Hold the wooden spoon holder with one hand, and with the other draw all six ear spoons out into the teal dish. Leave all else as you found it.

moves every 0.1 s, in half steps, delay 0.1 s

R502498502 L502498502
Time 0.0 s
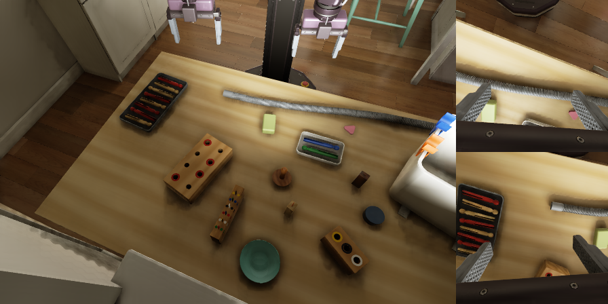C559 R472620419500600500599500487110e500569498 L558636417500600500599500486110e607571494

B502498502
B508494506
B517489511
B525484516
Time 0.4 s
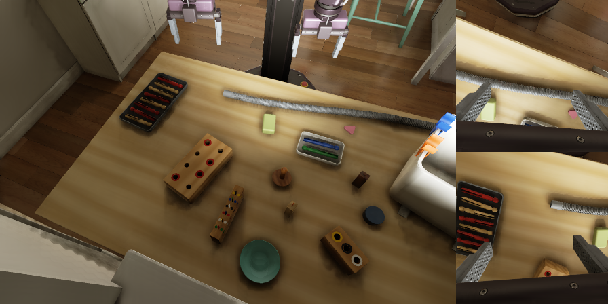C559 R472619418500600500599500487110e499569497 L558636417500600500599500487110e606571493

B533478521
B539474525
B544472528
B546470530
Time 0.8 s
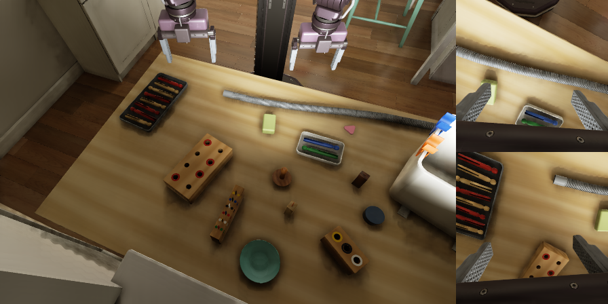C559 R468620396500600500600500495110e490569480 L554636401500600500600500494110e597571483

B548469531
B549468532
B548469531
B545471529
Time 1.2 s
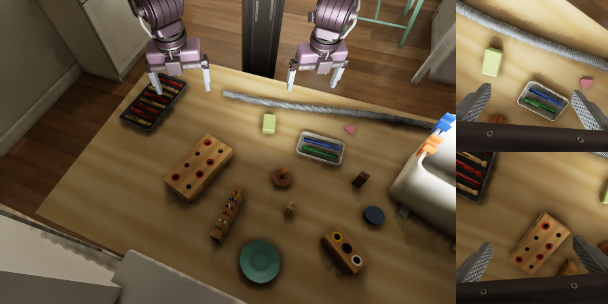C559 R465620372500600500600500503110e479569455 L550636385500600500600500503110e585571468

B541474527
B536477523
B529481519
L503498505 B521485514
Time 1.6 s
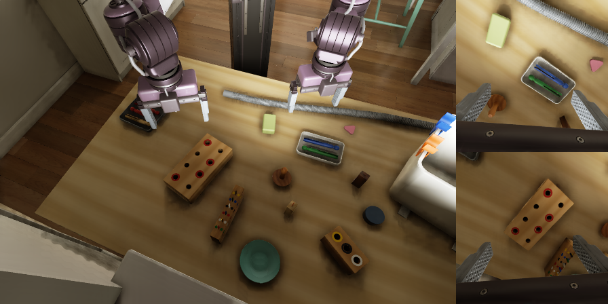C559 R464620345500600500599500512110e472569432 L548636366500600500599500512110e576571454

B513491509
B505496504
hold
hold
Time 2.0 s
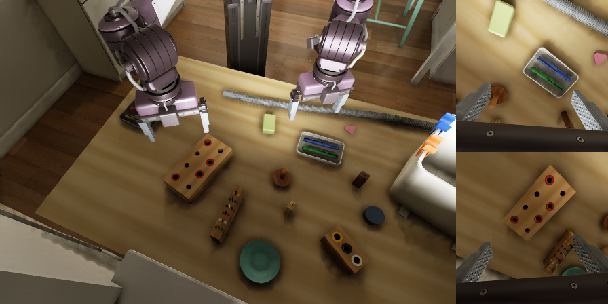C559 R464620339500600500599500514110e469569424 L547636361500600500599500514110e573571448

hold
hold
hold
hold
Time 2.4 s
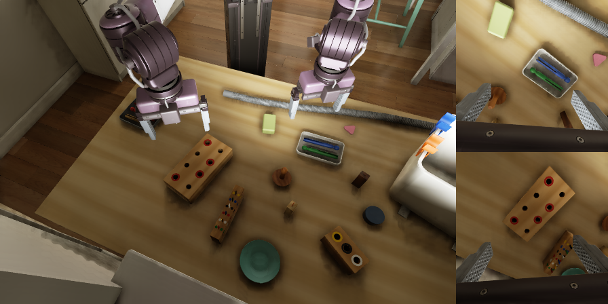C559 R464620340500600500599500514110e469569423 L548636362500600500599500514110e573571448

hold
hold
hold
R503496499498498499460 L500498500500502500460
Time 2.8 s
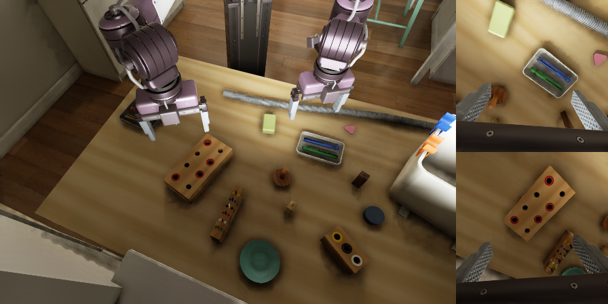C559 R464620339500600500599500514110e469569423 L547636362500600500599500514110e573571448

R506494494498496499460 L499500497497506501500
R511488487496494501460 L495500496496512501500
R516484480493490502500 L494500494494518500500
R520478473489486500500 L491500490491526501500
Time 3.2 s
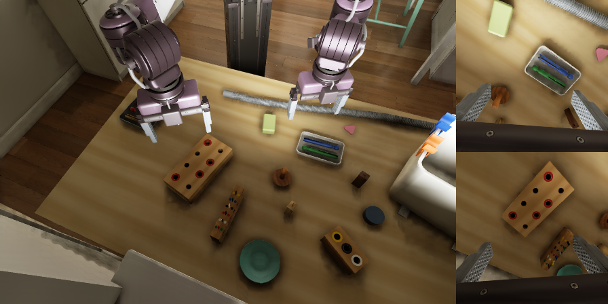C559 R466618337500600498598500518110e469569423 L547636361500600498600500507107e573571448

R525474466487482500500 L488500487490530503500
R529468459485480499500 L486500486489534502500
R535464455484478498460 L486500486489536500500
R537464454483476500460 L486498486489534500500
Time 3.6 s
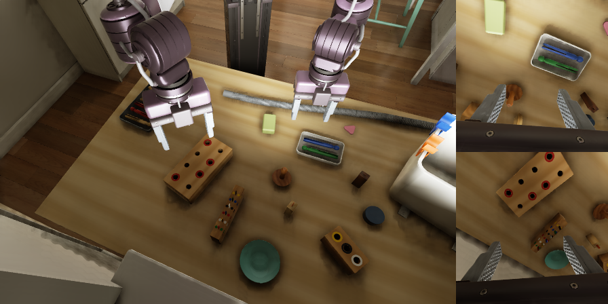C559 R471613330501599489595502530084e468568419 L544637358498600492599501487070e575571447

R537462456483476500460 L486498486487534500500
R537462460483476500469 L486498486487534500500
R540462465483476500500 L486498486487534500500
R539462467485476501500 L486498486486534497500
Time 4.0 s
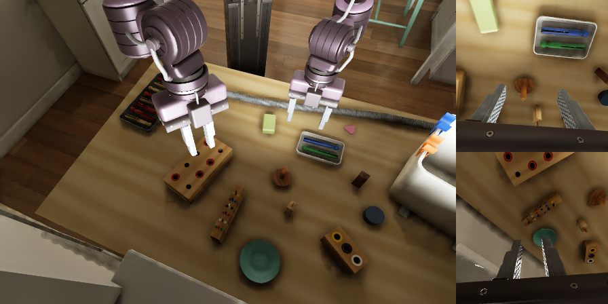C559 R480605318504597476587508548024e466566414 L540637354494598483591498458070e578571445

R539462467484474503500 L485498488487534495500
R540462470484474503500 L486496486487534495500
R538464471487474502500 L486496486486534497500
R538464475487474502500 L487496489487534495500
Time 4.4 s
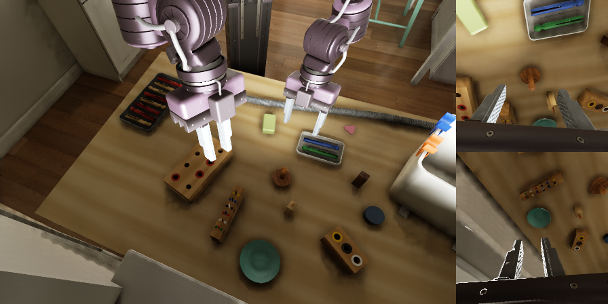C559 R489597311508594466576516563024e463564409 L537636350492596475576490436070e583570442

R539466480486474504500 L487496489487534493500
R540466482485474505500 L485496488487534493500
R538468482486474504500 L485494488485532495500
R538468484486474504500 L487494489485532495500
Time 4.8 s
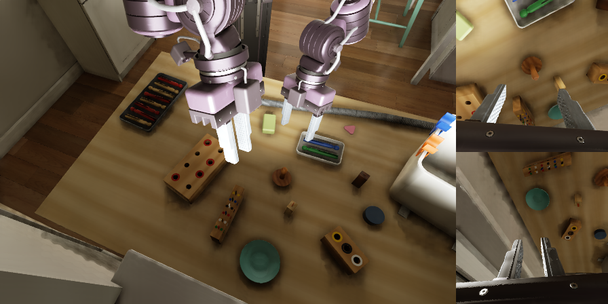C559 R497590306513590459561526575024e462561404 L533636347489594468556479420070e588568438

R536470487488474504500 L484494490486532493500
R537470490489474507500 L484494490484532490500
R537474492489474507500 L484492490484532490500
R534474493489474507500 L486492491484532490500
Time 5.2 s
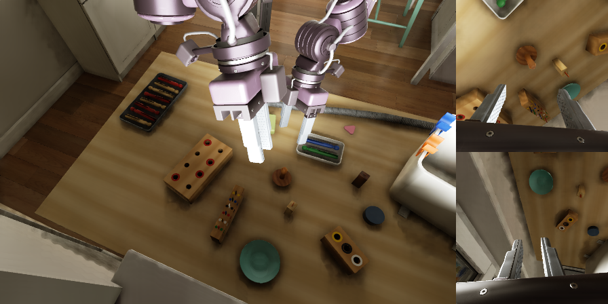C559 R506583302518587454544535583024e460558400 L530635345486591460534466412070e593565434

R534476495489474507500 L486492491484532490500
R532478499489474507500 L486494491484532490500
R529482502491474507500 L484492490484530490500
R527484501491472507500 L486492493483530488500
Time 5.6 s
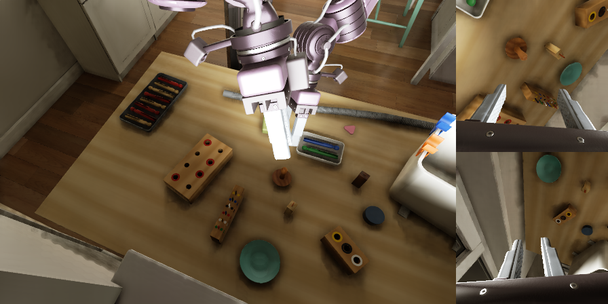C559 R513579301523584451525544586024e459556396 L527634342482587453508454411070e597562430

R525486502492474510500 L486490493483530488500
R524486504492474510500 L484490492483530488500
R523488506493472508500 L486490493484530486500
R519492507494474511500 L487492493482528485500
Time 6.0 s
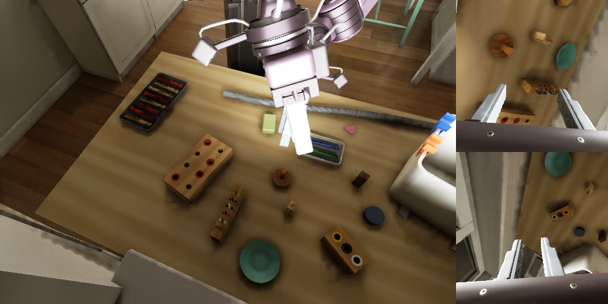C559 R518577301526583451506549587024e459553393 L524632340480583448487445418070e600559425

R514494507494474511500 L486490493481528487500
R514498509494474511500 L485490495482528485500
R511498510494474511500 L485490495483528483500
R507500511495474513500 L485488495483528483500
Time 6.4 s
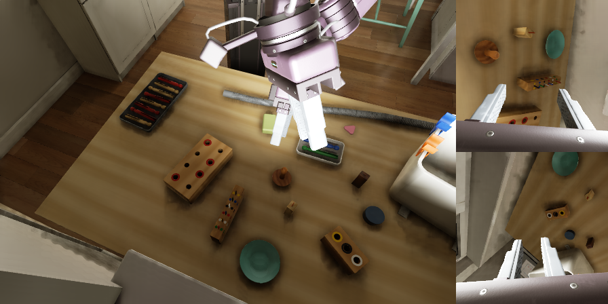C559 R522576302530583453482553583024e458551391 L520630338477577441460437433070e602556421

R500504513497474514500 L485488495480528484500
R498506512499474515500 L484490497480526484500
R495508513499474515500 L486490497481526483500
R489508513499474515500 L486488497481526483500
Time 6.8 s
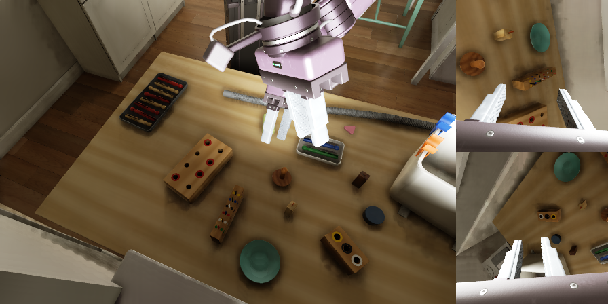C559 R522577304530585457460552576024e457548388 L517628336473572435440435453070e602552416

R481510512501476515500 L486488497481526483500
R478514514503476516500 L484486497481524483500
R474514514503476516500 L486486497479524482500
R465514515503476516500e478476484 L487488500479524480500
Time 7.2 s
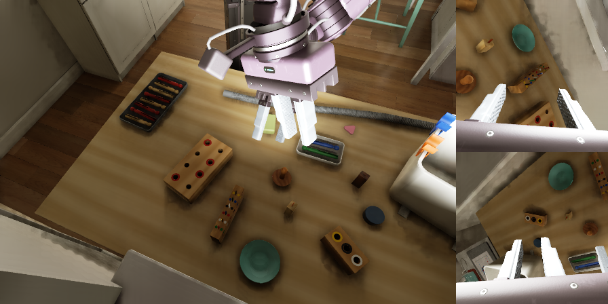C559 R518580306527589464440545566024e455546386 L514626335470566431424440476070e602549412

R458516517505476517500e463464478 L487488500479522480500
R450516516507478517500e451446472 L485486499479522482500
R443516516509480518500e447436471 L485486501479524482500
R433516517510480519500e450430474 L487486500478522479500
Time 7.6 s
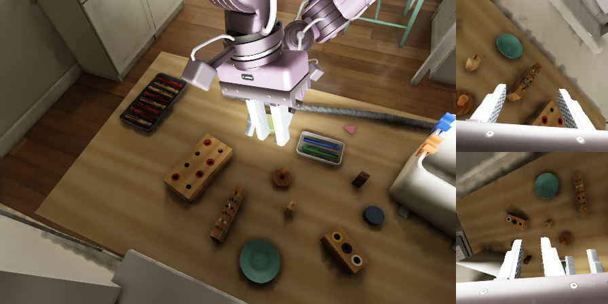C559 R510584309522593470426536557024e447539383 L511624335467560427414449497070e600546408

R428514519513480517500e454432480 L487486500478520479500
R421512521516482516500e459430483 L487486502478520479500
R416510521516486516500e465436490 L487486502478520479500
R415504523514488514500e471442492 L489486502478520479500
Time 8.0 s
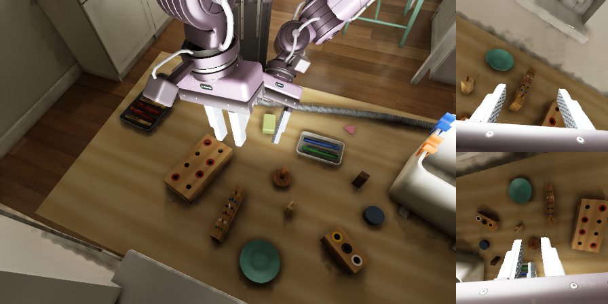C559 R494588312513598482414520548024e435524379 L508621334464553423409464519070e598543404

R417504524515490512500e474448495 L488486504478518479500
R426500523513492511500e482456496 L490486505478518477500
R437496522512494508500e486458497 L490486505479516480500
R451496519511496506500e492468497 L493488502483514483500
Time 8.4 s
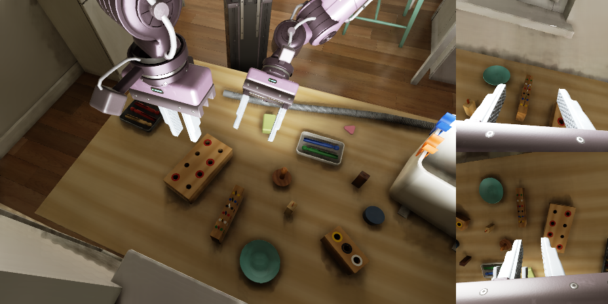C559 R473589317503600494409506542024e427512379 L504618335460545420409487539070e594539400

R461498516509498505500e499478496 L492490504486512486500
R474498512505498504500e501484496 L497492503490506492500e495504502
R487498508503498503500e504490495 L499496504493504495500e501512509
R495498507e508496494
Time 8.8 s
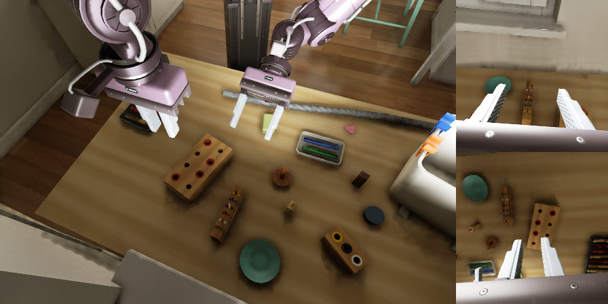C559 R465589319500600500408501540024e425507379 L503616335458541419411499546070e592538398

R501496503500500500500
hold
L501498503
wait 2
R504498506 L503498503
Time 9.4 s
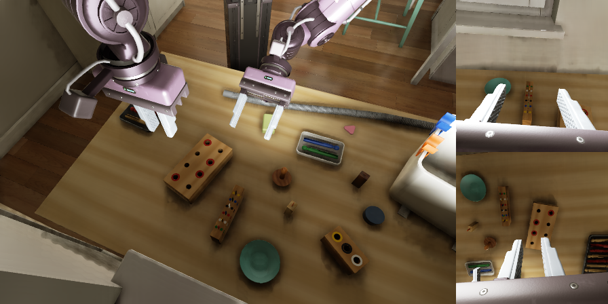C559 R465589319500600500408500540024e425506379 L503616335458541419411500546070e592539399

R504496508 L504496506
hold
hold
hold
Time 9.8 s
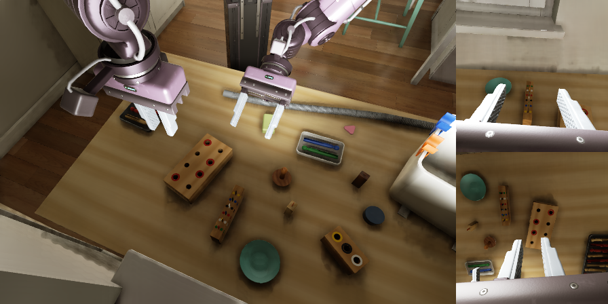C559 R465588320500600500408500540024e424506379 L503616335458541419411500546070e593539399

R503500503 L501500503
R503508503e508512494 L501508503e499512502
R501522503e508524494 L501522503e500526500
R501532503e508536496 L503534503e500536500
R501542503e508542496 L502542501e496542501
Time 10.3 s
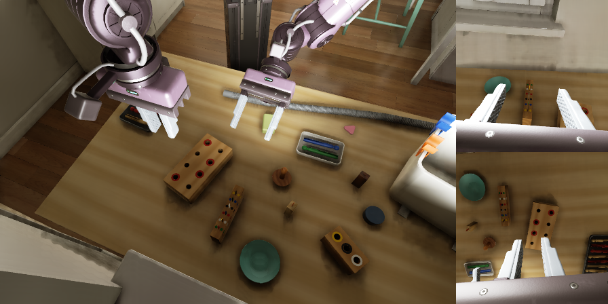C559 R465591320500600500408500540024e424508379 L503619335458541419411500546070e593542399

R503548503e508546496 L502548501e493546502
R503546503e508546494 L501546503e495546502
R501540503e508542496 L501540503e497542501
R501538504e508540496 L501536503e498540499
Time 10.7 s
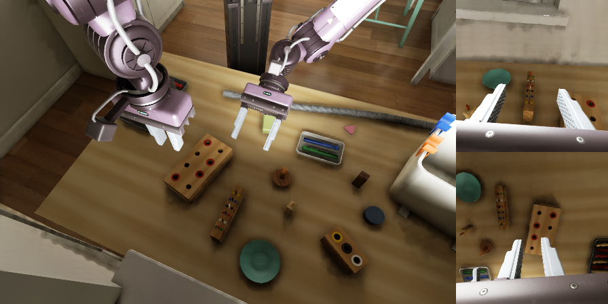C559 R465602320500600500408500540024e425518379 L503629335458541419411500546070e592551400

R502534505e506538496 L501534503e500538500
R503534503e508538496 L501536503e500538500
R501536503e508540496 L503538503e498540499
R501538503e508542496 L501538503e500540500
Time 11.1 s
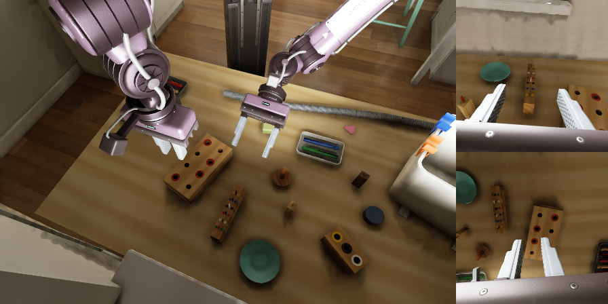C559 R465610320500600500408500540024e425527379 L503638335458541419411500546070e592560400

R501536503e508542496 L501536503e500540500
R501538503e508540496 L501536503e500540500
R503536503e508540496 L501536503e500540500
R503536503e508542496 L501538503e498540499
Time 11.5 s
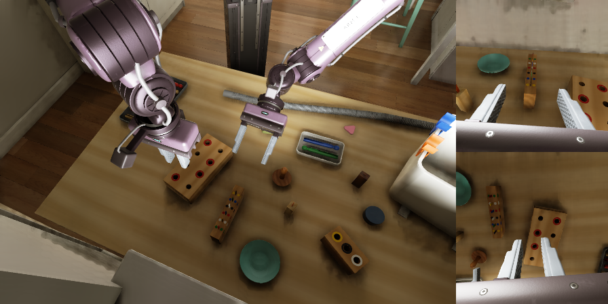C559 R465618320500600500408500540024e425536379 L503645335458541419411500546070e592569400

R501536503e506540496 L504536501e500540500
R501530503e506538496 L502530501e503536497
R501518503e506528496 L501518503e503526497
hold
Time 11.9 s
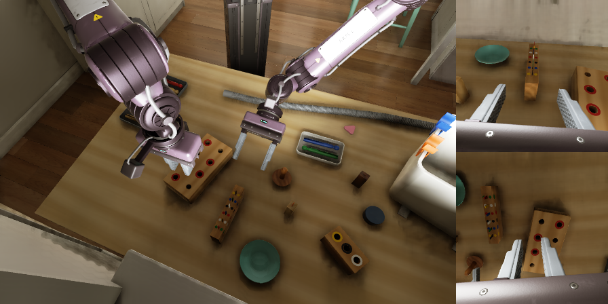C559 R465627320500600500408500540024e425544379 L503654335458541419411500546070e593577399

hold
hold
hold
hold
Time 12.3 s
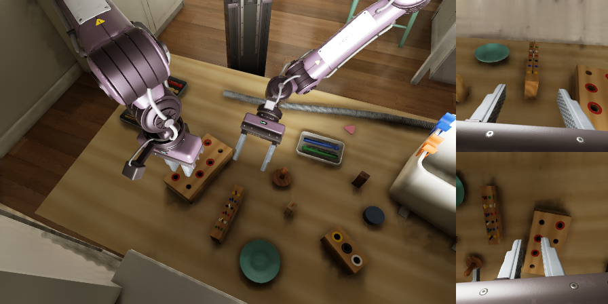C559 R465628320500600500408500540024e424546379 L503655335458541419411500546070e593579399

L499506497
L495514490
L490526480
L483536469
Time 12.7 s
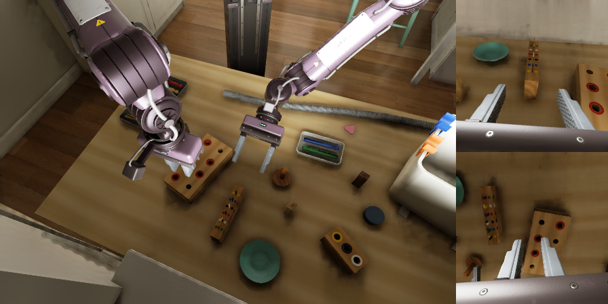C559 R465628320500600500408500540024e425546379 L503657334458541419411500546070e591580400

L478538460
L475534455
L477530456
L480522459
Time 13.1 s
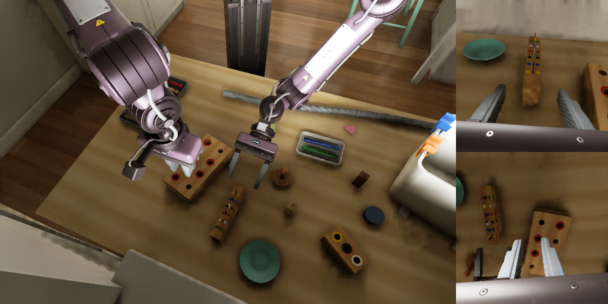C559 R465628320500600500408500540024e424546379 L498666325458541419411500546070e580585402

L485514469
L491508482
L498502495
L500498500
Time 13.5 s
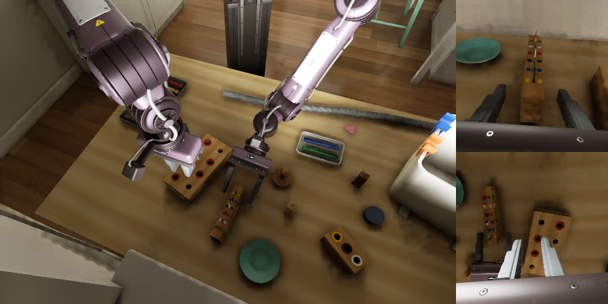C559 R465628320500600500408500540024e424546379 L494670317458541419411500546070e569588404

hold
hold
L501496503500502500460
L501496503500502500460
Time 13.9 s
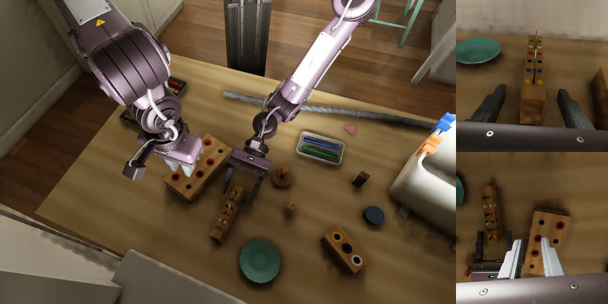C559 R465628320500600500408500540024e425546379 L494670317458541419411500546070e568588405

L504498501500500500460
L503498503500500500460
L501496503500500500460
L501496503500500500460
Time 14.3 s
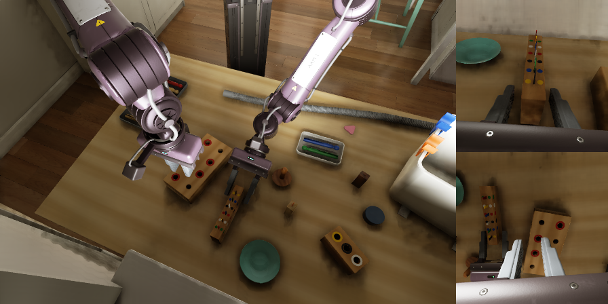C559 R465628320500600500408500540024e425546379 L494670317457541420412500547040e569588404

hold
hold
hold
hold
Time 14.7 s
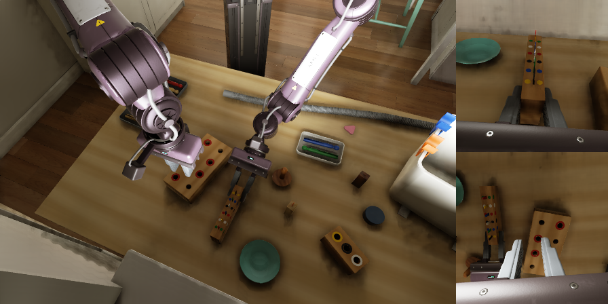C559 R465628320500600500408500540024e425546379 L494670317457541420412500547025e569588404

hold
L503492503
L503484503
L504472506499498502500
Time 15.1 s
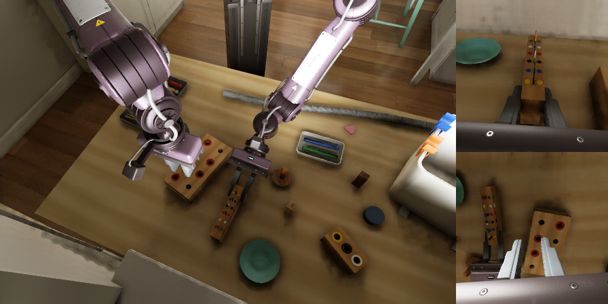C559 R465628320500600500408500540024e425546379 L494670317457541420412500547025e569587404

L509466516
L518468534500498500500
L528478552498496499500
L537488568497496501500
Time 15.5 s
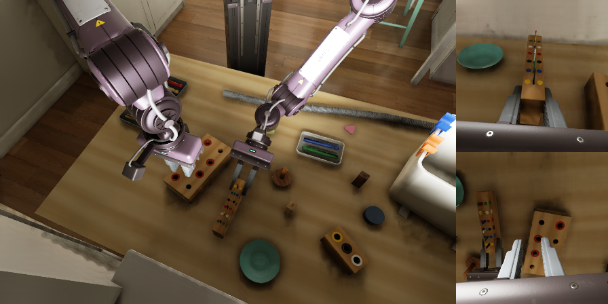C559 R465628320500600500408500540024e424546379 L496664321458542419411500546025e578584401

R503498503 L540496578
R509502505 L541500576499498502500e547510517
R517506506e514498490 L537504568500496500500e538518524
R534514506e525490483 L529514557500496500500e524524528
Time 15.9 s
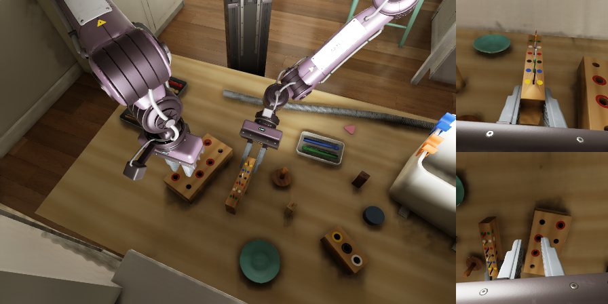C559 R466629320500600500408500540024e425546379 L504663336460541418410500544025e590584403

R550522507e535486478 L521520541e512530532
R567532509e547490474 L513522524497498501500
R579538511e562488469 L507522509
R585542511 L501518504
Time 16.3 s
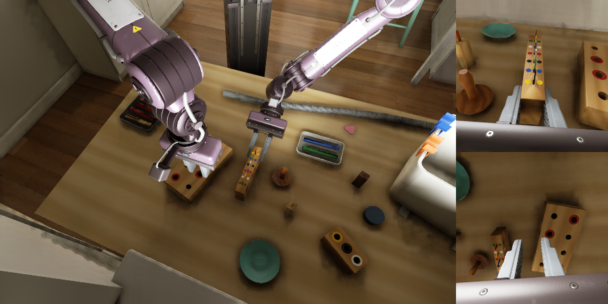C559 R474633321500600500408500540024e431543375 L509666345462541417409500542025e594589409

R583540510 L501512503
R570536512
R556526509 L501500503
R538516507
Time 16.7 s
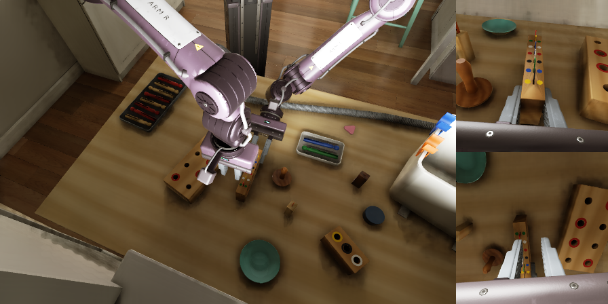C559 R494643323500600500408500540024e444546371 L509670346462541417409500541025e592591410

R521510505
R509502503
hold
hold
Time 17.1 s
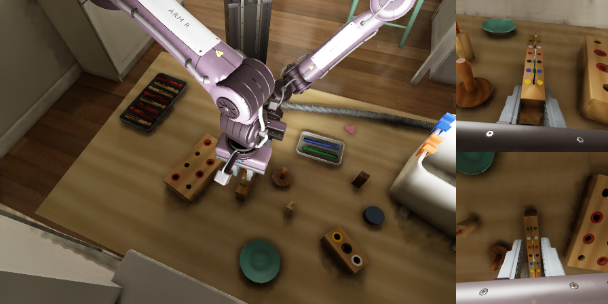C559 R499646324500600500408500540024e449548370 L509670346462541417409500541025e592591410

hold
hold
hold
R499500502
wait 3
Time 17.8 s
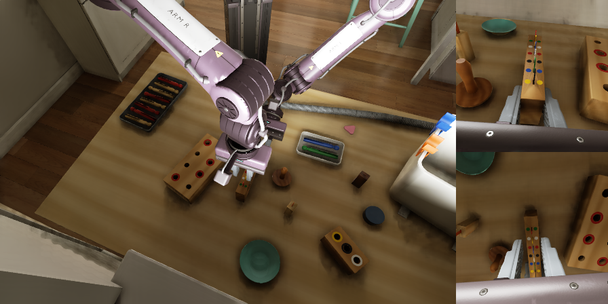C559 R499646324500600500408500540024e449548370 L509670346462541417409500541025e592591410

R501504503
R501512503
R501524504
R501534504499502502500
R501538503
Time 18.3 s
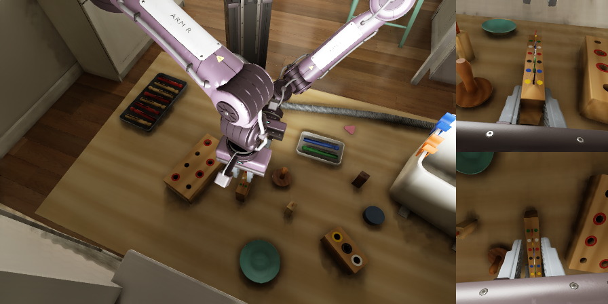C559 R499649324500600500408500540024e450550370 L509670346462541417409500541025e592591410

R503538503
R501536503
R499532502
R501524503
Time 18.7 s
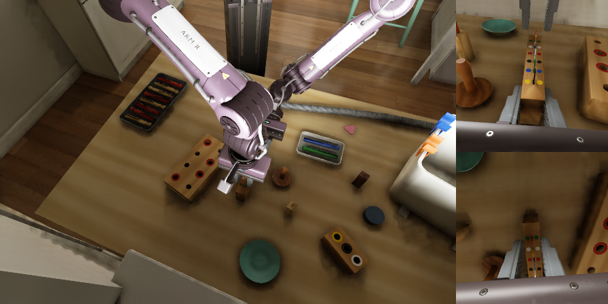C559 R499658324499600500409499541024e453555371 L509670346462541417409500541025e592591410

R501516504
hold
hold
hold
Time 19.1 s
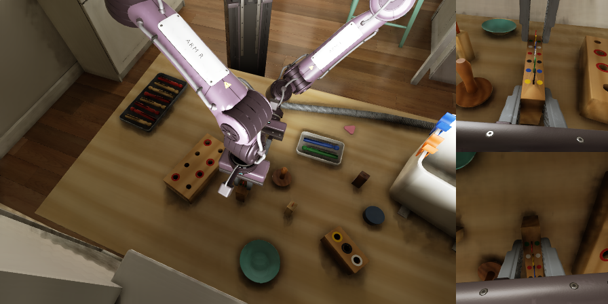C559 R499662324499600500409499541024e455557371 L509670346462541417409500541025e592591410

R499498502500500500476
hold
hold
R501498503
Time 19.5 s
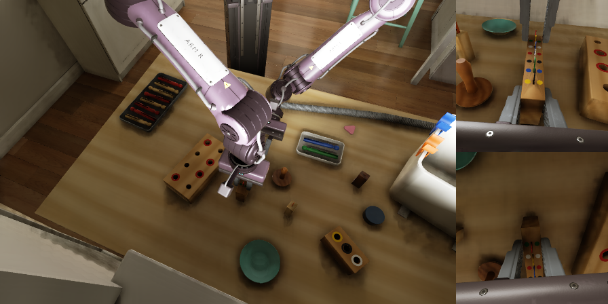C559 R499662324499600500409499541024e455557371 L509670346462541417409500541025e592591410

hold
hold
hold
hold
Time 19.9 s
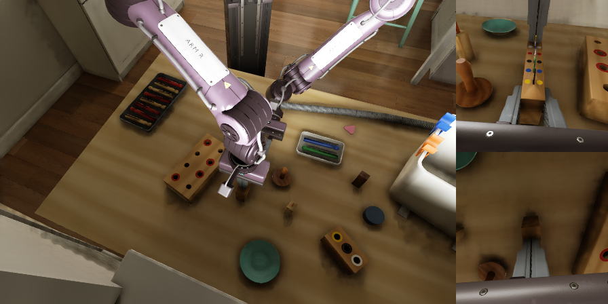C559 R499662324499600500409499541000e455557371 L509670346462541417409500541025e592591410

R499494502
R499486502
R499470502
R501452503
R501440503498500499500
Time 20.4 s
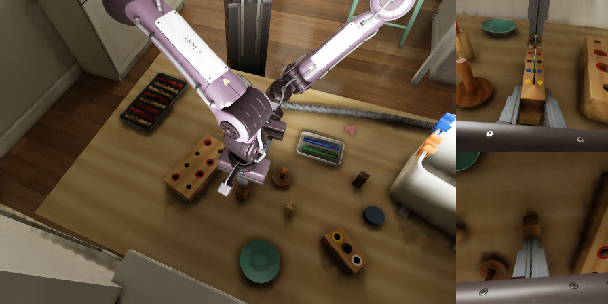C559 R499659324499600500409500541000e453555371 L509670346462541417409500541025e592591410

R502434501496498499500
R499444497492492499500e480464497
R501462492481486500500 L499500502500500500500
R503474484473482499500
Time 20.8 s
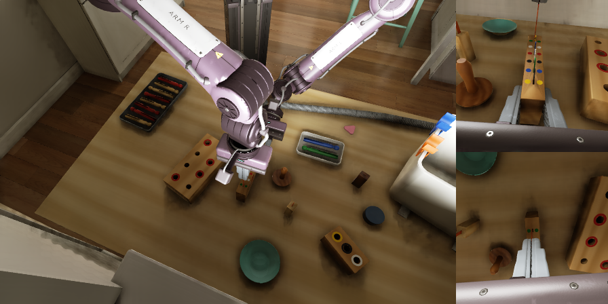C559 R500647323500600498408501540000e448548370 L509670346463541417409500541025e592591410

R502480475471480498500
R503486467471480498500
R506492460471480498500
R507498451469478498500
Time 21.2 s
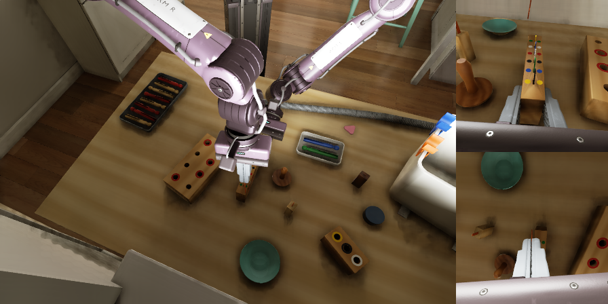C559 R500642318503597475403509523000e441545372 L509670346463541417409500541025e592591410

R507504443469478498500
R507510439469480498500
R508512435469480498500
R509514439469480498500
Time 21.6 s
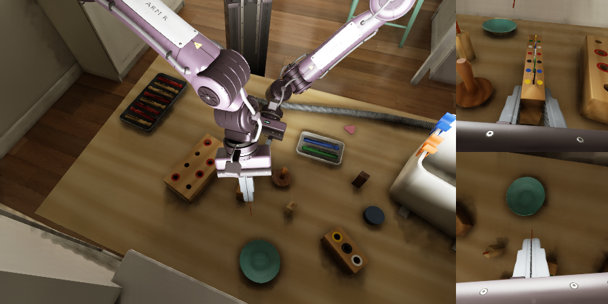C559 R502643305510589455401514505000e438546373 L509670346463541417409500541025e592591410

R509518446469478498500
R508520452469478498500
R508522458467478497500
R508524465467480497500
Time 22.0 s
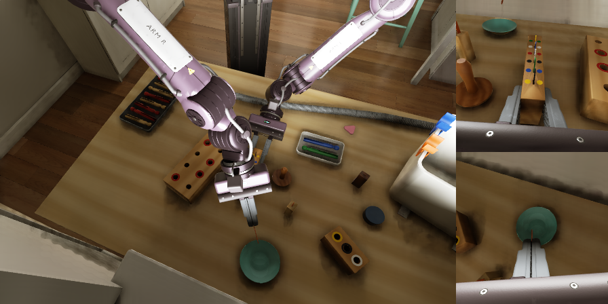C559 R503647292520576439402514486000e439550373 L509670346463541417409500541025e592591410

R507526468469480498500
R507528473469478498500
R507532479469478498500e528564512
R507534486469478498500e531574520
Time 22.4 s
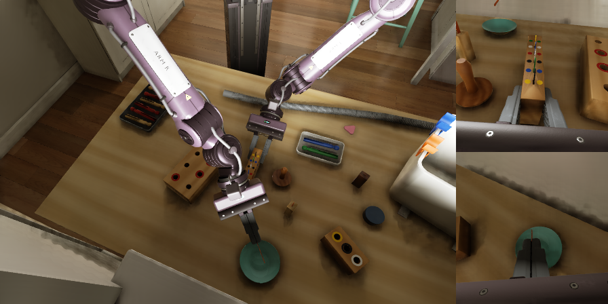C559 R505653284532560427406510467000e442558374 L509670346463541417409500541025e592591410

R508536490469480498500e541582527
R506534496473482497500e546580531
R504530501479486499500
R503522503485490499500
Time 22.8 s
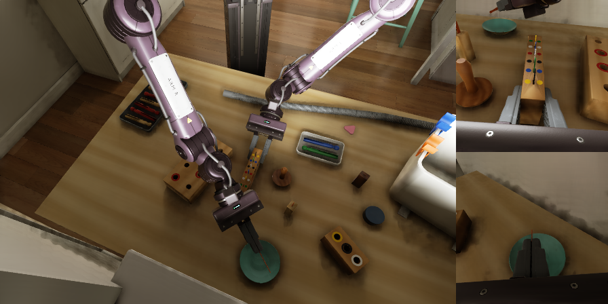C559 R506661281544543421412503452000e449574379 L509670346463541417409500541025e592591410

R502520505
R501512504
R501504504
hold
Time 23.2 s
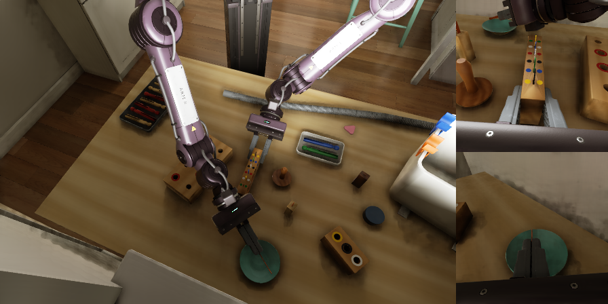C559 R506666281548538421415500448000e456583384 L509670346463541417409500541025e592591410

hold
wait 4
R501494503
hold
hold
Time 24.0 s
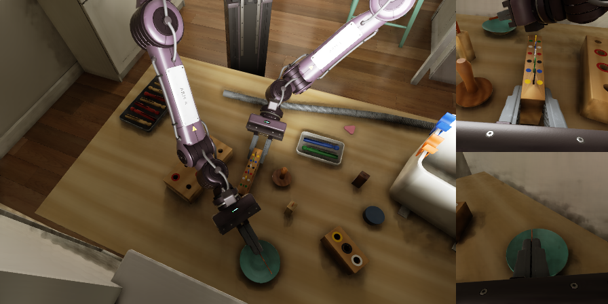C559 R506666281548538421414500448000e456583384 L509670346463541417409500541025e592591410

hold
R499498504500500500524
hold
R501496504
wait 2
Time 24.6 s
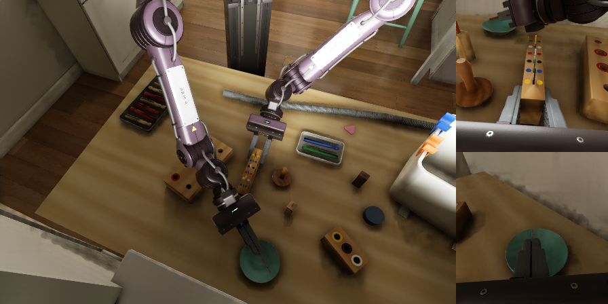C559 R506666281548538421414501448003e456583384 L509670346463541417409500541025e592591410

hold
hold
hold
R501492503
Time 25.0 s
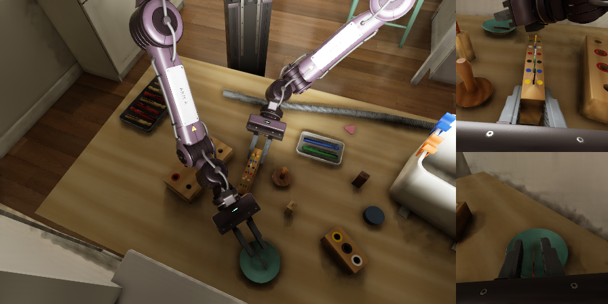C559 R506666281548538421414500448024e456583384 L509670346463541417409500541025e592591410

R501482503
R499474502502502501500
R499472504510508501500
R497468508519514500500
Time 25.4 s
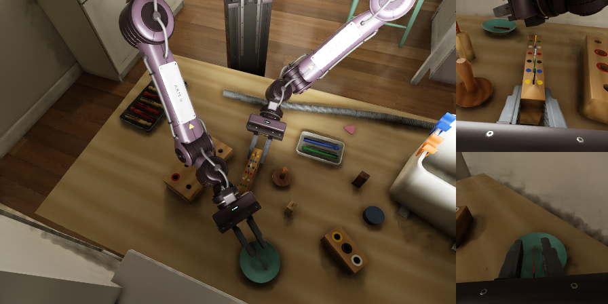C559 R506663281547538421414501449024e452579382 L509670346463541417409500541025e592591410

R498462512525516500500
R497460516529518502500
R496460522531520502500
R496466530533522503500
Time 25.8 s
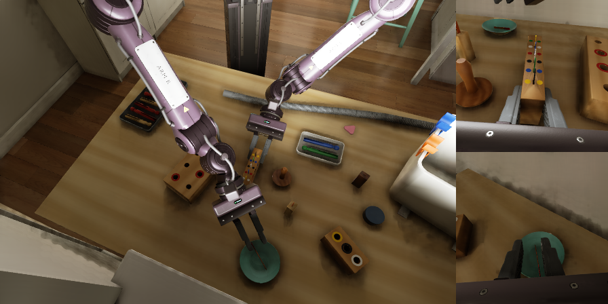C559 R505654284536555424408509463024e442566377 L509670346463541417409500541025e592591410

R496472535533522503500
R496476541531520502500
R496480547531522502500
R496484554533522503500
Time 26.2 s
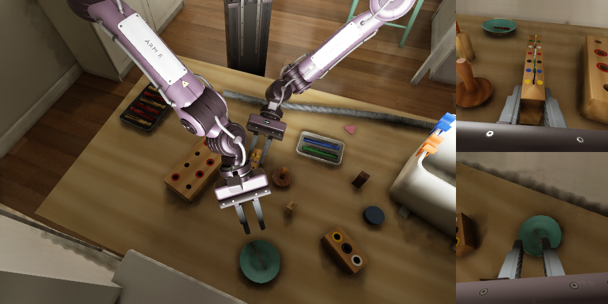C559 R504649290525570433403514478024e436557376 L509670346463541417409500541025e592591410

R494490559533522503500
R495494568534522501500e508490494
R496500577534522501500e511492493
R496504577533522503500
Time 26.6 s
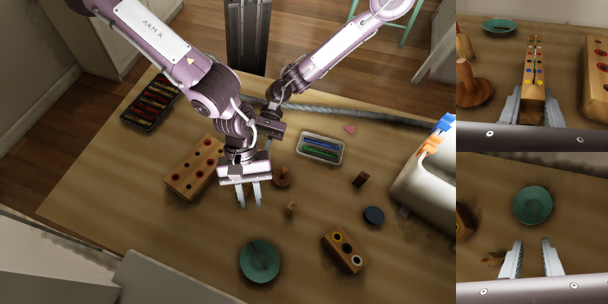C559 R503646305513586451401515500024e435553375 L509670346463541417409500541025e592591410

R497508575533522503500
R498512567533522503500
R498518561533524503500
R499524551534524501500
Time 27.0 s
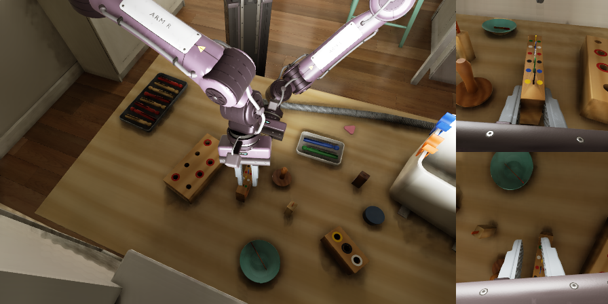C559 R502647319505595468402511517024e437554374 L509670346463541417409500541025e592591410

R499526540534522501500
R500526530529518502500
R501524522525516502500
R500526513518512502500
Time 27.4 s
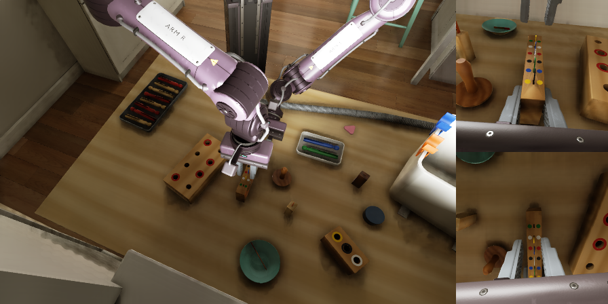C559 R502654328501600493407503536024e444557373 L509670346463541417409500541025e592591410

R500532506508506501500
R499534504502502501500
R499528502
R501516503
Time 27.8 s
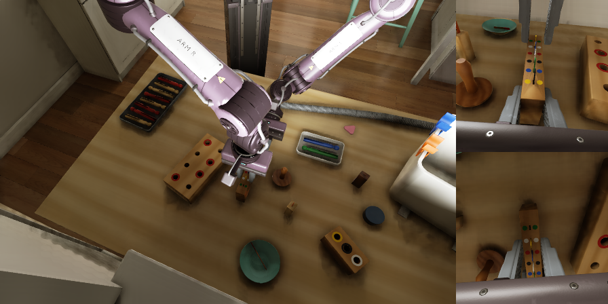C559 R501661329500600500409500541024e450561373 L509670346463541417409500541025e592591410

hold
hold
hold
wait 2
R500500500
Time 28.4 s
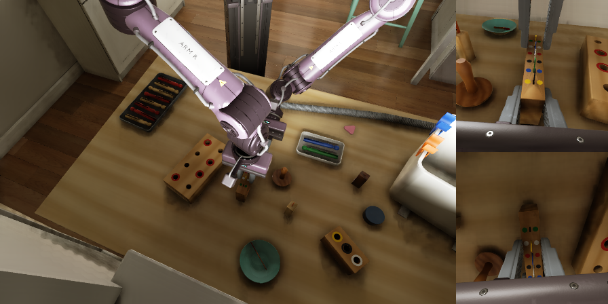C559 R501662329500600500409500540024e451562373 L509670346463541417409500541025e592591410

hold
hold
hold
R499498502500500500476
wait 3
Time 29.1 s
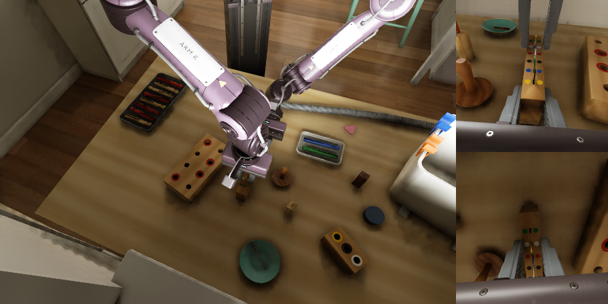C559 R501662329500600500408500540024e451562373 L509670346463541417409500541025e592591410

hold
hold
R501494503
R501486503
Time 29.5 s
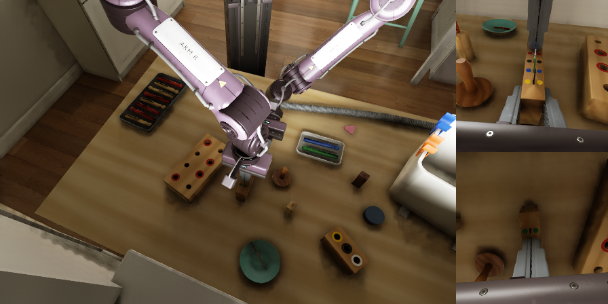C559 R501662328500600500408500540000e451562373 L509670346463541417409500541025e592591410

R499470502
R499454502
R499440502
R499436502498498499500
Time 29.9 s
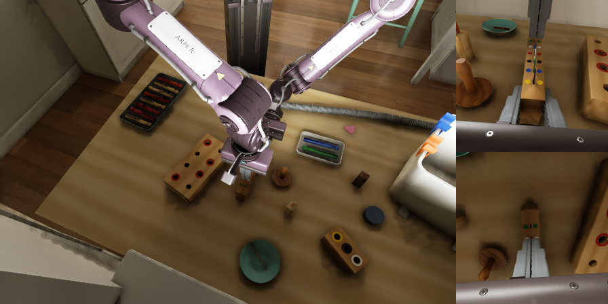C559 R501656328500600499408500540000e449559372 L509670346462541417409500541025e592591410

R501444496492494499500
R500460489481488500500
R500472481475482500500
R501480473471480498500
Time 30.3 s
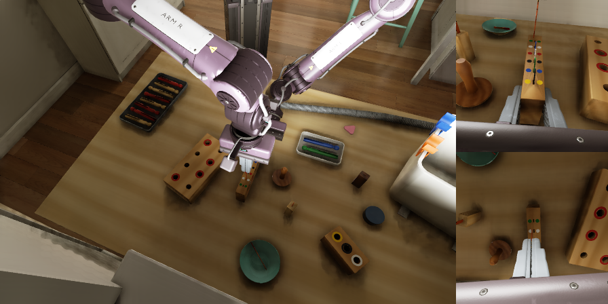C559 R501645327501600492407503536000e443554373 L509670346463541417409500541025e592591410

R501486462469478498500
R500490451469478498500e479488505
R500496441469480498500
R499502430469480498500
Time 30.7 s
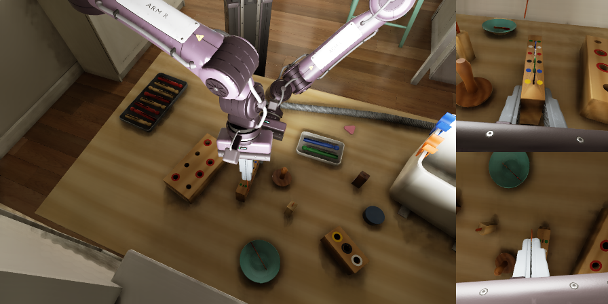C559 R501642318505595470402511518000e437551374 L509670346463541417409500541025e592591410

R499508425471480498500
R499510425469480498500
R501512430469478498500
R500516439469478498500
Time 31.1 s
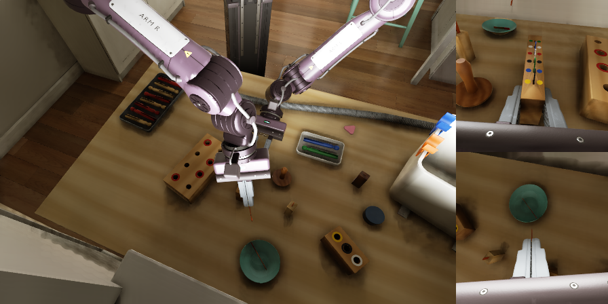C559 R501643304512588453401514502000e435552375 L509670346463541417409500541025e592591410

R502518446467480497500
R502522452469480498500
R503524456469478498500
R503530463467478497500
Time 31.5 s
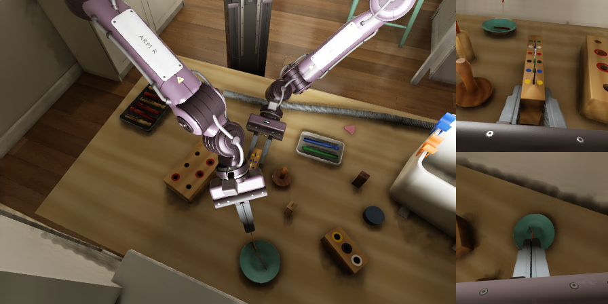C559 R501648289523573435403514481000e435556376 L509670346463541417409500541025e592591410

R504532470467480497500
R504534476469480498500
R504538482469480498500
R504540489471480498500
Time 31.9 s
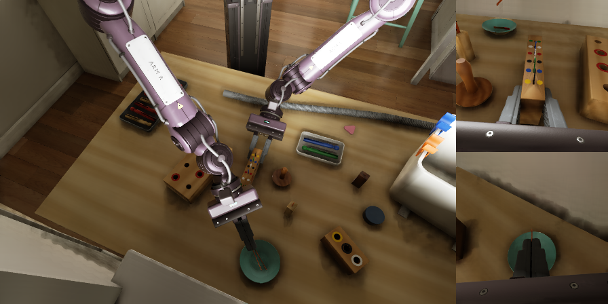C559 R502654282534558426407510465000e440565377 L509670346463541417409500541025e592591410

R506538496473482499500
R506532500477484498500
R505526504485490499500
R502520505
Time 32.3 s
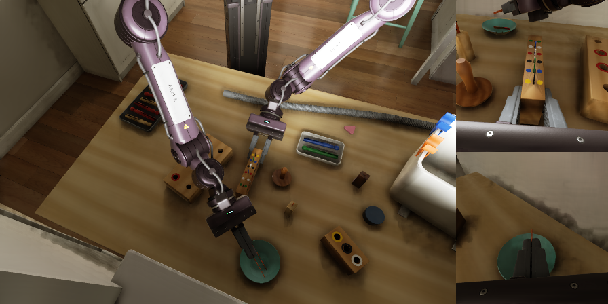C559 R503662279545541421413502451000e452580382 L509670346463541417409500541025e592591410

R501512504
R501504504
hold
hold
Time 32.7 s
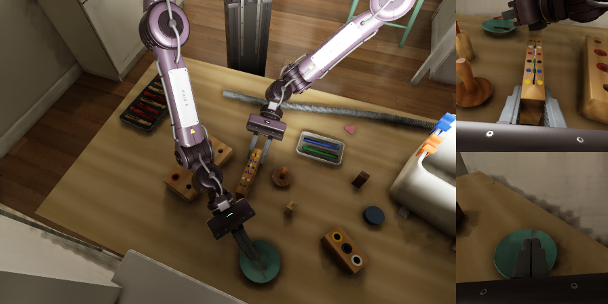C559 R503667279548538421414500449000e459586386 L509670346463541417409500541025e592591410

hold
hold
R501494504500500500524
hold
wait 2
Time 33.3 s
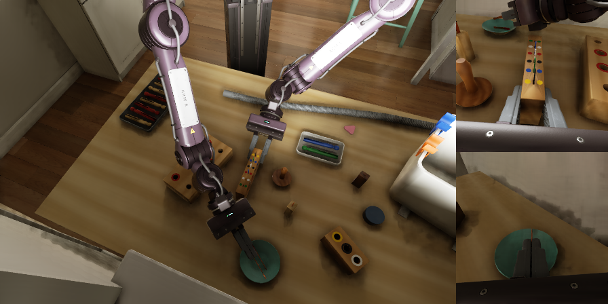C559 R503667279547538421414500449000e459586386 L509670346463541417409500541025e592591410

hold
hold
hold
hold
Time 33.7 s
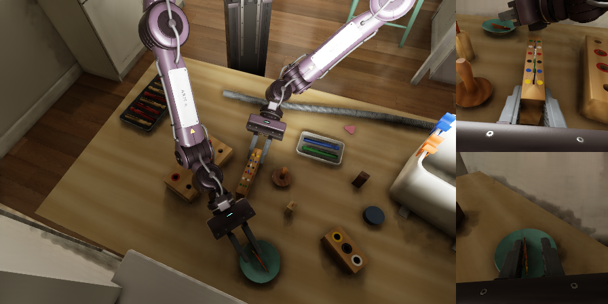C559 R503667279548538421414500449024e459586386 L509670346463541417409500541025e592591410

hold
R501486503
R501478504
R497470503506504500500
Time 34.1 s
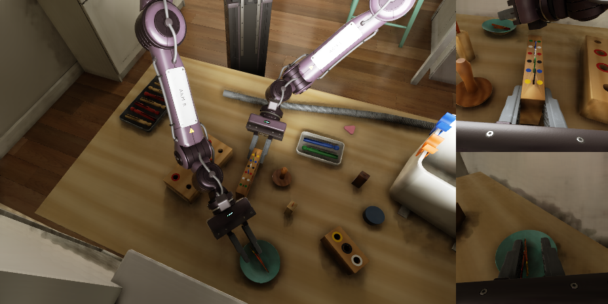C559 R503666279548538421414500449024e457585385 L509670346463541417409500541025e592591410

R498466506516510502500e451436466
R497458509523516502500e448426467
R498458516527518501500e452430474
R500456523529520502500
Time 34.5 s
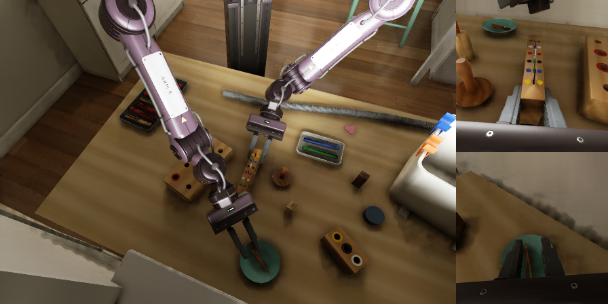C559 R502658280540548422410506457024e445572379 L509670346463541417409500541025e592591410

R501458528531520502500
R500464536534520501500
R500470542534522501500
R502476549533522503500
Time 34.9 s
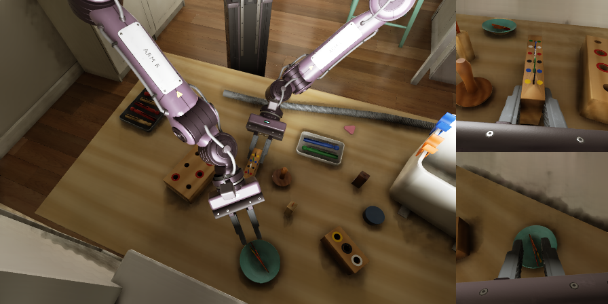C559 R502650285529564429405512472024e436559376 L509670346463541417409500541025e592591410

R503482556533522503500
R503488563531522502500
R503492571531522502500
R505498582534522501500
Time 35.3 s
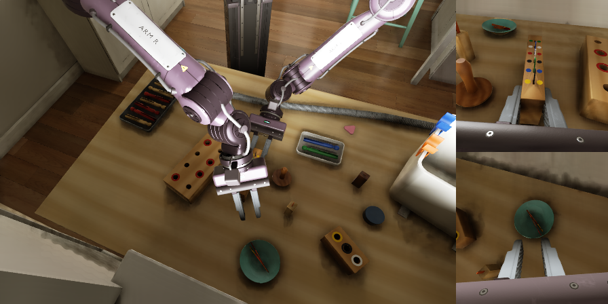C559 R502646299516581444401515493024e434554376 L509670346463541417409500541025e592591410

R507502589534522501500e515496493
R507508589533522503500
R506510585533522503500
R506516574534522501500
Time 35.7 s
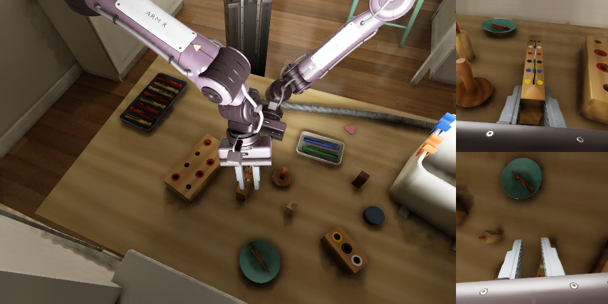C559 R503646315508591460401513510024e435553375 L509670346463541417409500541025e592591410

R505522563534522501500
R505526553534522501500
R502526541533522503500
R503526529528518504500
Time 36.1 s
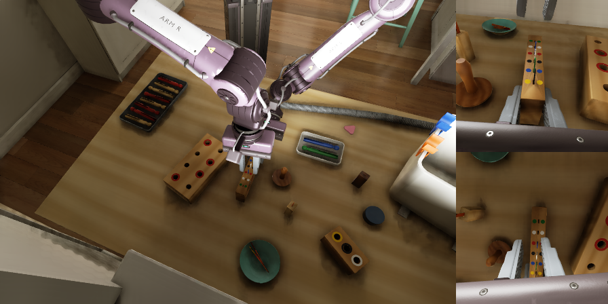C559 R503651330502599486405506531024e440556374 L509670346463541417409500541025e592591410

R502526518521514501500
R500530511513510500500
R501534504506504500500
R499530502
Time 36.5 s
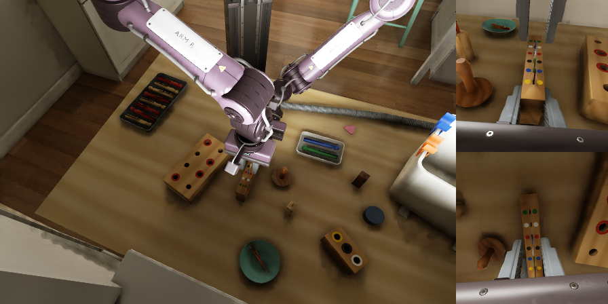C559 R504658333500600500409500541024e447560373 L509670346463541417409500541025e592591410

R501522503
R501510503
R499502502
hold
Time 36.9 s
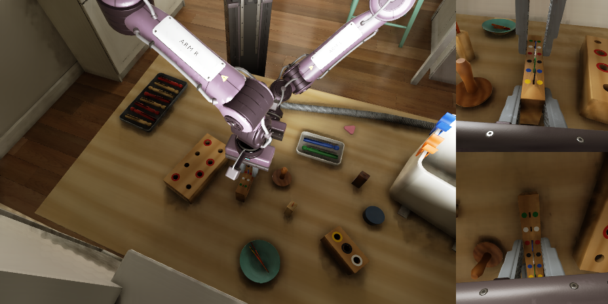C559 R504662333500600500409500540024e450562373 L509670346463541417409500541025e592591410

hold
R499498502500500500476
hold
hold
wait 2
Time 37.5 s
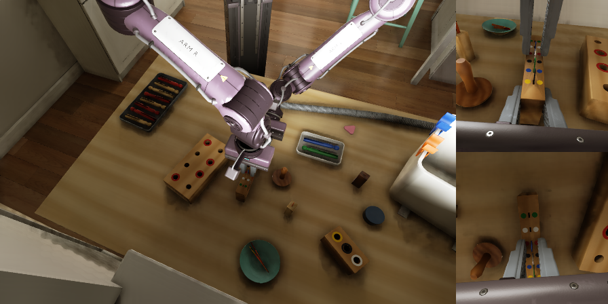C559 R503662333500600500409500540008e449562374 L509670346463541417409500541025e592591410

hold
R502496501
R502490501
R501480503
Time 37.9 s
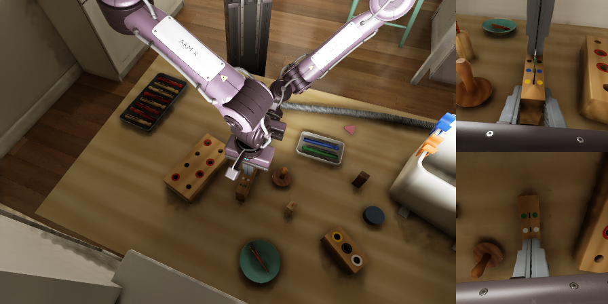C559 R504662333500600500409500540000e449562373 L509670346463541417409500541025e592591410

R501462503
R499446502
R499436502498500499500
R500436500494496500500
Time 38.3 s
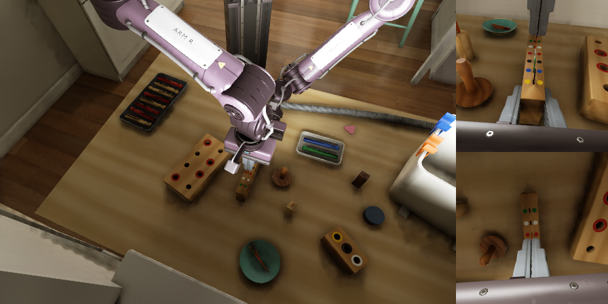C559 R504653333500600500409500540000e447559373 L509670346463541417409500541025e592591410

R500452494485490499500
R502468484477484498500
R503478473473480499500
R504482465470480500500
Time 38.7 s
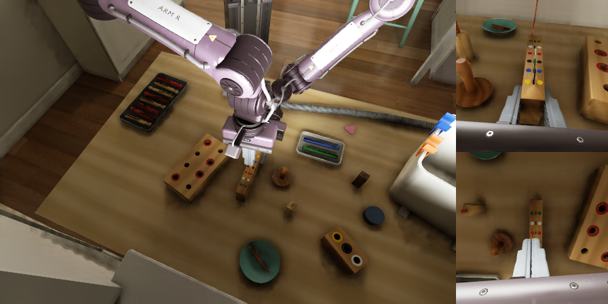C559 R504643330502599487405506531000e441554373 L509670346463541417409500541025e592591410

R503488455468480499500
R503494444469480498500
R502500433469480498500e490496503
R503504425469478498500e496494501
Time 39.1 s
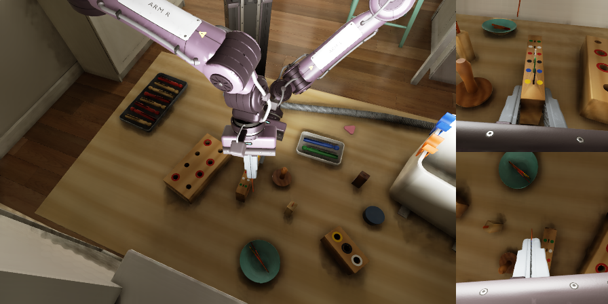C559 R504641321506594467402512517000e436553375 L509670346463541417409500541025e592591410

R505508421469478498500e499506502
R504510423469480498500e501512503
R503514431469480498500e501512503
R504516440467478497500
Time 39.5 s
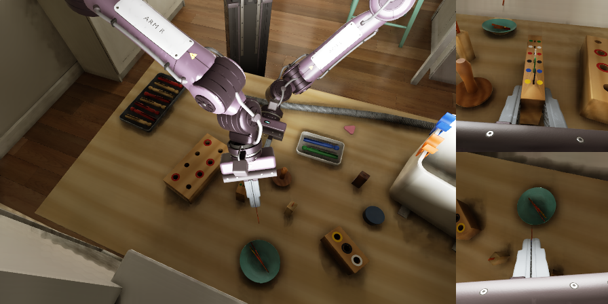C559 R505643303514585449401515498000e436553375 L509670346463541417409500541025e592591410

R505522449467478497500
R504524453469480498500
R505526457469480498500
R506530466469478498500
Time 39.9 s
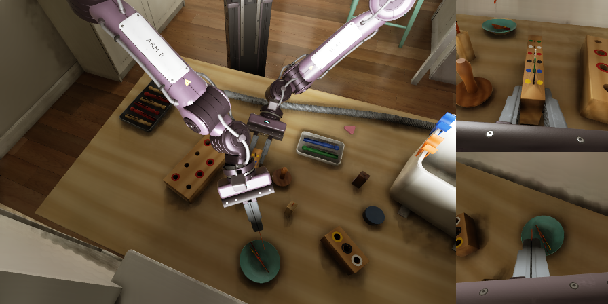C559 R506649289526569432404513477000e436557376 L509670346463541417409500541025e592591410

R507534473467478497500
R506536477467478497500
R505540485469480498500
R505538491471482498500
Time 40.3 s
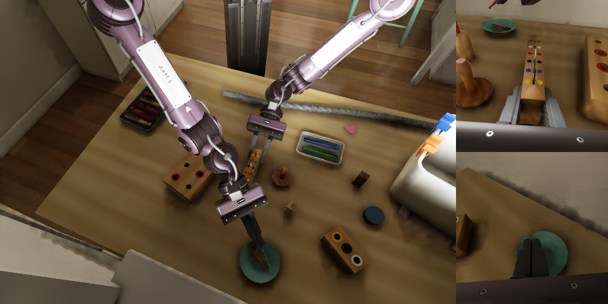C559 R507657283539551423409507459000e442566377 L509670346463541417409500541025e592591410

R507536498477484498500
R506530502482486498500
R503524503490492499500
R502518505
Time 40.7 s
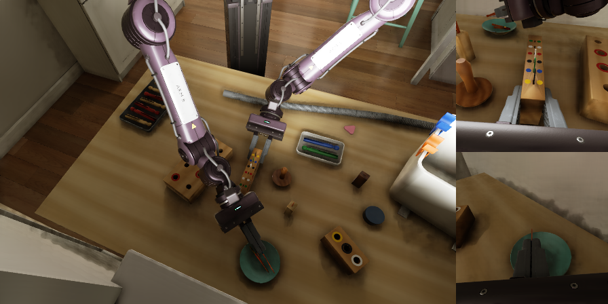C559 R508665282548538421414501448000e453580382 L509670346463541417409500541025e592591410

R501506504
hold
hold
R501498503
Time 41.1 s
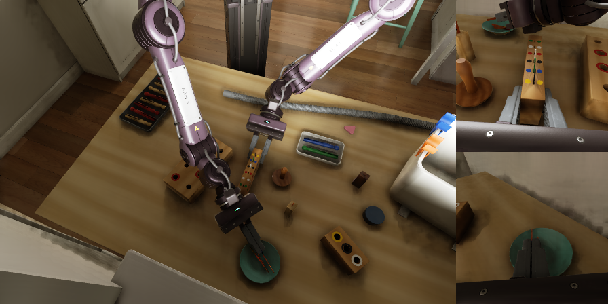C559 R508666282548537421414501448000e457584385 L509670346463541417409500541025e592591410

hold
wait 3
R501496504
R501494504
hold
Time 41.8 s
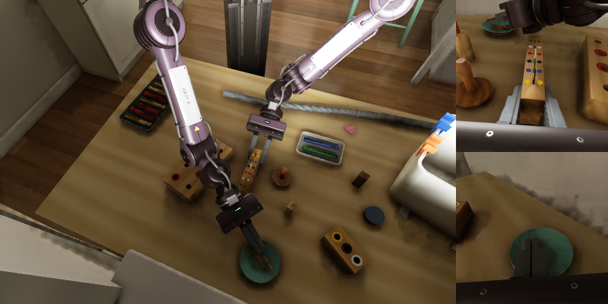C559 R508667282548538421414501448000e457584385 L509670346463541417409500541025e592591410

hold
hold
R501498504500500500524
hold
R501496504
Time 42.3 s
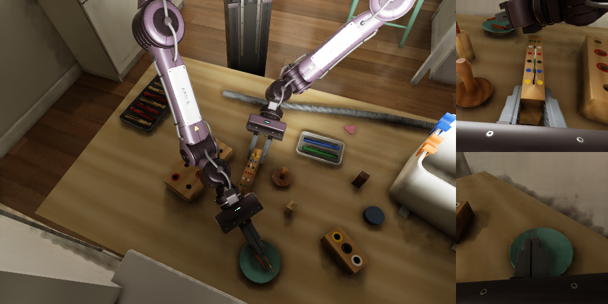C559 R508666282548538421414501448000e457584384 L509670346463541417409500541025e592591410

hold
hold
hold
R499492502
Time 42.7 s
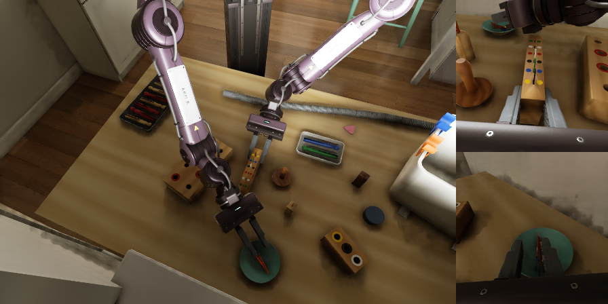C559 R508666282548538421414501448024e457584384 L509670346463541417409500541025e592591410

R499482502
R499474502502502501500
R499468504510508501500
R497464508519514500500
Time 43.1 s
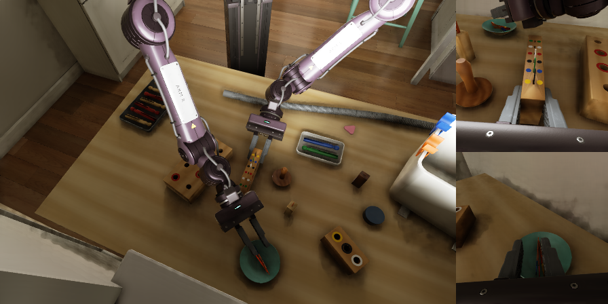C559 R508663282547539421414501450024e453580382 L509670346463541417409500541025e592591410

R498456512525516500500
R498456518529518502500e461432478
R498456525531520502500
R499462534533522503500
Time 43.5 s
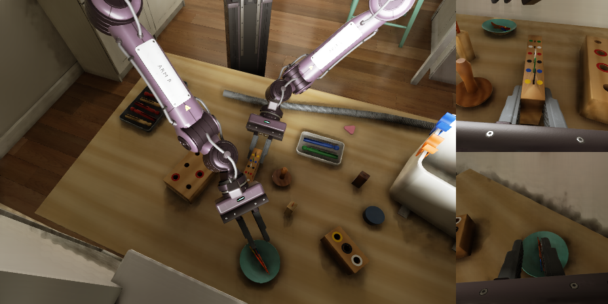C559 R507655284538552423408508461024e442566377 L509670346463541417409500541025e592591410

R499468540533522503500
R498474548531520502500
R498480554531520502500
R500486561533522503500
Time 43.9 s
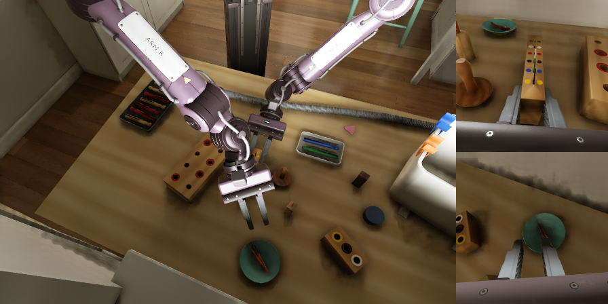C559 R506647294524572435403514481024e435557376 L509670346463541417409500541025e592591410

R499490568533522503500
R500496578533522503500
R500500589534522501500
R499506593533522503500
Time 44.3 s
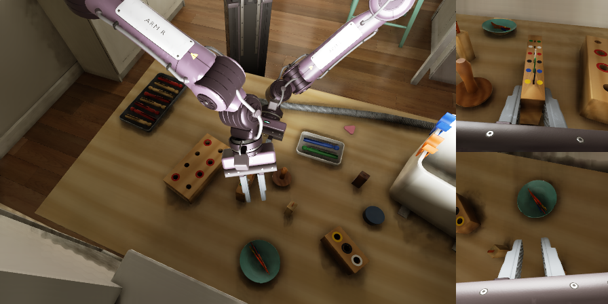C559 R506645310513586451401515500024e434555376 L509670346463541417409500541025e592591410

R498512590533524503500e522506493
R501516581533524503500
R503520571533522503500
R502526560534522501500
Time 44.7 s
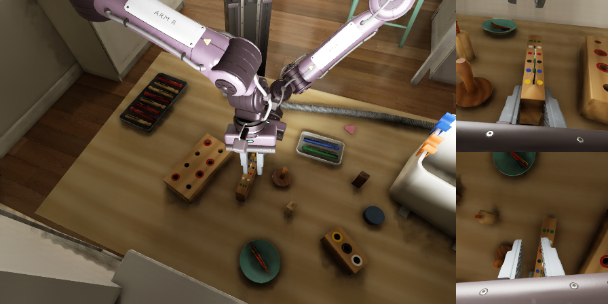C559 R506647326505595468402511517024e437556375 L509670346463541417409500541025e592591410

R500528549534522501500
R500526536531520502500
R500524523525516502500
R502528513516512502500
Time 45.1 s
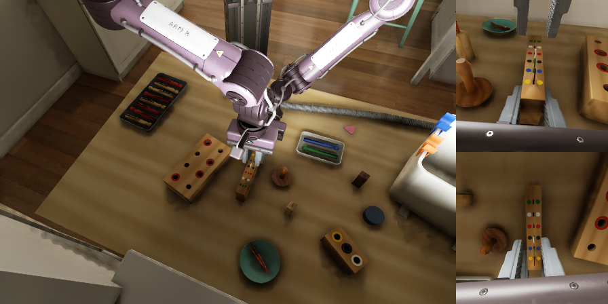C559 R505653336501600491406504535024e443560374 L509670346463541417409500541025e592591410

R502534507508506501500
R499532502504502501500
R499526502
R501516503
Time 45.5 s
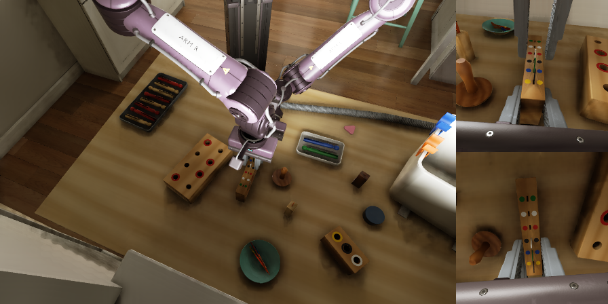C559 R505661338499600500409499540024e448563374 L509670346463541417409500541025e592591410

R499506502
hold
hold
hold
hold
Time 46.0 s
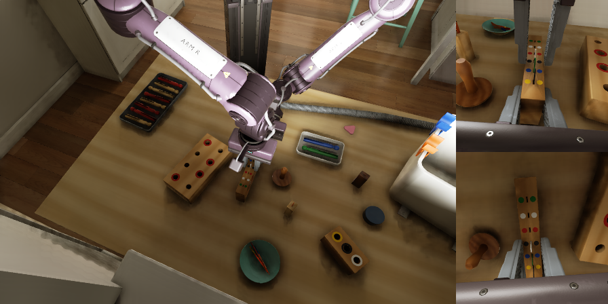C559 R505662338499600500408499540024e449564374 L509670346463541417409500541025e592591410

hold
R502500501
hold
hold
hold
R499498502500500500476
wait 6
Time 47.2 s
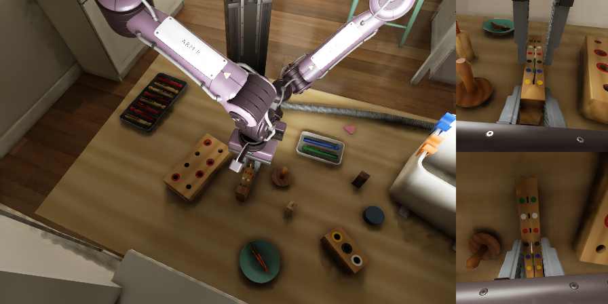C559 R505663338499600500408499540024e449564374 L509670346463541417409500541025e592591410

hold
hold
hold
R501494503
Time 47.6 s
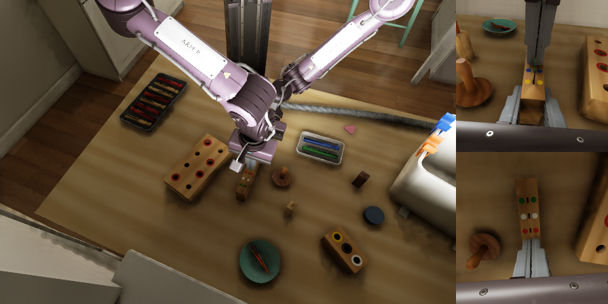C559 R505663338499600500408499540000e449564374 L509670346463541417409500541025e592591410

R501486503
R499470502
R499454502
R500442500498498499500e488468492
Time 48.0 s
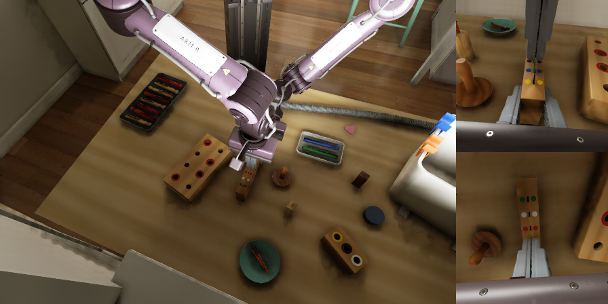C559 R505659338499600500409500540000e448563374 L509670346463541417409500541025e592591410

R500436500e489454488
R501442496492494499500e486458491
R500458489481486500500
R497472478473482499500
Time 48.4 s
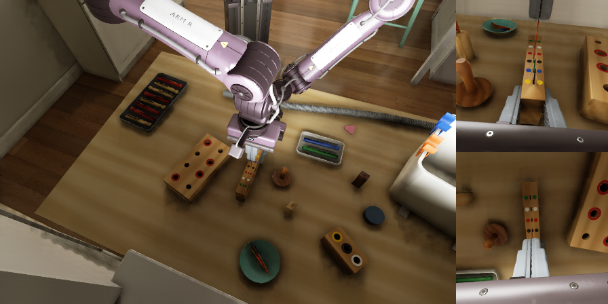C559 R506648337500600498408501539000e444555372 L509670346463541417409500541025e592591410

R497480465471480498500
R498482453469480498500
R496488439469480498500e475502510
R494494428469480498500
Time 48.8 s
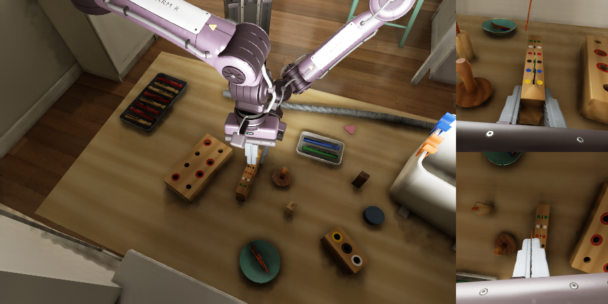C559 R505642329504597475403509523000e438552374 L509670346463541417409500541025e592591410

R491498416469478498500
R491502410469478498500
R492506408469480498500
R494510415469480498500
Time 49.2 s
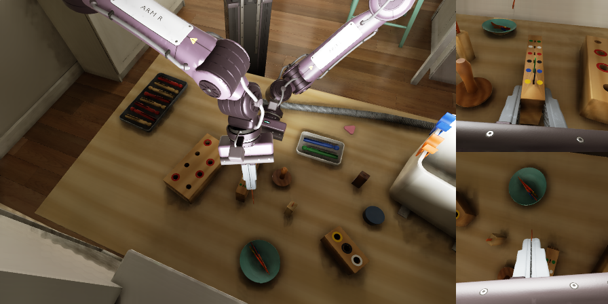C559 R503641311511589455401514504000e434552376 L509670346463541417409500541025e592591410

R495512424469478498500
R495516435469478498500
R497520444467480497500
R498524451467480497500
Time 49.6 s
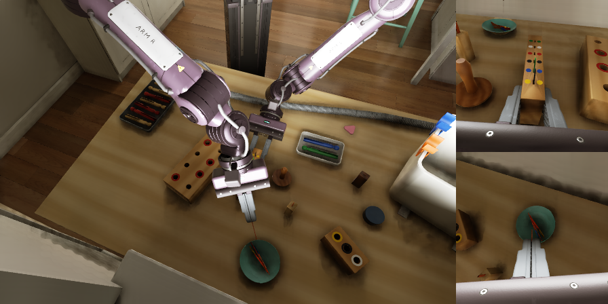C559 R502645293520576439402514485000e433555376 L509670346463541417409500541025e592591410

R499530455469478498500
R503534463469478498500
R504538472467478497500
R503540480469480498500
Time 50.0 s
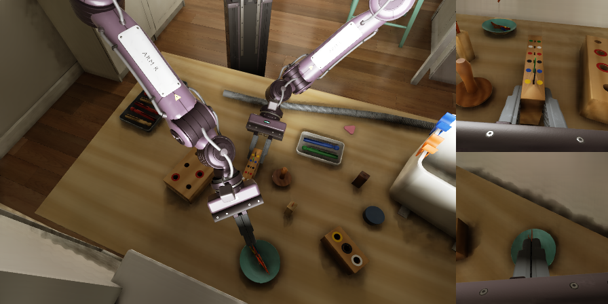C559 R502651283532560427406510467000e437562377 L509670346463541417409500541025e592591410

R503542486471480498500
R505542491473482497500
R507536498477484498500
R505528504485490499500
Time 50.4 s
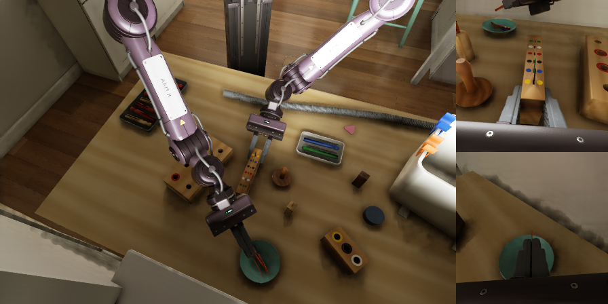C559 R502660279543545422411504454000e448576381 L509670346463541417409500541025e592591410

R502522505
R502514507498500499500
hold
hold
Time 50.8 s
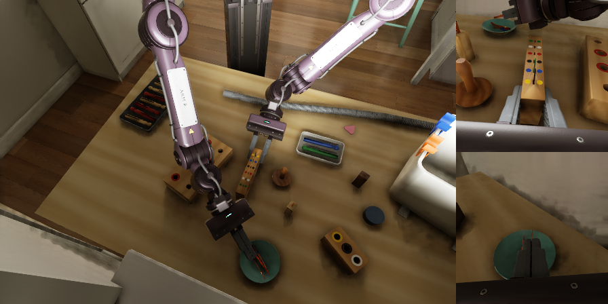C559 R502666278548538421414500448000e459586386 L509670346463541417409500541025e592591410

hold
hold
hold
R501494504500500500524
hold
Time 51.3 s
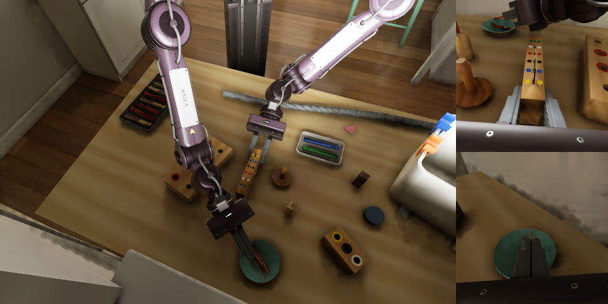C559 R503667278548538421414500448000e460587387 L509670346463541417409500541025e592591410

hold
hold
hold
hold
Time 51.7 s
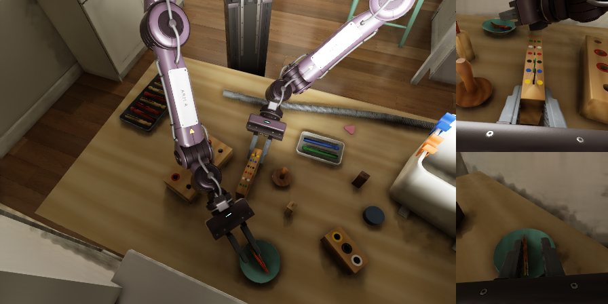C559 R502667278548538421414500448024e459586387 L509670346463541417409500541025e592591410

R501494503
R501486503
R501478504
R497470503506504500500
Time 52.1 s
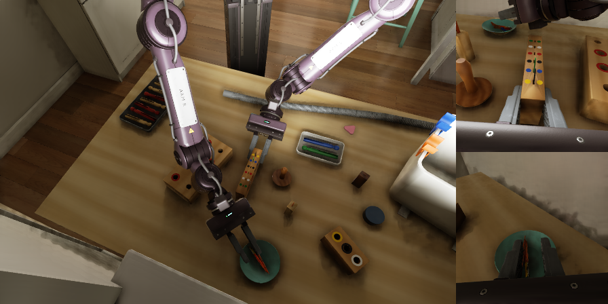C559 R503665278548538421414500448024e458585386 L509670346463541417409500541025e592591410

R498464506515510501500e445434464
R498456512523516502500
R498454518529518502500
R501452526531520502500
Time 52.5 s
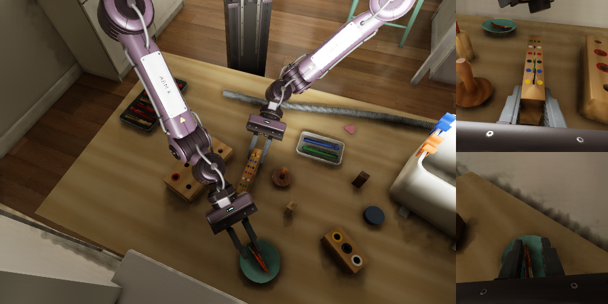C559 R502657280540548422410506457024e445571379 L509670346463541417409500541025e592591410

R503456533531522502500
R504464542532520501500
R505470551534520501500
R507474558533522503500
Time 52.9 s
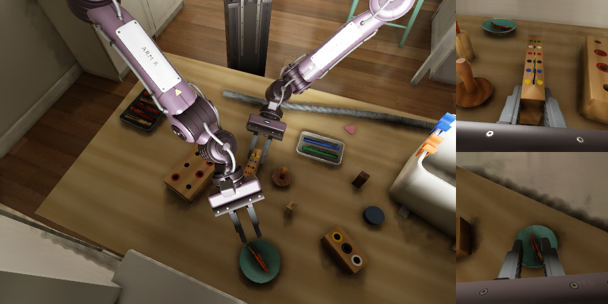C559 R502649288528566430404513474024e435558377 L509670346463541417409500541025e592591410

R509480565533522503500
R508488575534522501500
R509494584532522501500e508492494
R511500595533522503500
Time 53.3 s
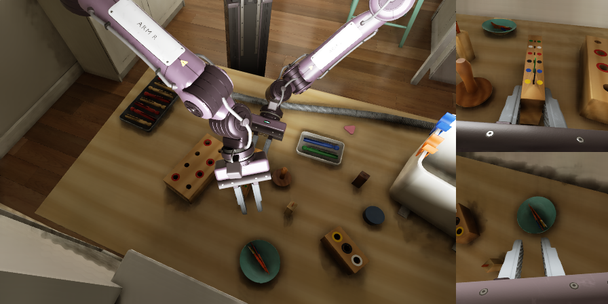C559 R503645300518580442402515491024e433554376 L509670346463541417409500541025e592591410

R515504603533522503500
R516510605533522503500
R513516600533522503500
R512518587534522501500
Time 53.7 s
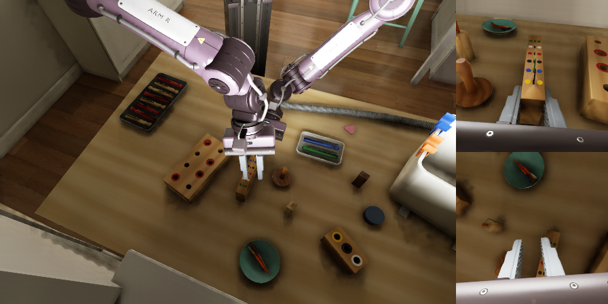C559 R505645322508591460401513510024e434554376 L509670346463541417409500541025e592591410

R512522574534522501500
R508528560533522503500
R507528547531522502500
R505528534529520502500
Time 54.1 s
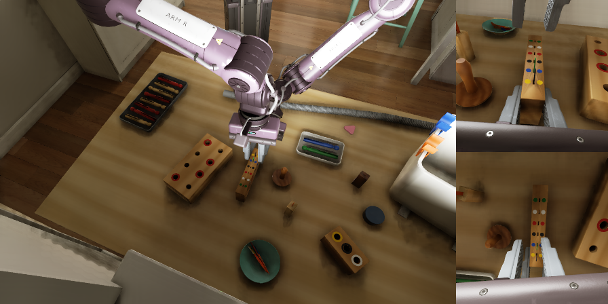C559 R507651339502599485405506531024e440558375 L509670346463541417409500541025e592591410

R503526520523514502500
R500530511513508500500
R499534504506504500500
R499530502
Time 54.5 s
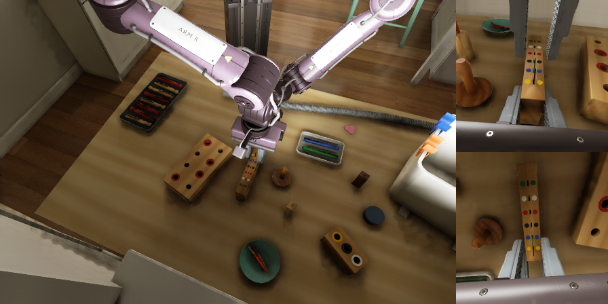C559 R508658342500600499408500540024e446562374 L509670346463541417409500541025e592591410

R501522503
R501510503
R501502503
hold
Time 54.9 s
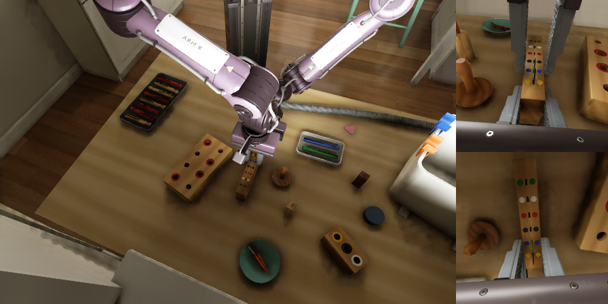C559 R508662342500600500409500540024e448564375 L509670346463541417409500541025e592591410

hold
R500498500500500500476
hold
hold
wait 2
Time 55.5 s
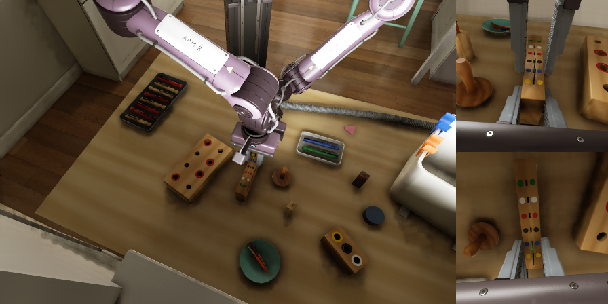C559 R508662342500600500409500540024e448564375 L509670346463541417409500541025e592591410

hold
hold
hold
R501494503
R501486503
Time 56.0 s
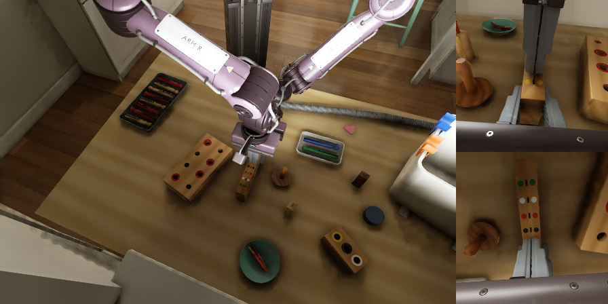C559 R508662342500600500409500540000e448564375 L509670346463541417409500541025e592591410

R499470502
R499452502e492474493
R499442502498500499500e491462488
R500436500496498501500e491462490
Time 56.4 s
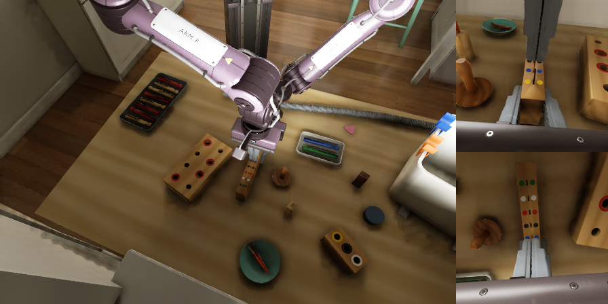C559 R508656342500600500409500540000e446561374 L509670346463541417409500541025e592591410

R501444496491494501500e487470495
R500460487481488500500
R500474477475482498500
R500478464471480498500
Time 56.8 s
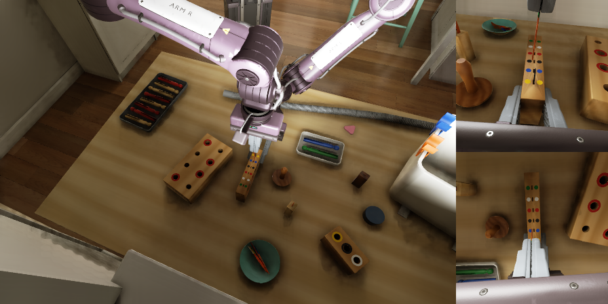C559 R508644341501600492407504536000e442554373 L509670346463541417409500541025e592591410

R500482451469478498500
R499488438469478498500
R497492425469480498500
R498498415468480499500
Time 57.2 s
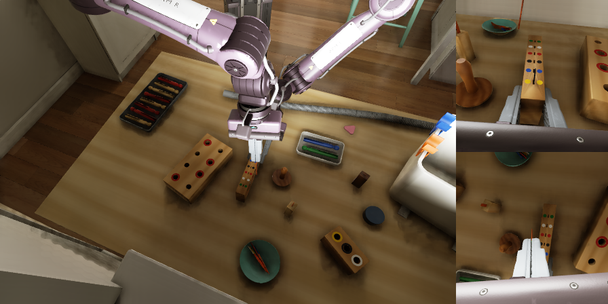C559 R507641330506595470402512518000e437552374 L509670346463541417409500541025e592591410

R498502408468480499500
R498506408469480498500
R498510415469478498500e500502500
R499514425469478498500
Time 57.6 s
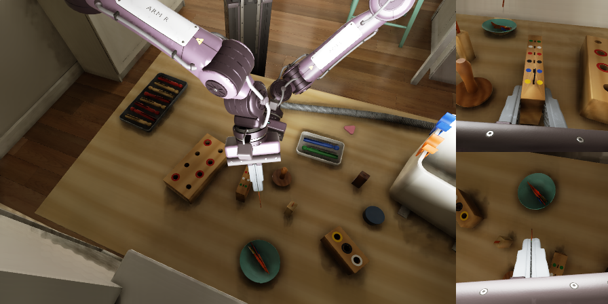C559 R507641310513586450401515500000e435552375 L509670346463541417409500541025e592591410

R502516433469480498500
R501522443469480498500
R501524449467478497500
R501530456467478497500
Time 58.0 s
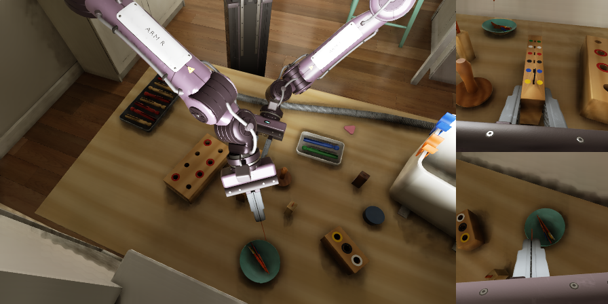C559 R507645294523573435403514481000e436554375 L509670346463541417409500541025e592591410

R503534463469478498500
R506538470469478498500
R505542479470480496500
R505546487470480496500
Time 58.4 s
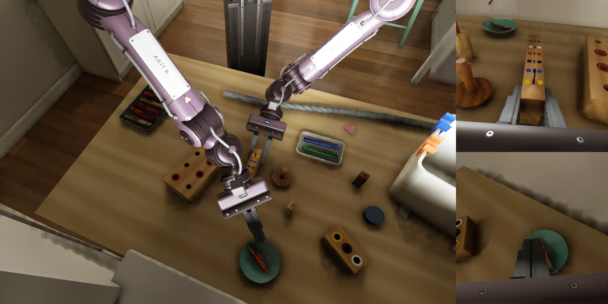C559 R507653284535556425408508463000e441563376 L509670346463541417409500541025e592591410

R505542493473482499500
R506536500479486499500
R505530504485490499500
R502524505
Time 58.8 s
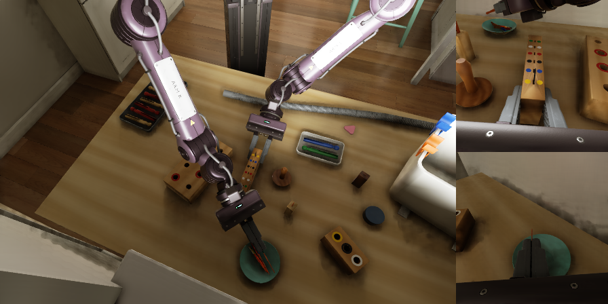C559 R508662282546540421413502450000e451577381 L509670346463541417409500541025e592591410

R501514504
hold
hold
hold
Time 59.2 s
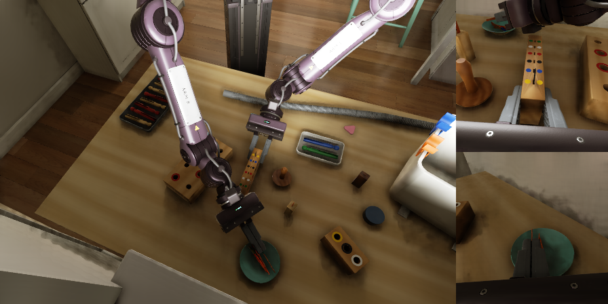C559 R508666282548538421414500448000e457583384 L509670346463541417409500541025e592591410

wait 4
R501494504500500500524
hold
hold
R499498502
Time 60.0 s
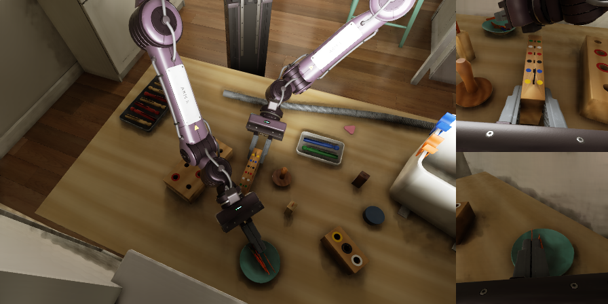C559 R508666282548538421414500449000e456582383 L509670346463541417409500541025e592591410

hold
hold
R501492504
R501484504
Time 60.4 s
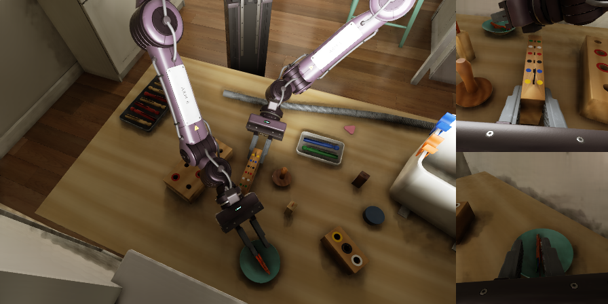C559 R508666282548538421414500449024e456583384 L509670346463541417409500541025e592591410

R499474502503502499500
R501468504511506500500
R498460506518514502500
R497454514525518502500
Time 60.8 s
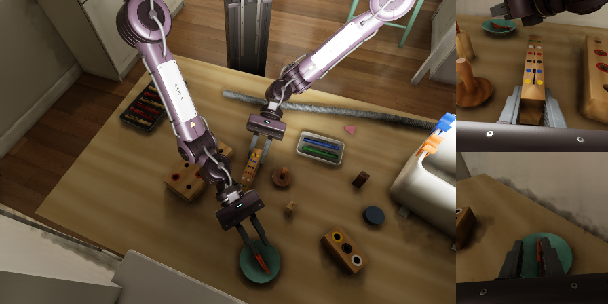C559 R508662282547539421413502450024e450576380 L509670346463541417409500541025e592591410

R498452523529518502500e459430479
R500456530531520502500
R501462539533522503500
R500468547534522501500
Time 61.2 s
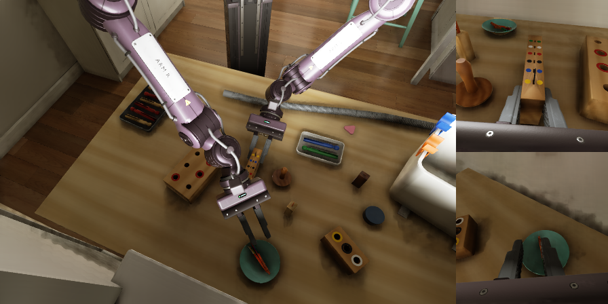C559 R507653286536555424408509463024e440561376 L509670346463541417409500541025e592591410

R500472553532522501500
R501478562531522502500
R504486573533522503500
R506492580534522501500
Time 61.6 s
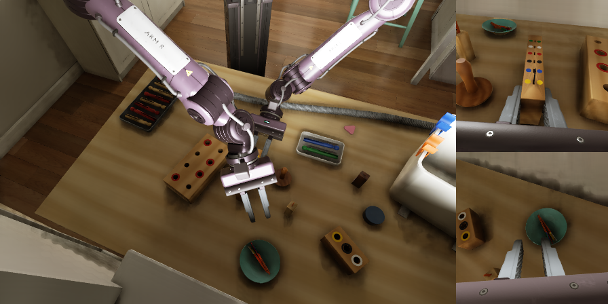C559 R507646298522574436402515484024e434555376 L509670346463541417409500541025e592591410

R504498591533522503500e508496494
R504504603533522503500e513500494
R507506606533522503500
R506512604533522503500
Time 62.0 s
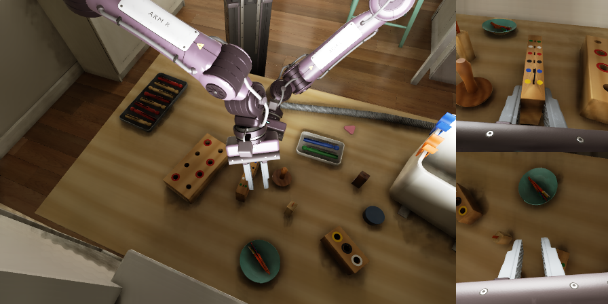C559 R508645315513586451401515501024e434554376 L509670346463541417409500541025e592591410

R507518594533522503500
R505522582534522501500
R504526567534524501500
R504528554533524503500
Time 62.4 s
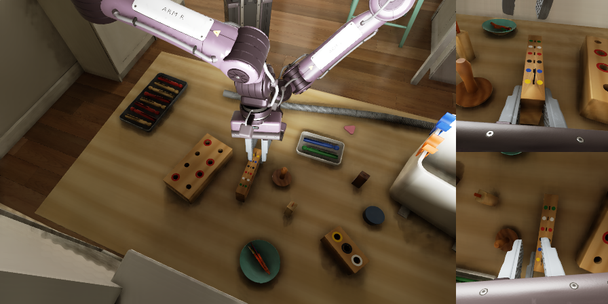C559 R509647336505595471403511519024e438558375 L509670346463541417409500541025e592591410

R504528542531520502500
R501526526525516502500
R499528515518512502500
R502534507
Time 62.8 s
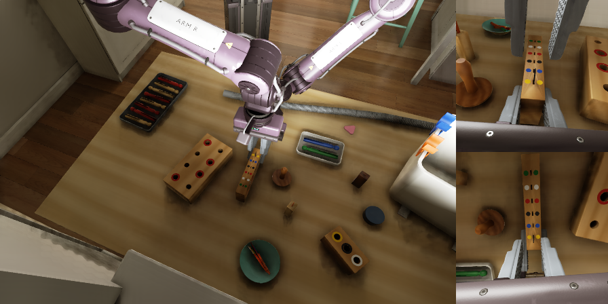C559 R510653346501600493407503537024e444562375 L509670346463541417409500541025e592591410

R501534503503502499500
R499526502
R499516502500500500500
hold
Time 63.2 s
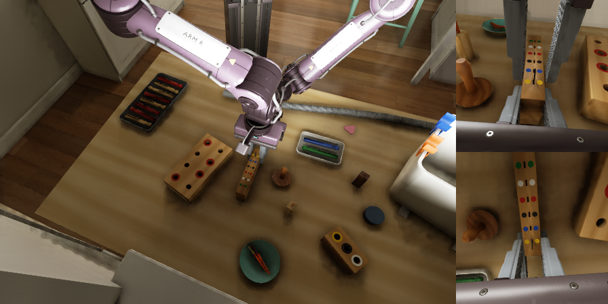C559 R510660347500600500409500541024e447565375 L509670346463541417409500541025e592591410

hold
hold
R499498502500500500476
hold
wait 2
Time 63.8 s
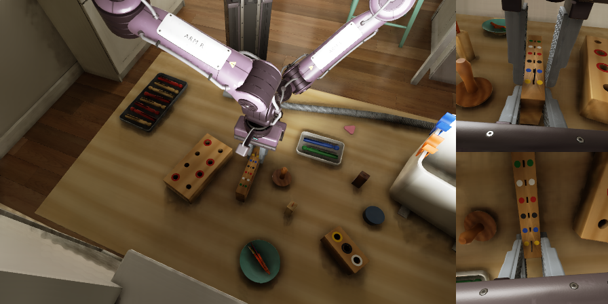C559 R510662347500600500409500541024e447565375 L509670346463541417409500541025e592591410

hold
hold
R499494502
R499486502
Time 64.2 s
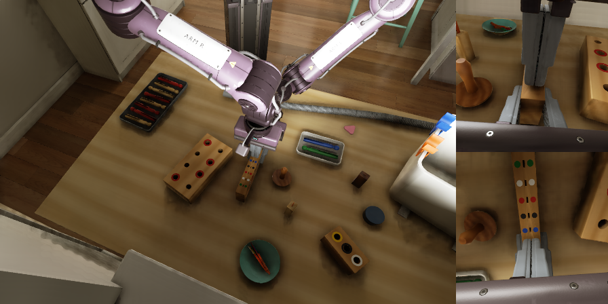C559 R510662347500600500409500541000e447565375 L509670346463541417409500541025e592591410

R499472502
R501454503e497472490
R502440501e494460487
R500434500497498501500
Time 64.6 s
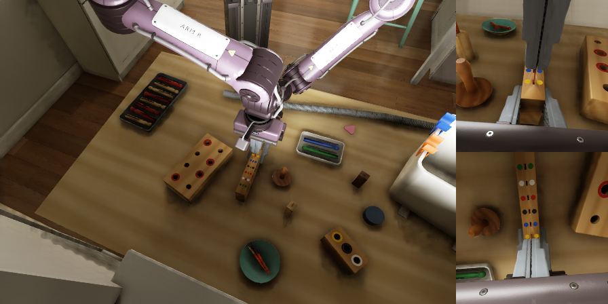C559 R510656347500600500409500541000e446562374 L509670346462541417409500541025e592591410

R499444496489494500500
R499460485479486499500
R497472473475480500500
R495478460471480498500
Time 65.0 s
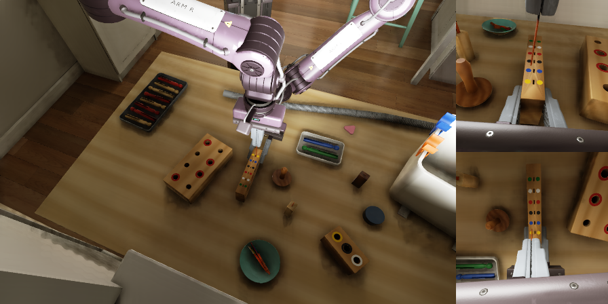C559 R509644344501599489406505533000e442556373 L509670346462541417409500541025e592591410

R494484445469480498500
R490488431469480498500
R489492418471480498500
R487498404471480498500
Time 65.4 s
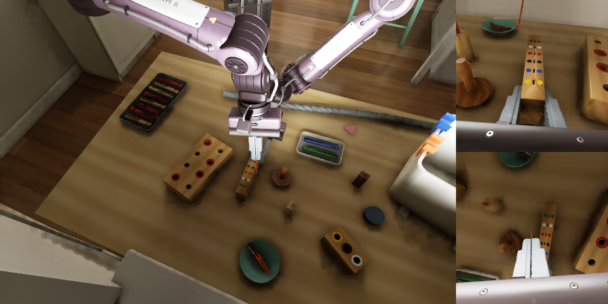C559 R508641333505595469402511519000e436553375 L509670346463541417409500541025e592591410

R487502398469480498500e488494504
R487504398469480498500
R488506402469480498500
R489514411469478498500
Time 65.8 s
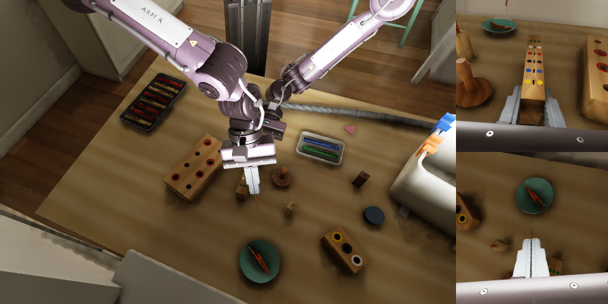C559 R505641308513585448401515498000e433552376 L509670346463541417409500541025e592591410

R490518420469478498500
R491520429469478498500
R496524439467478497500
R497528448467480497500
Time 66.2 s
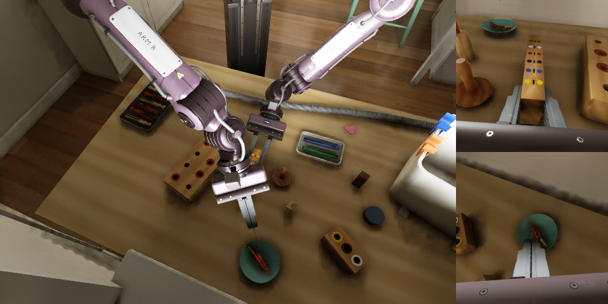C559 R503646290524571434403513479000e433555376 L509670346463541417409500541025e592591410

R498534457469480498500
R500538464469478498500
R501542473469478498500
R502546482469480498500
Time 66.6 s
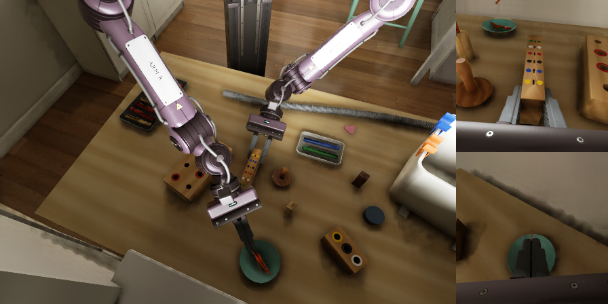C559 R502654280536554424408508462000e439564377 L509670346463541417409500541025e592591410

R505542491472482496500
R507538498477484498500
R506528502485490499500
R504520506494496500500
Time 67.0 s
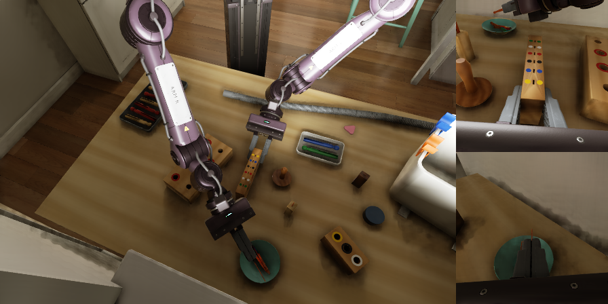C559 R502663277547539421414500449000e452580382 L509670346463541417409500541025e592591410

R500514506
hold
hold
hold
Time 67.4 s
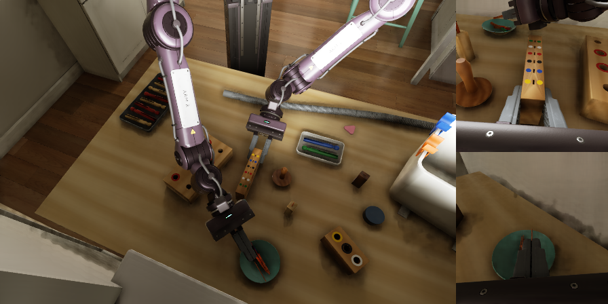C559 R502666278548538421414500448000e461587387 L509670346463541417409500541025e592591410

hold
hold
hold
R502494505
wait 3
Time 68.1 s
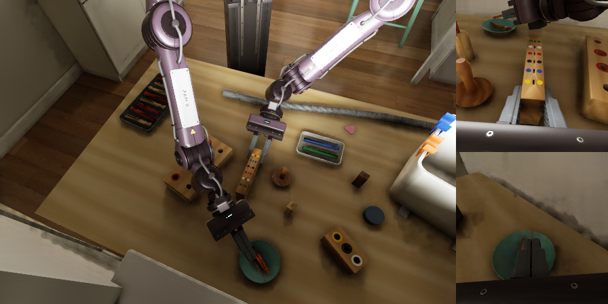C559 R503666278547538420414500449000e461586386 L509670346463541417409500541025e592591410

R500494506500500500530
hold
hold
hold
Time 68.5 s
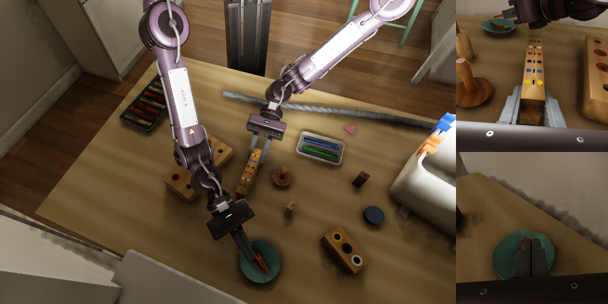C559 R502666278547538420414500449000e459586386 L509670346463541417409500541025e592591410

hold
hold
hold
hold
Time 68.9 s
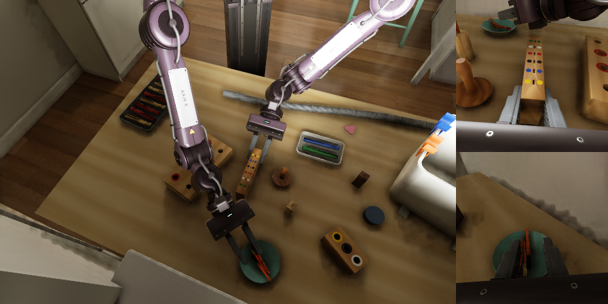C559 R502666278547538420414500449030e459586386 L509670346463541417409500541025e592591410

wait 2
R501492503
R501482503
R499468504
R497452503
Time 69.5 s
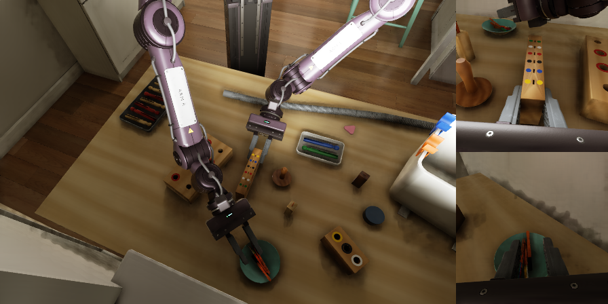C559 R503664278547538420414500449030e457584385 L509670346462541417409500541025e592591410

R497434503
R492418506
R479408505 L501496503
R464406506e432424493 L501490503
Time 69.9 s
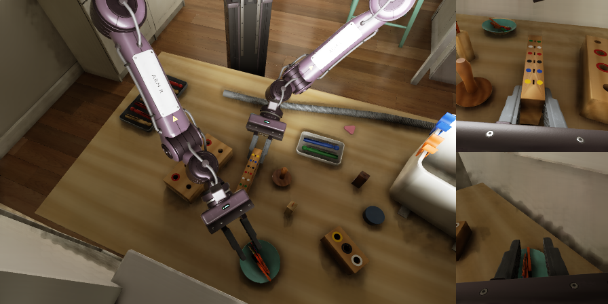C559 R501649278547538420414500449030e442570379 L509670346463541417409500541025e592591410

R448416509 L499478497
R434432513 L496468492
R431452514 L490468480500502500500
R440466513 L480474461500504500500
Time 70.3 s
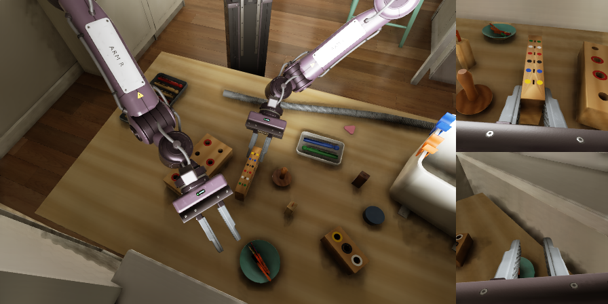C559 R488632280547538420414500449030e425555381 L508665344462541417409500541025e594589408

R457478508 L468482440499504502500
R471486505 L462490427
R486492504 L460498427500504500500
L463502430
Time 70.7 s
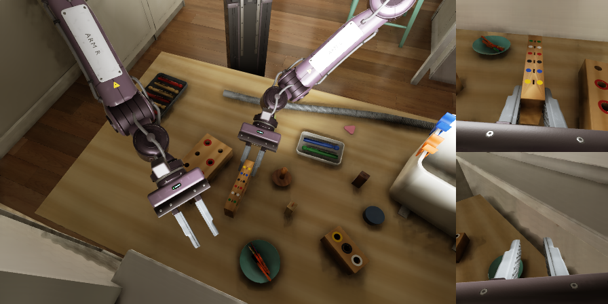C559 R479629281547538420414500449030e418551385 L502663332460541418410499543025e589587405

L470506441498502499500
L477514458498504499500
L485520476
L493522489
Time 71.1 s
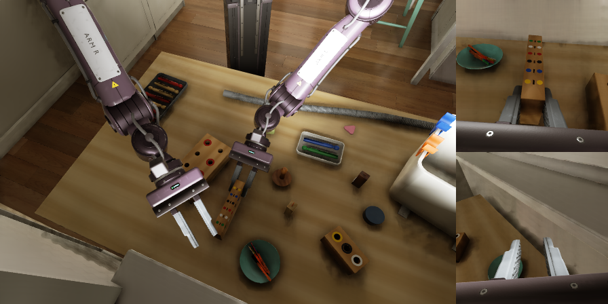C559 R479628281548538421414500449030e417550385 L494666318458541419411500546025e576588404

L501518498
L503514503
L501508503
hold
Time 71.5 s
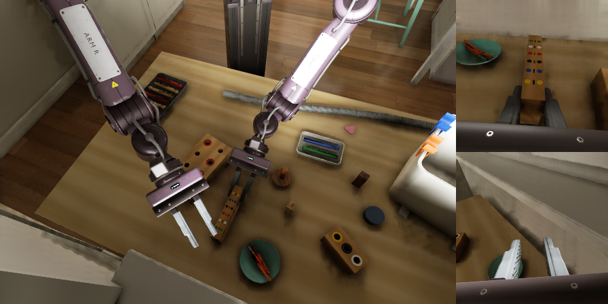C559 R479628281547538420414500449030e417550385 L493670317458541419411500546025e569590406

hold
hold
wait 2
R502500501
hold
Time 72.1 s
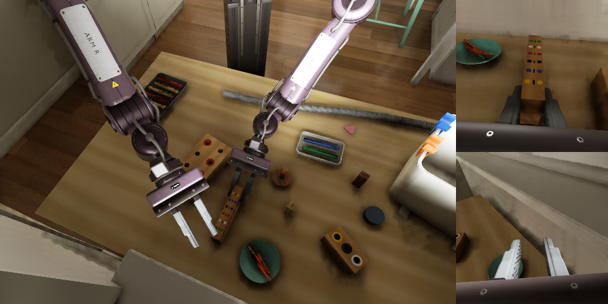C559 R479628281547538420414500449030e417550385 L493670317458541419411500546025e569590407

hold
R501498503
hold
L501498503
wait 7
L501496503500500500535
hold
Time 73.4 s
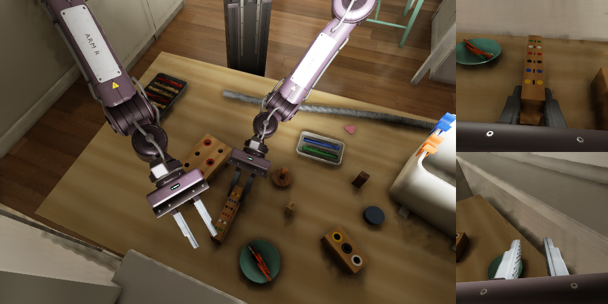C559 R479629281547538420414500449030e417551385 L493670317458541419411500546025e569590406

hold
hold
hold
L503498503
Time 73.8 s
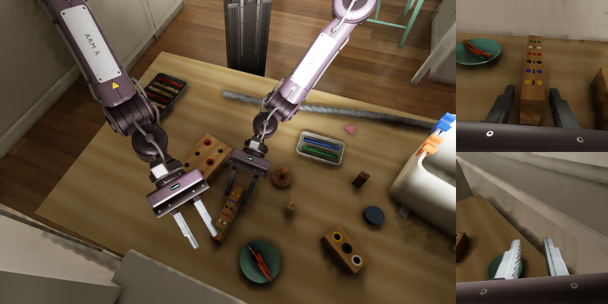C559 R479629281548538420414500449030e417551385 L493670317458541419411500546054e569590406

hold
L504498506
L506494513
L512490521
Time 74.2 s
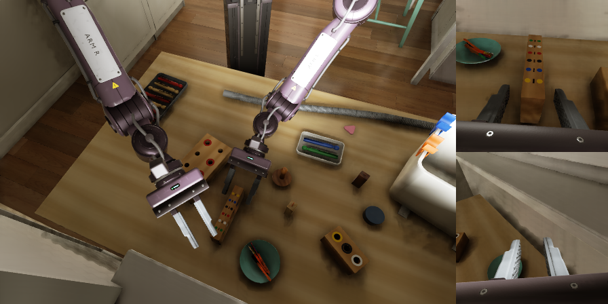C559 R479629281547538420414500449030e417551385 L494670317458541419411500546060e569590406

L518484532
L525472543
L528460552
L526448552
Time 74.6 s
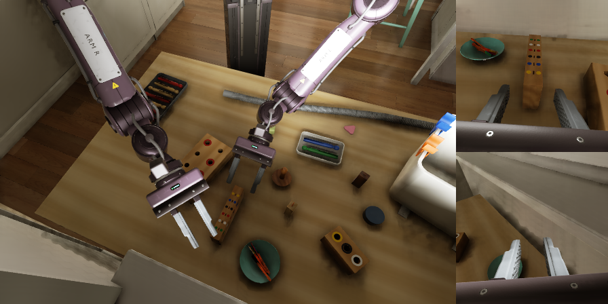C559 R479629281548538420414500449030e417551385 L497667324458541419411500546060e580589405

L521436541
L517438531
L511448523
L507462515
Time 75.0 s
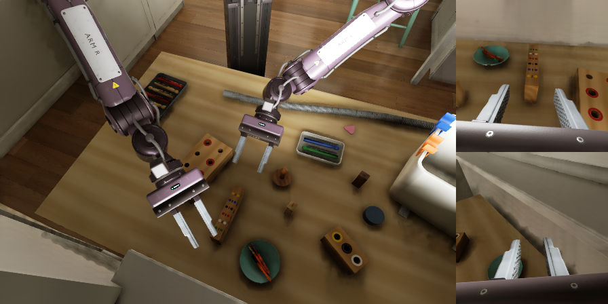C559 R479629281548538420414500449030e417551385 L502654333458541419411500546060e594583403

L505474510
L504486508
hold
L502498501
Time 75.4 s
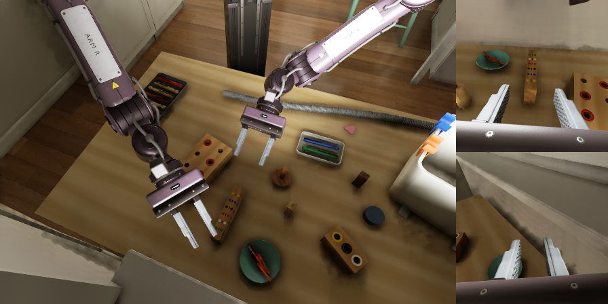C559 R479629281548538420414500449030e417551385 L503648335458541419411500546060e598581403

hold
hold
hold
hold
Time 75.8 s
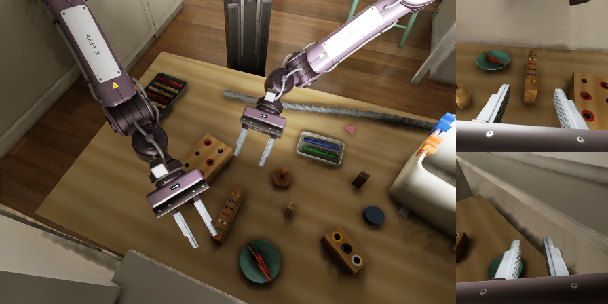C559 R479629281548538420414500449030e417551385 L503648335458541419411500546060e599581403

hold
hold
hold
hold
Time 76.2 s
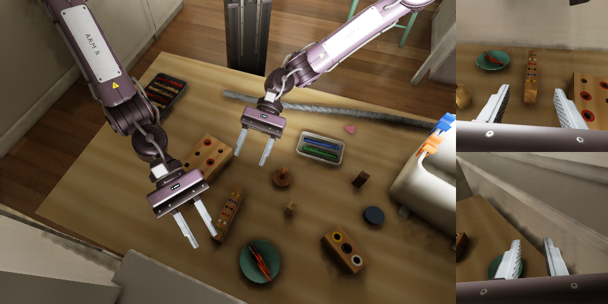C559 R479629281548538420414500449030e417551385 L503648335458541419411500546060e599581403

done
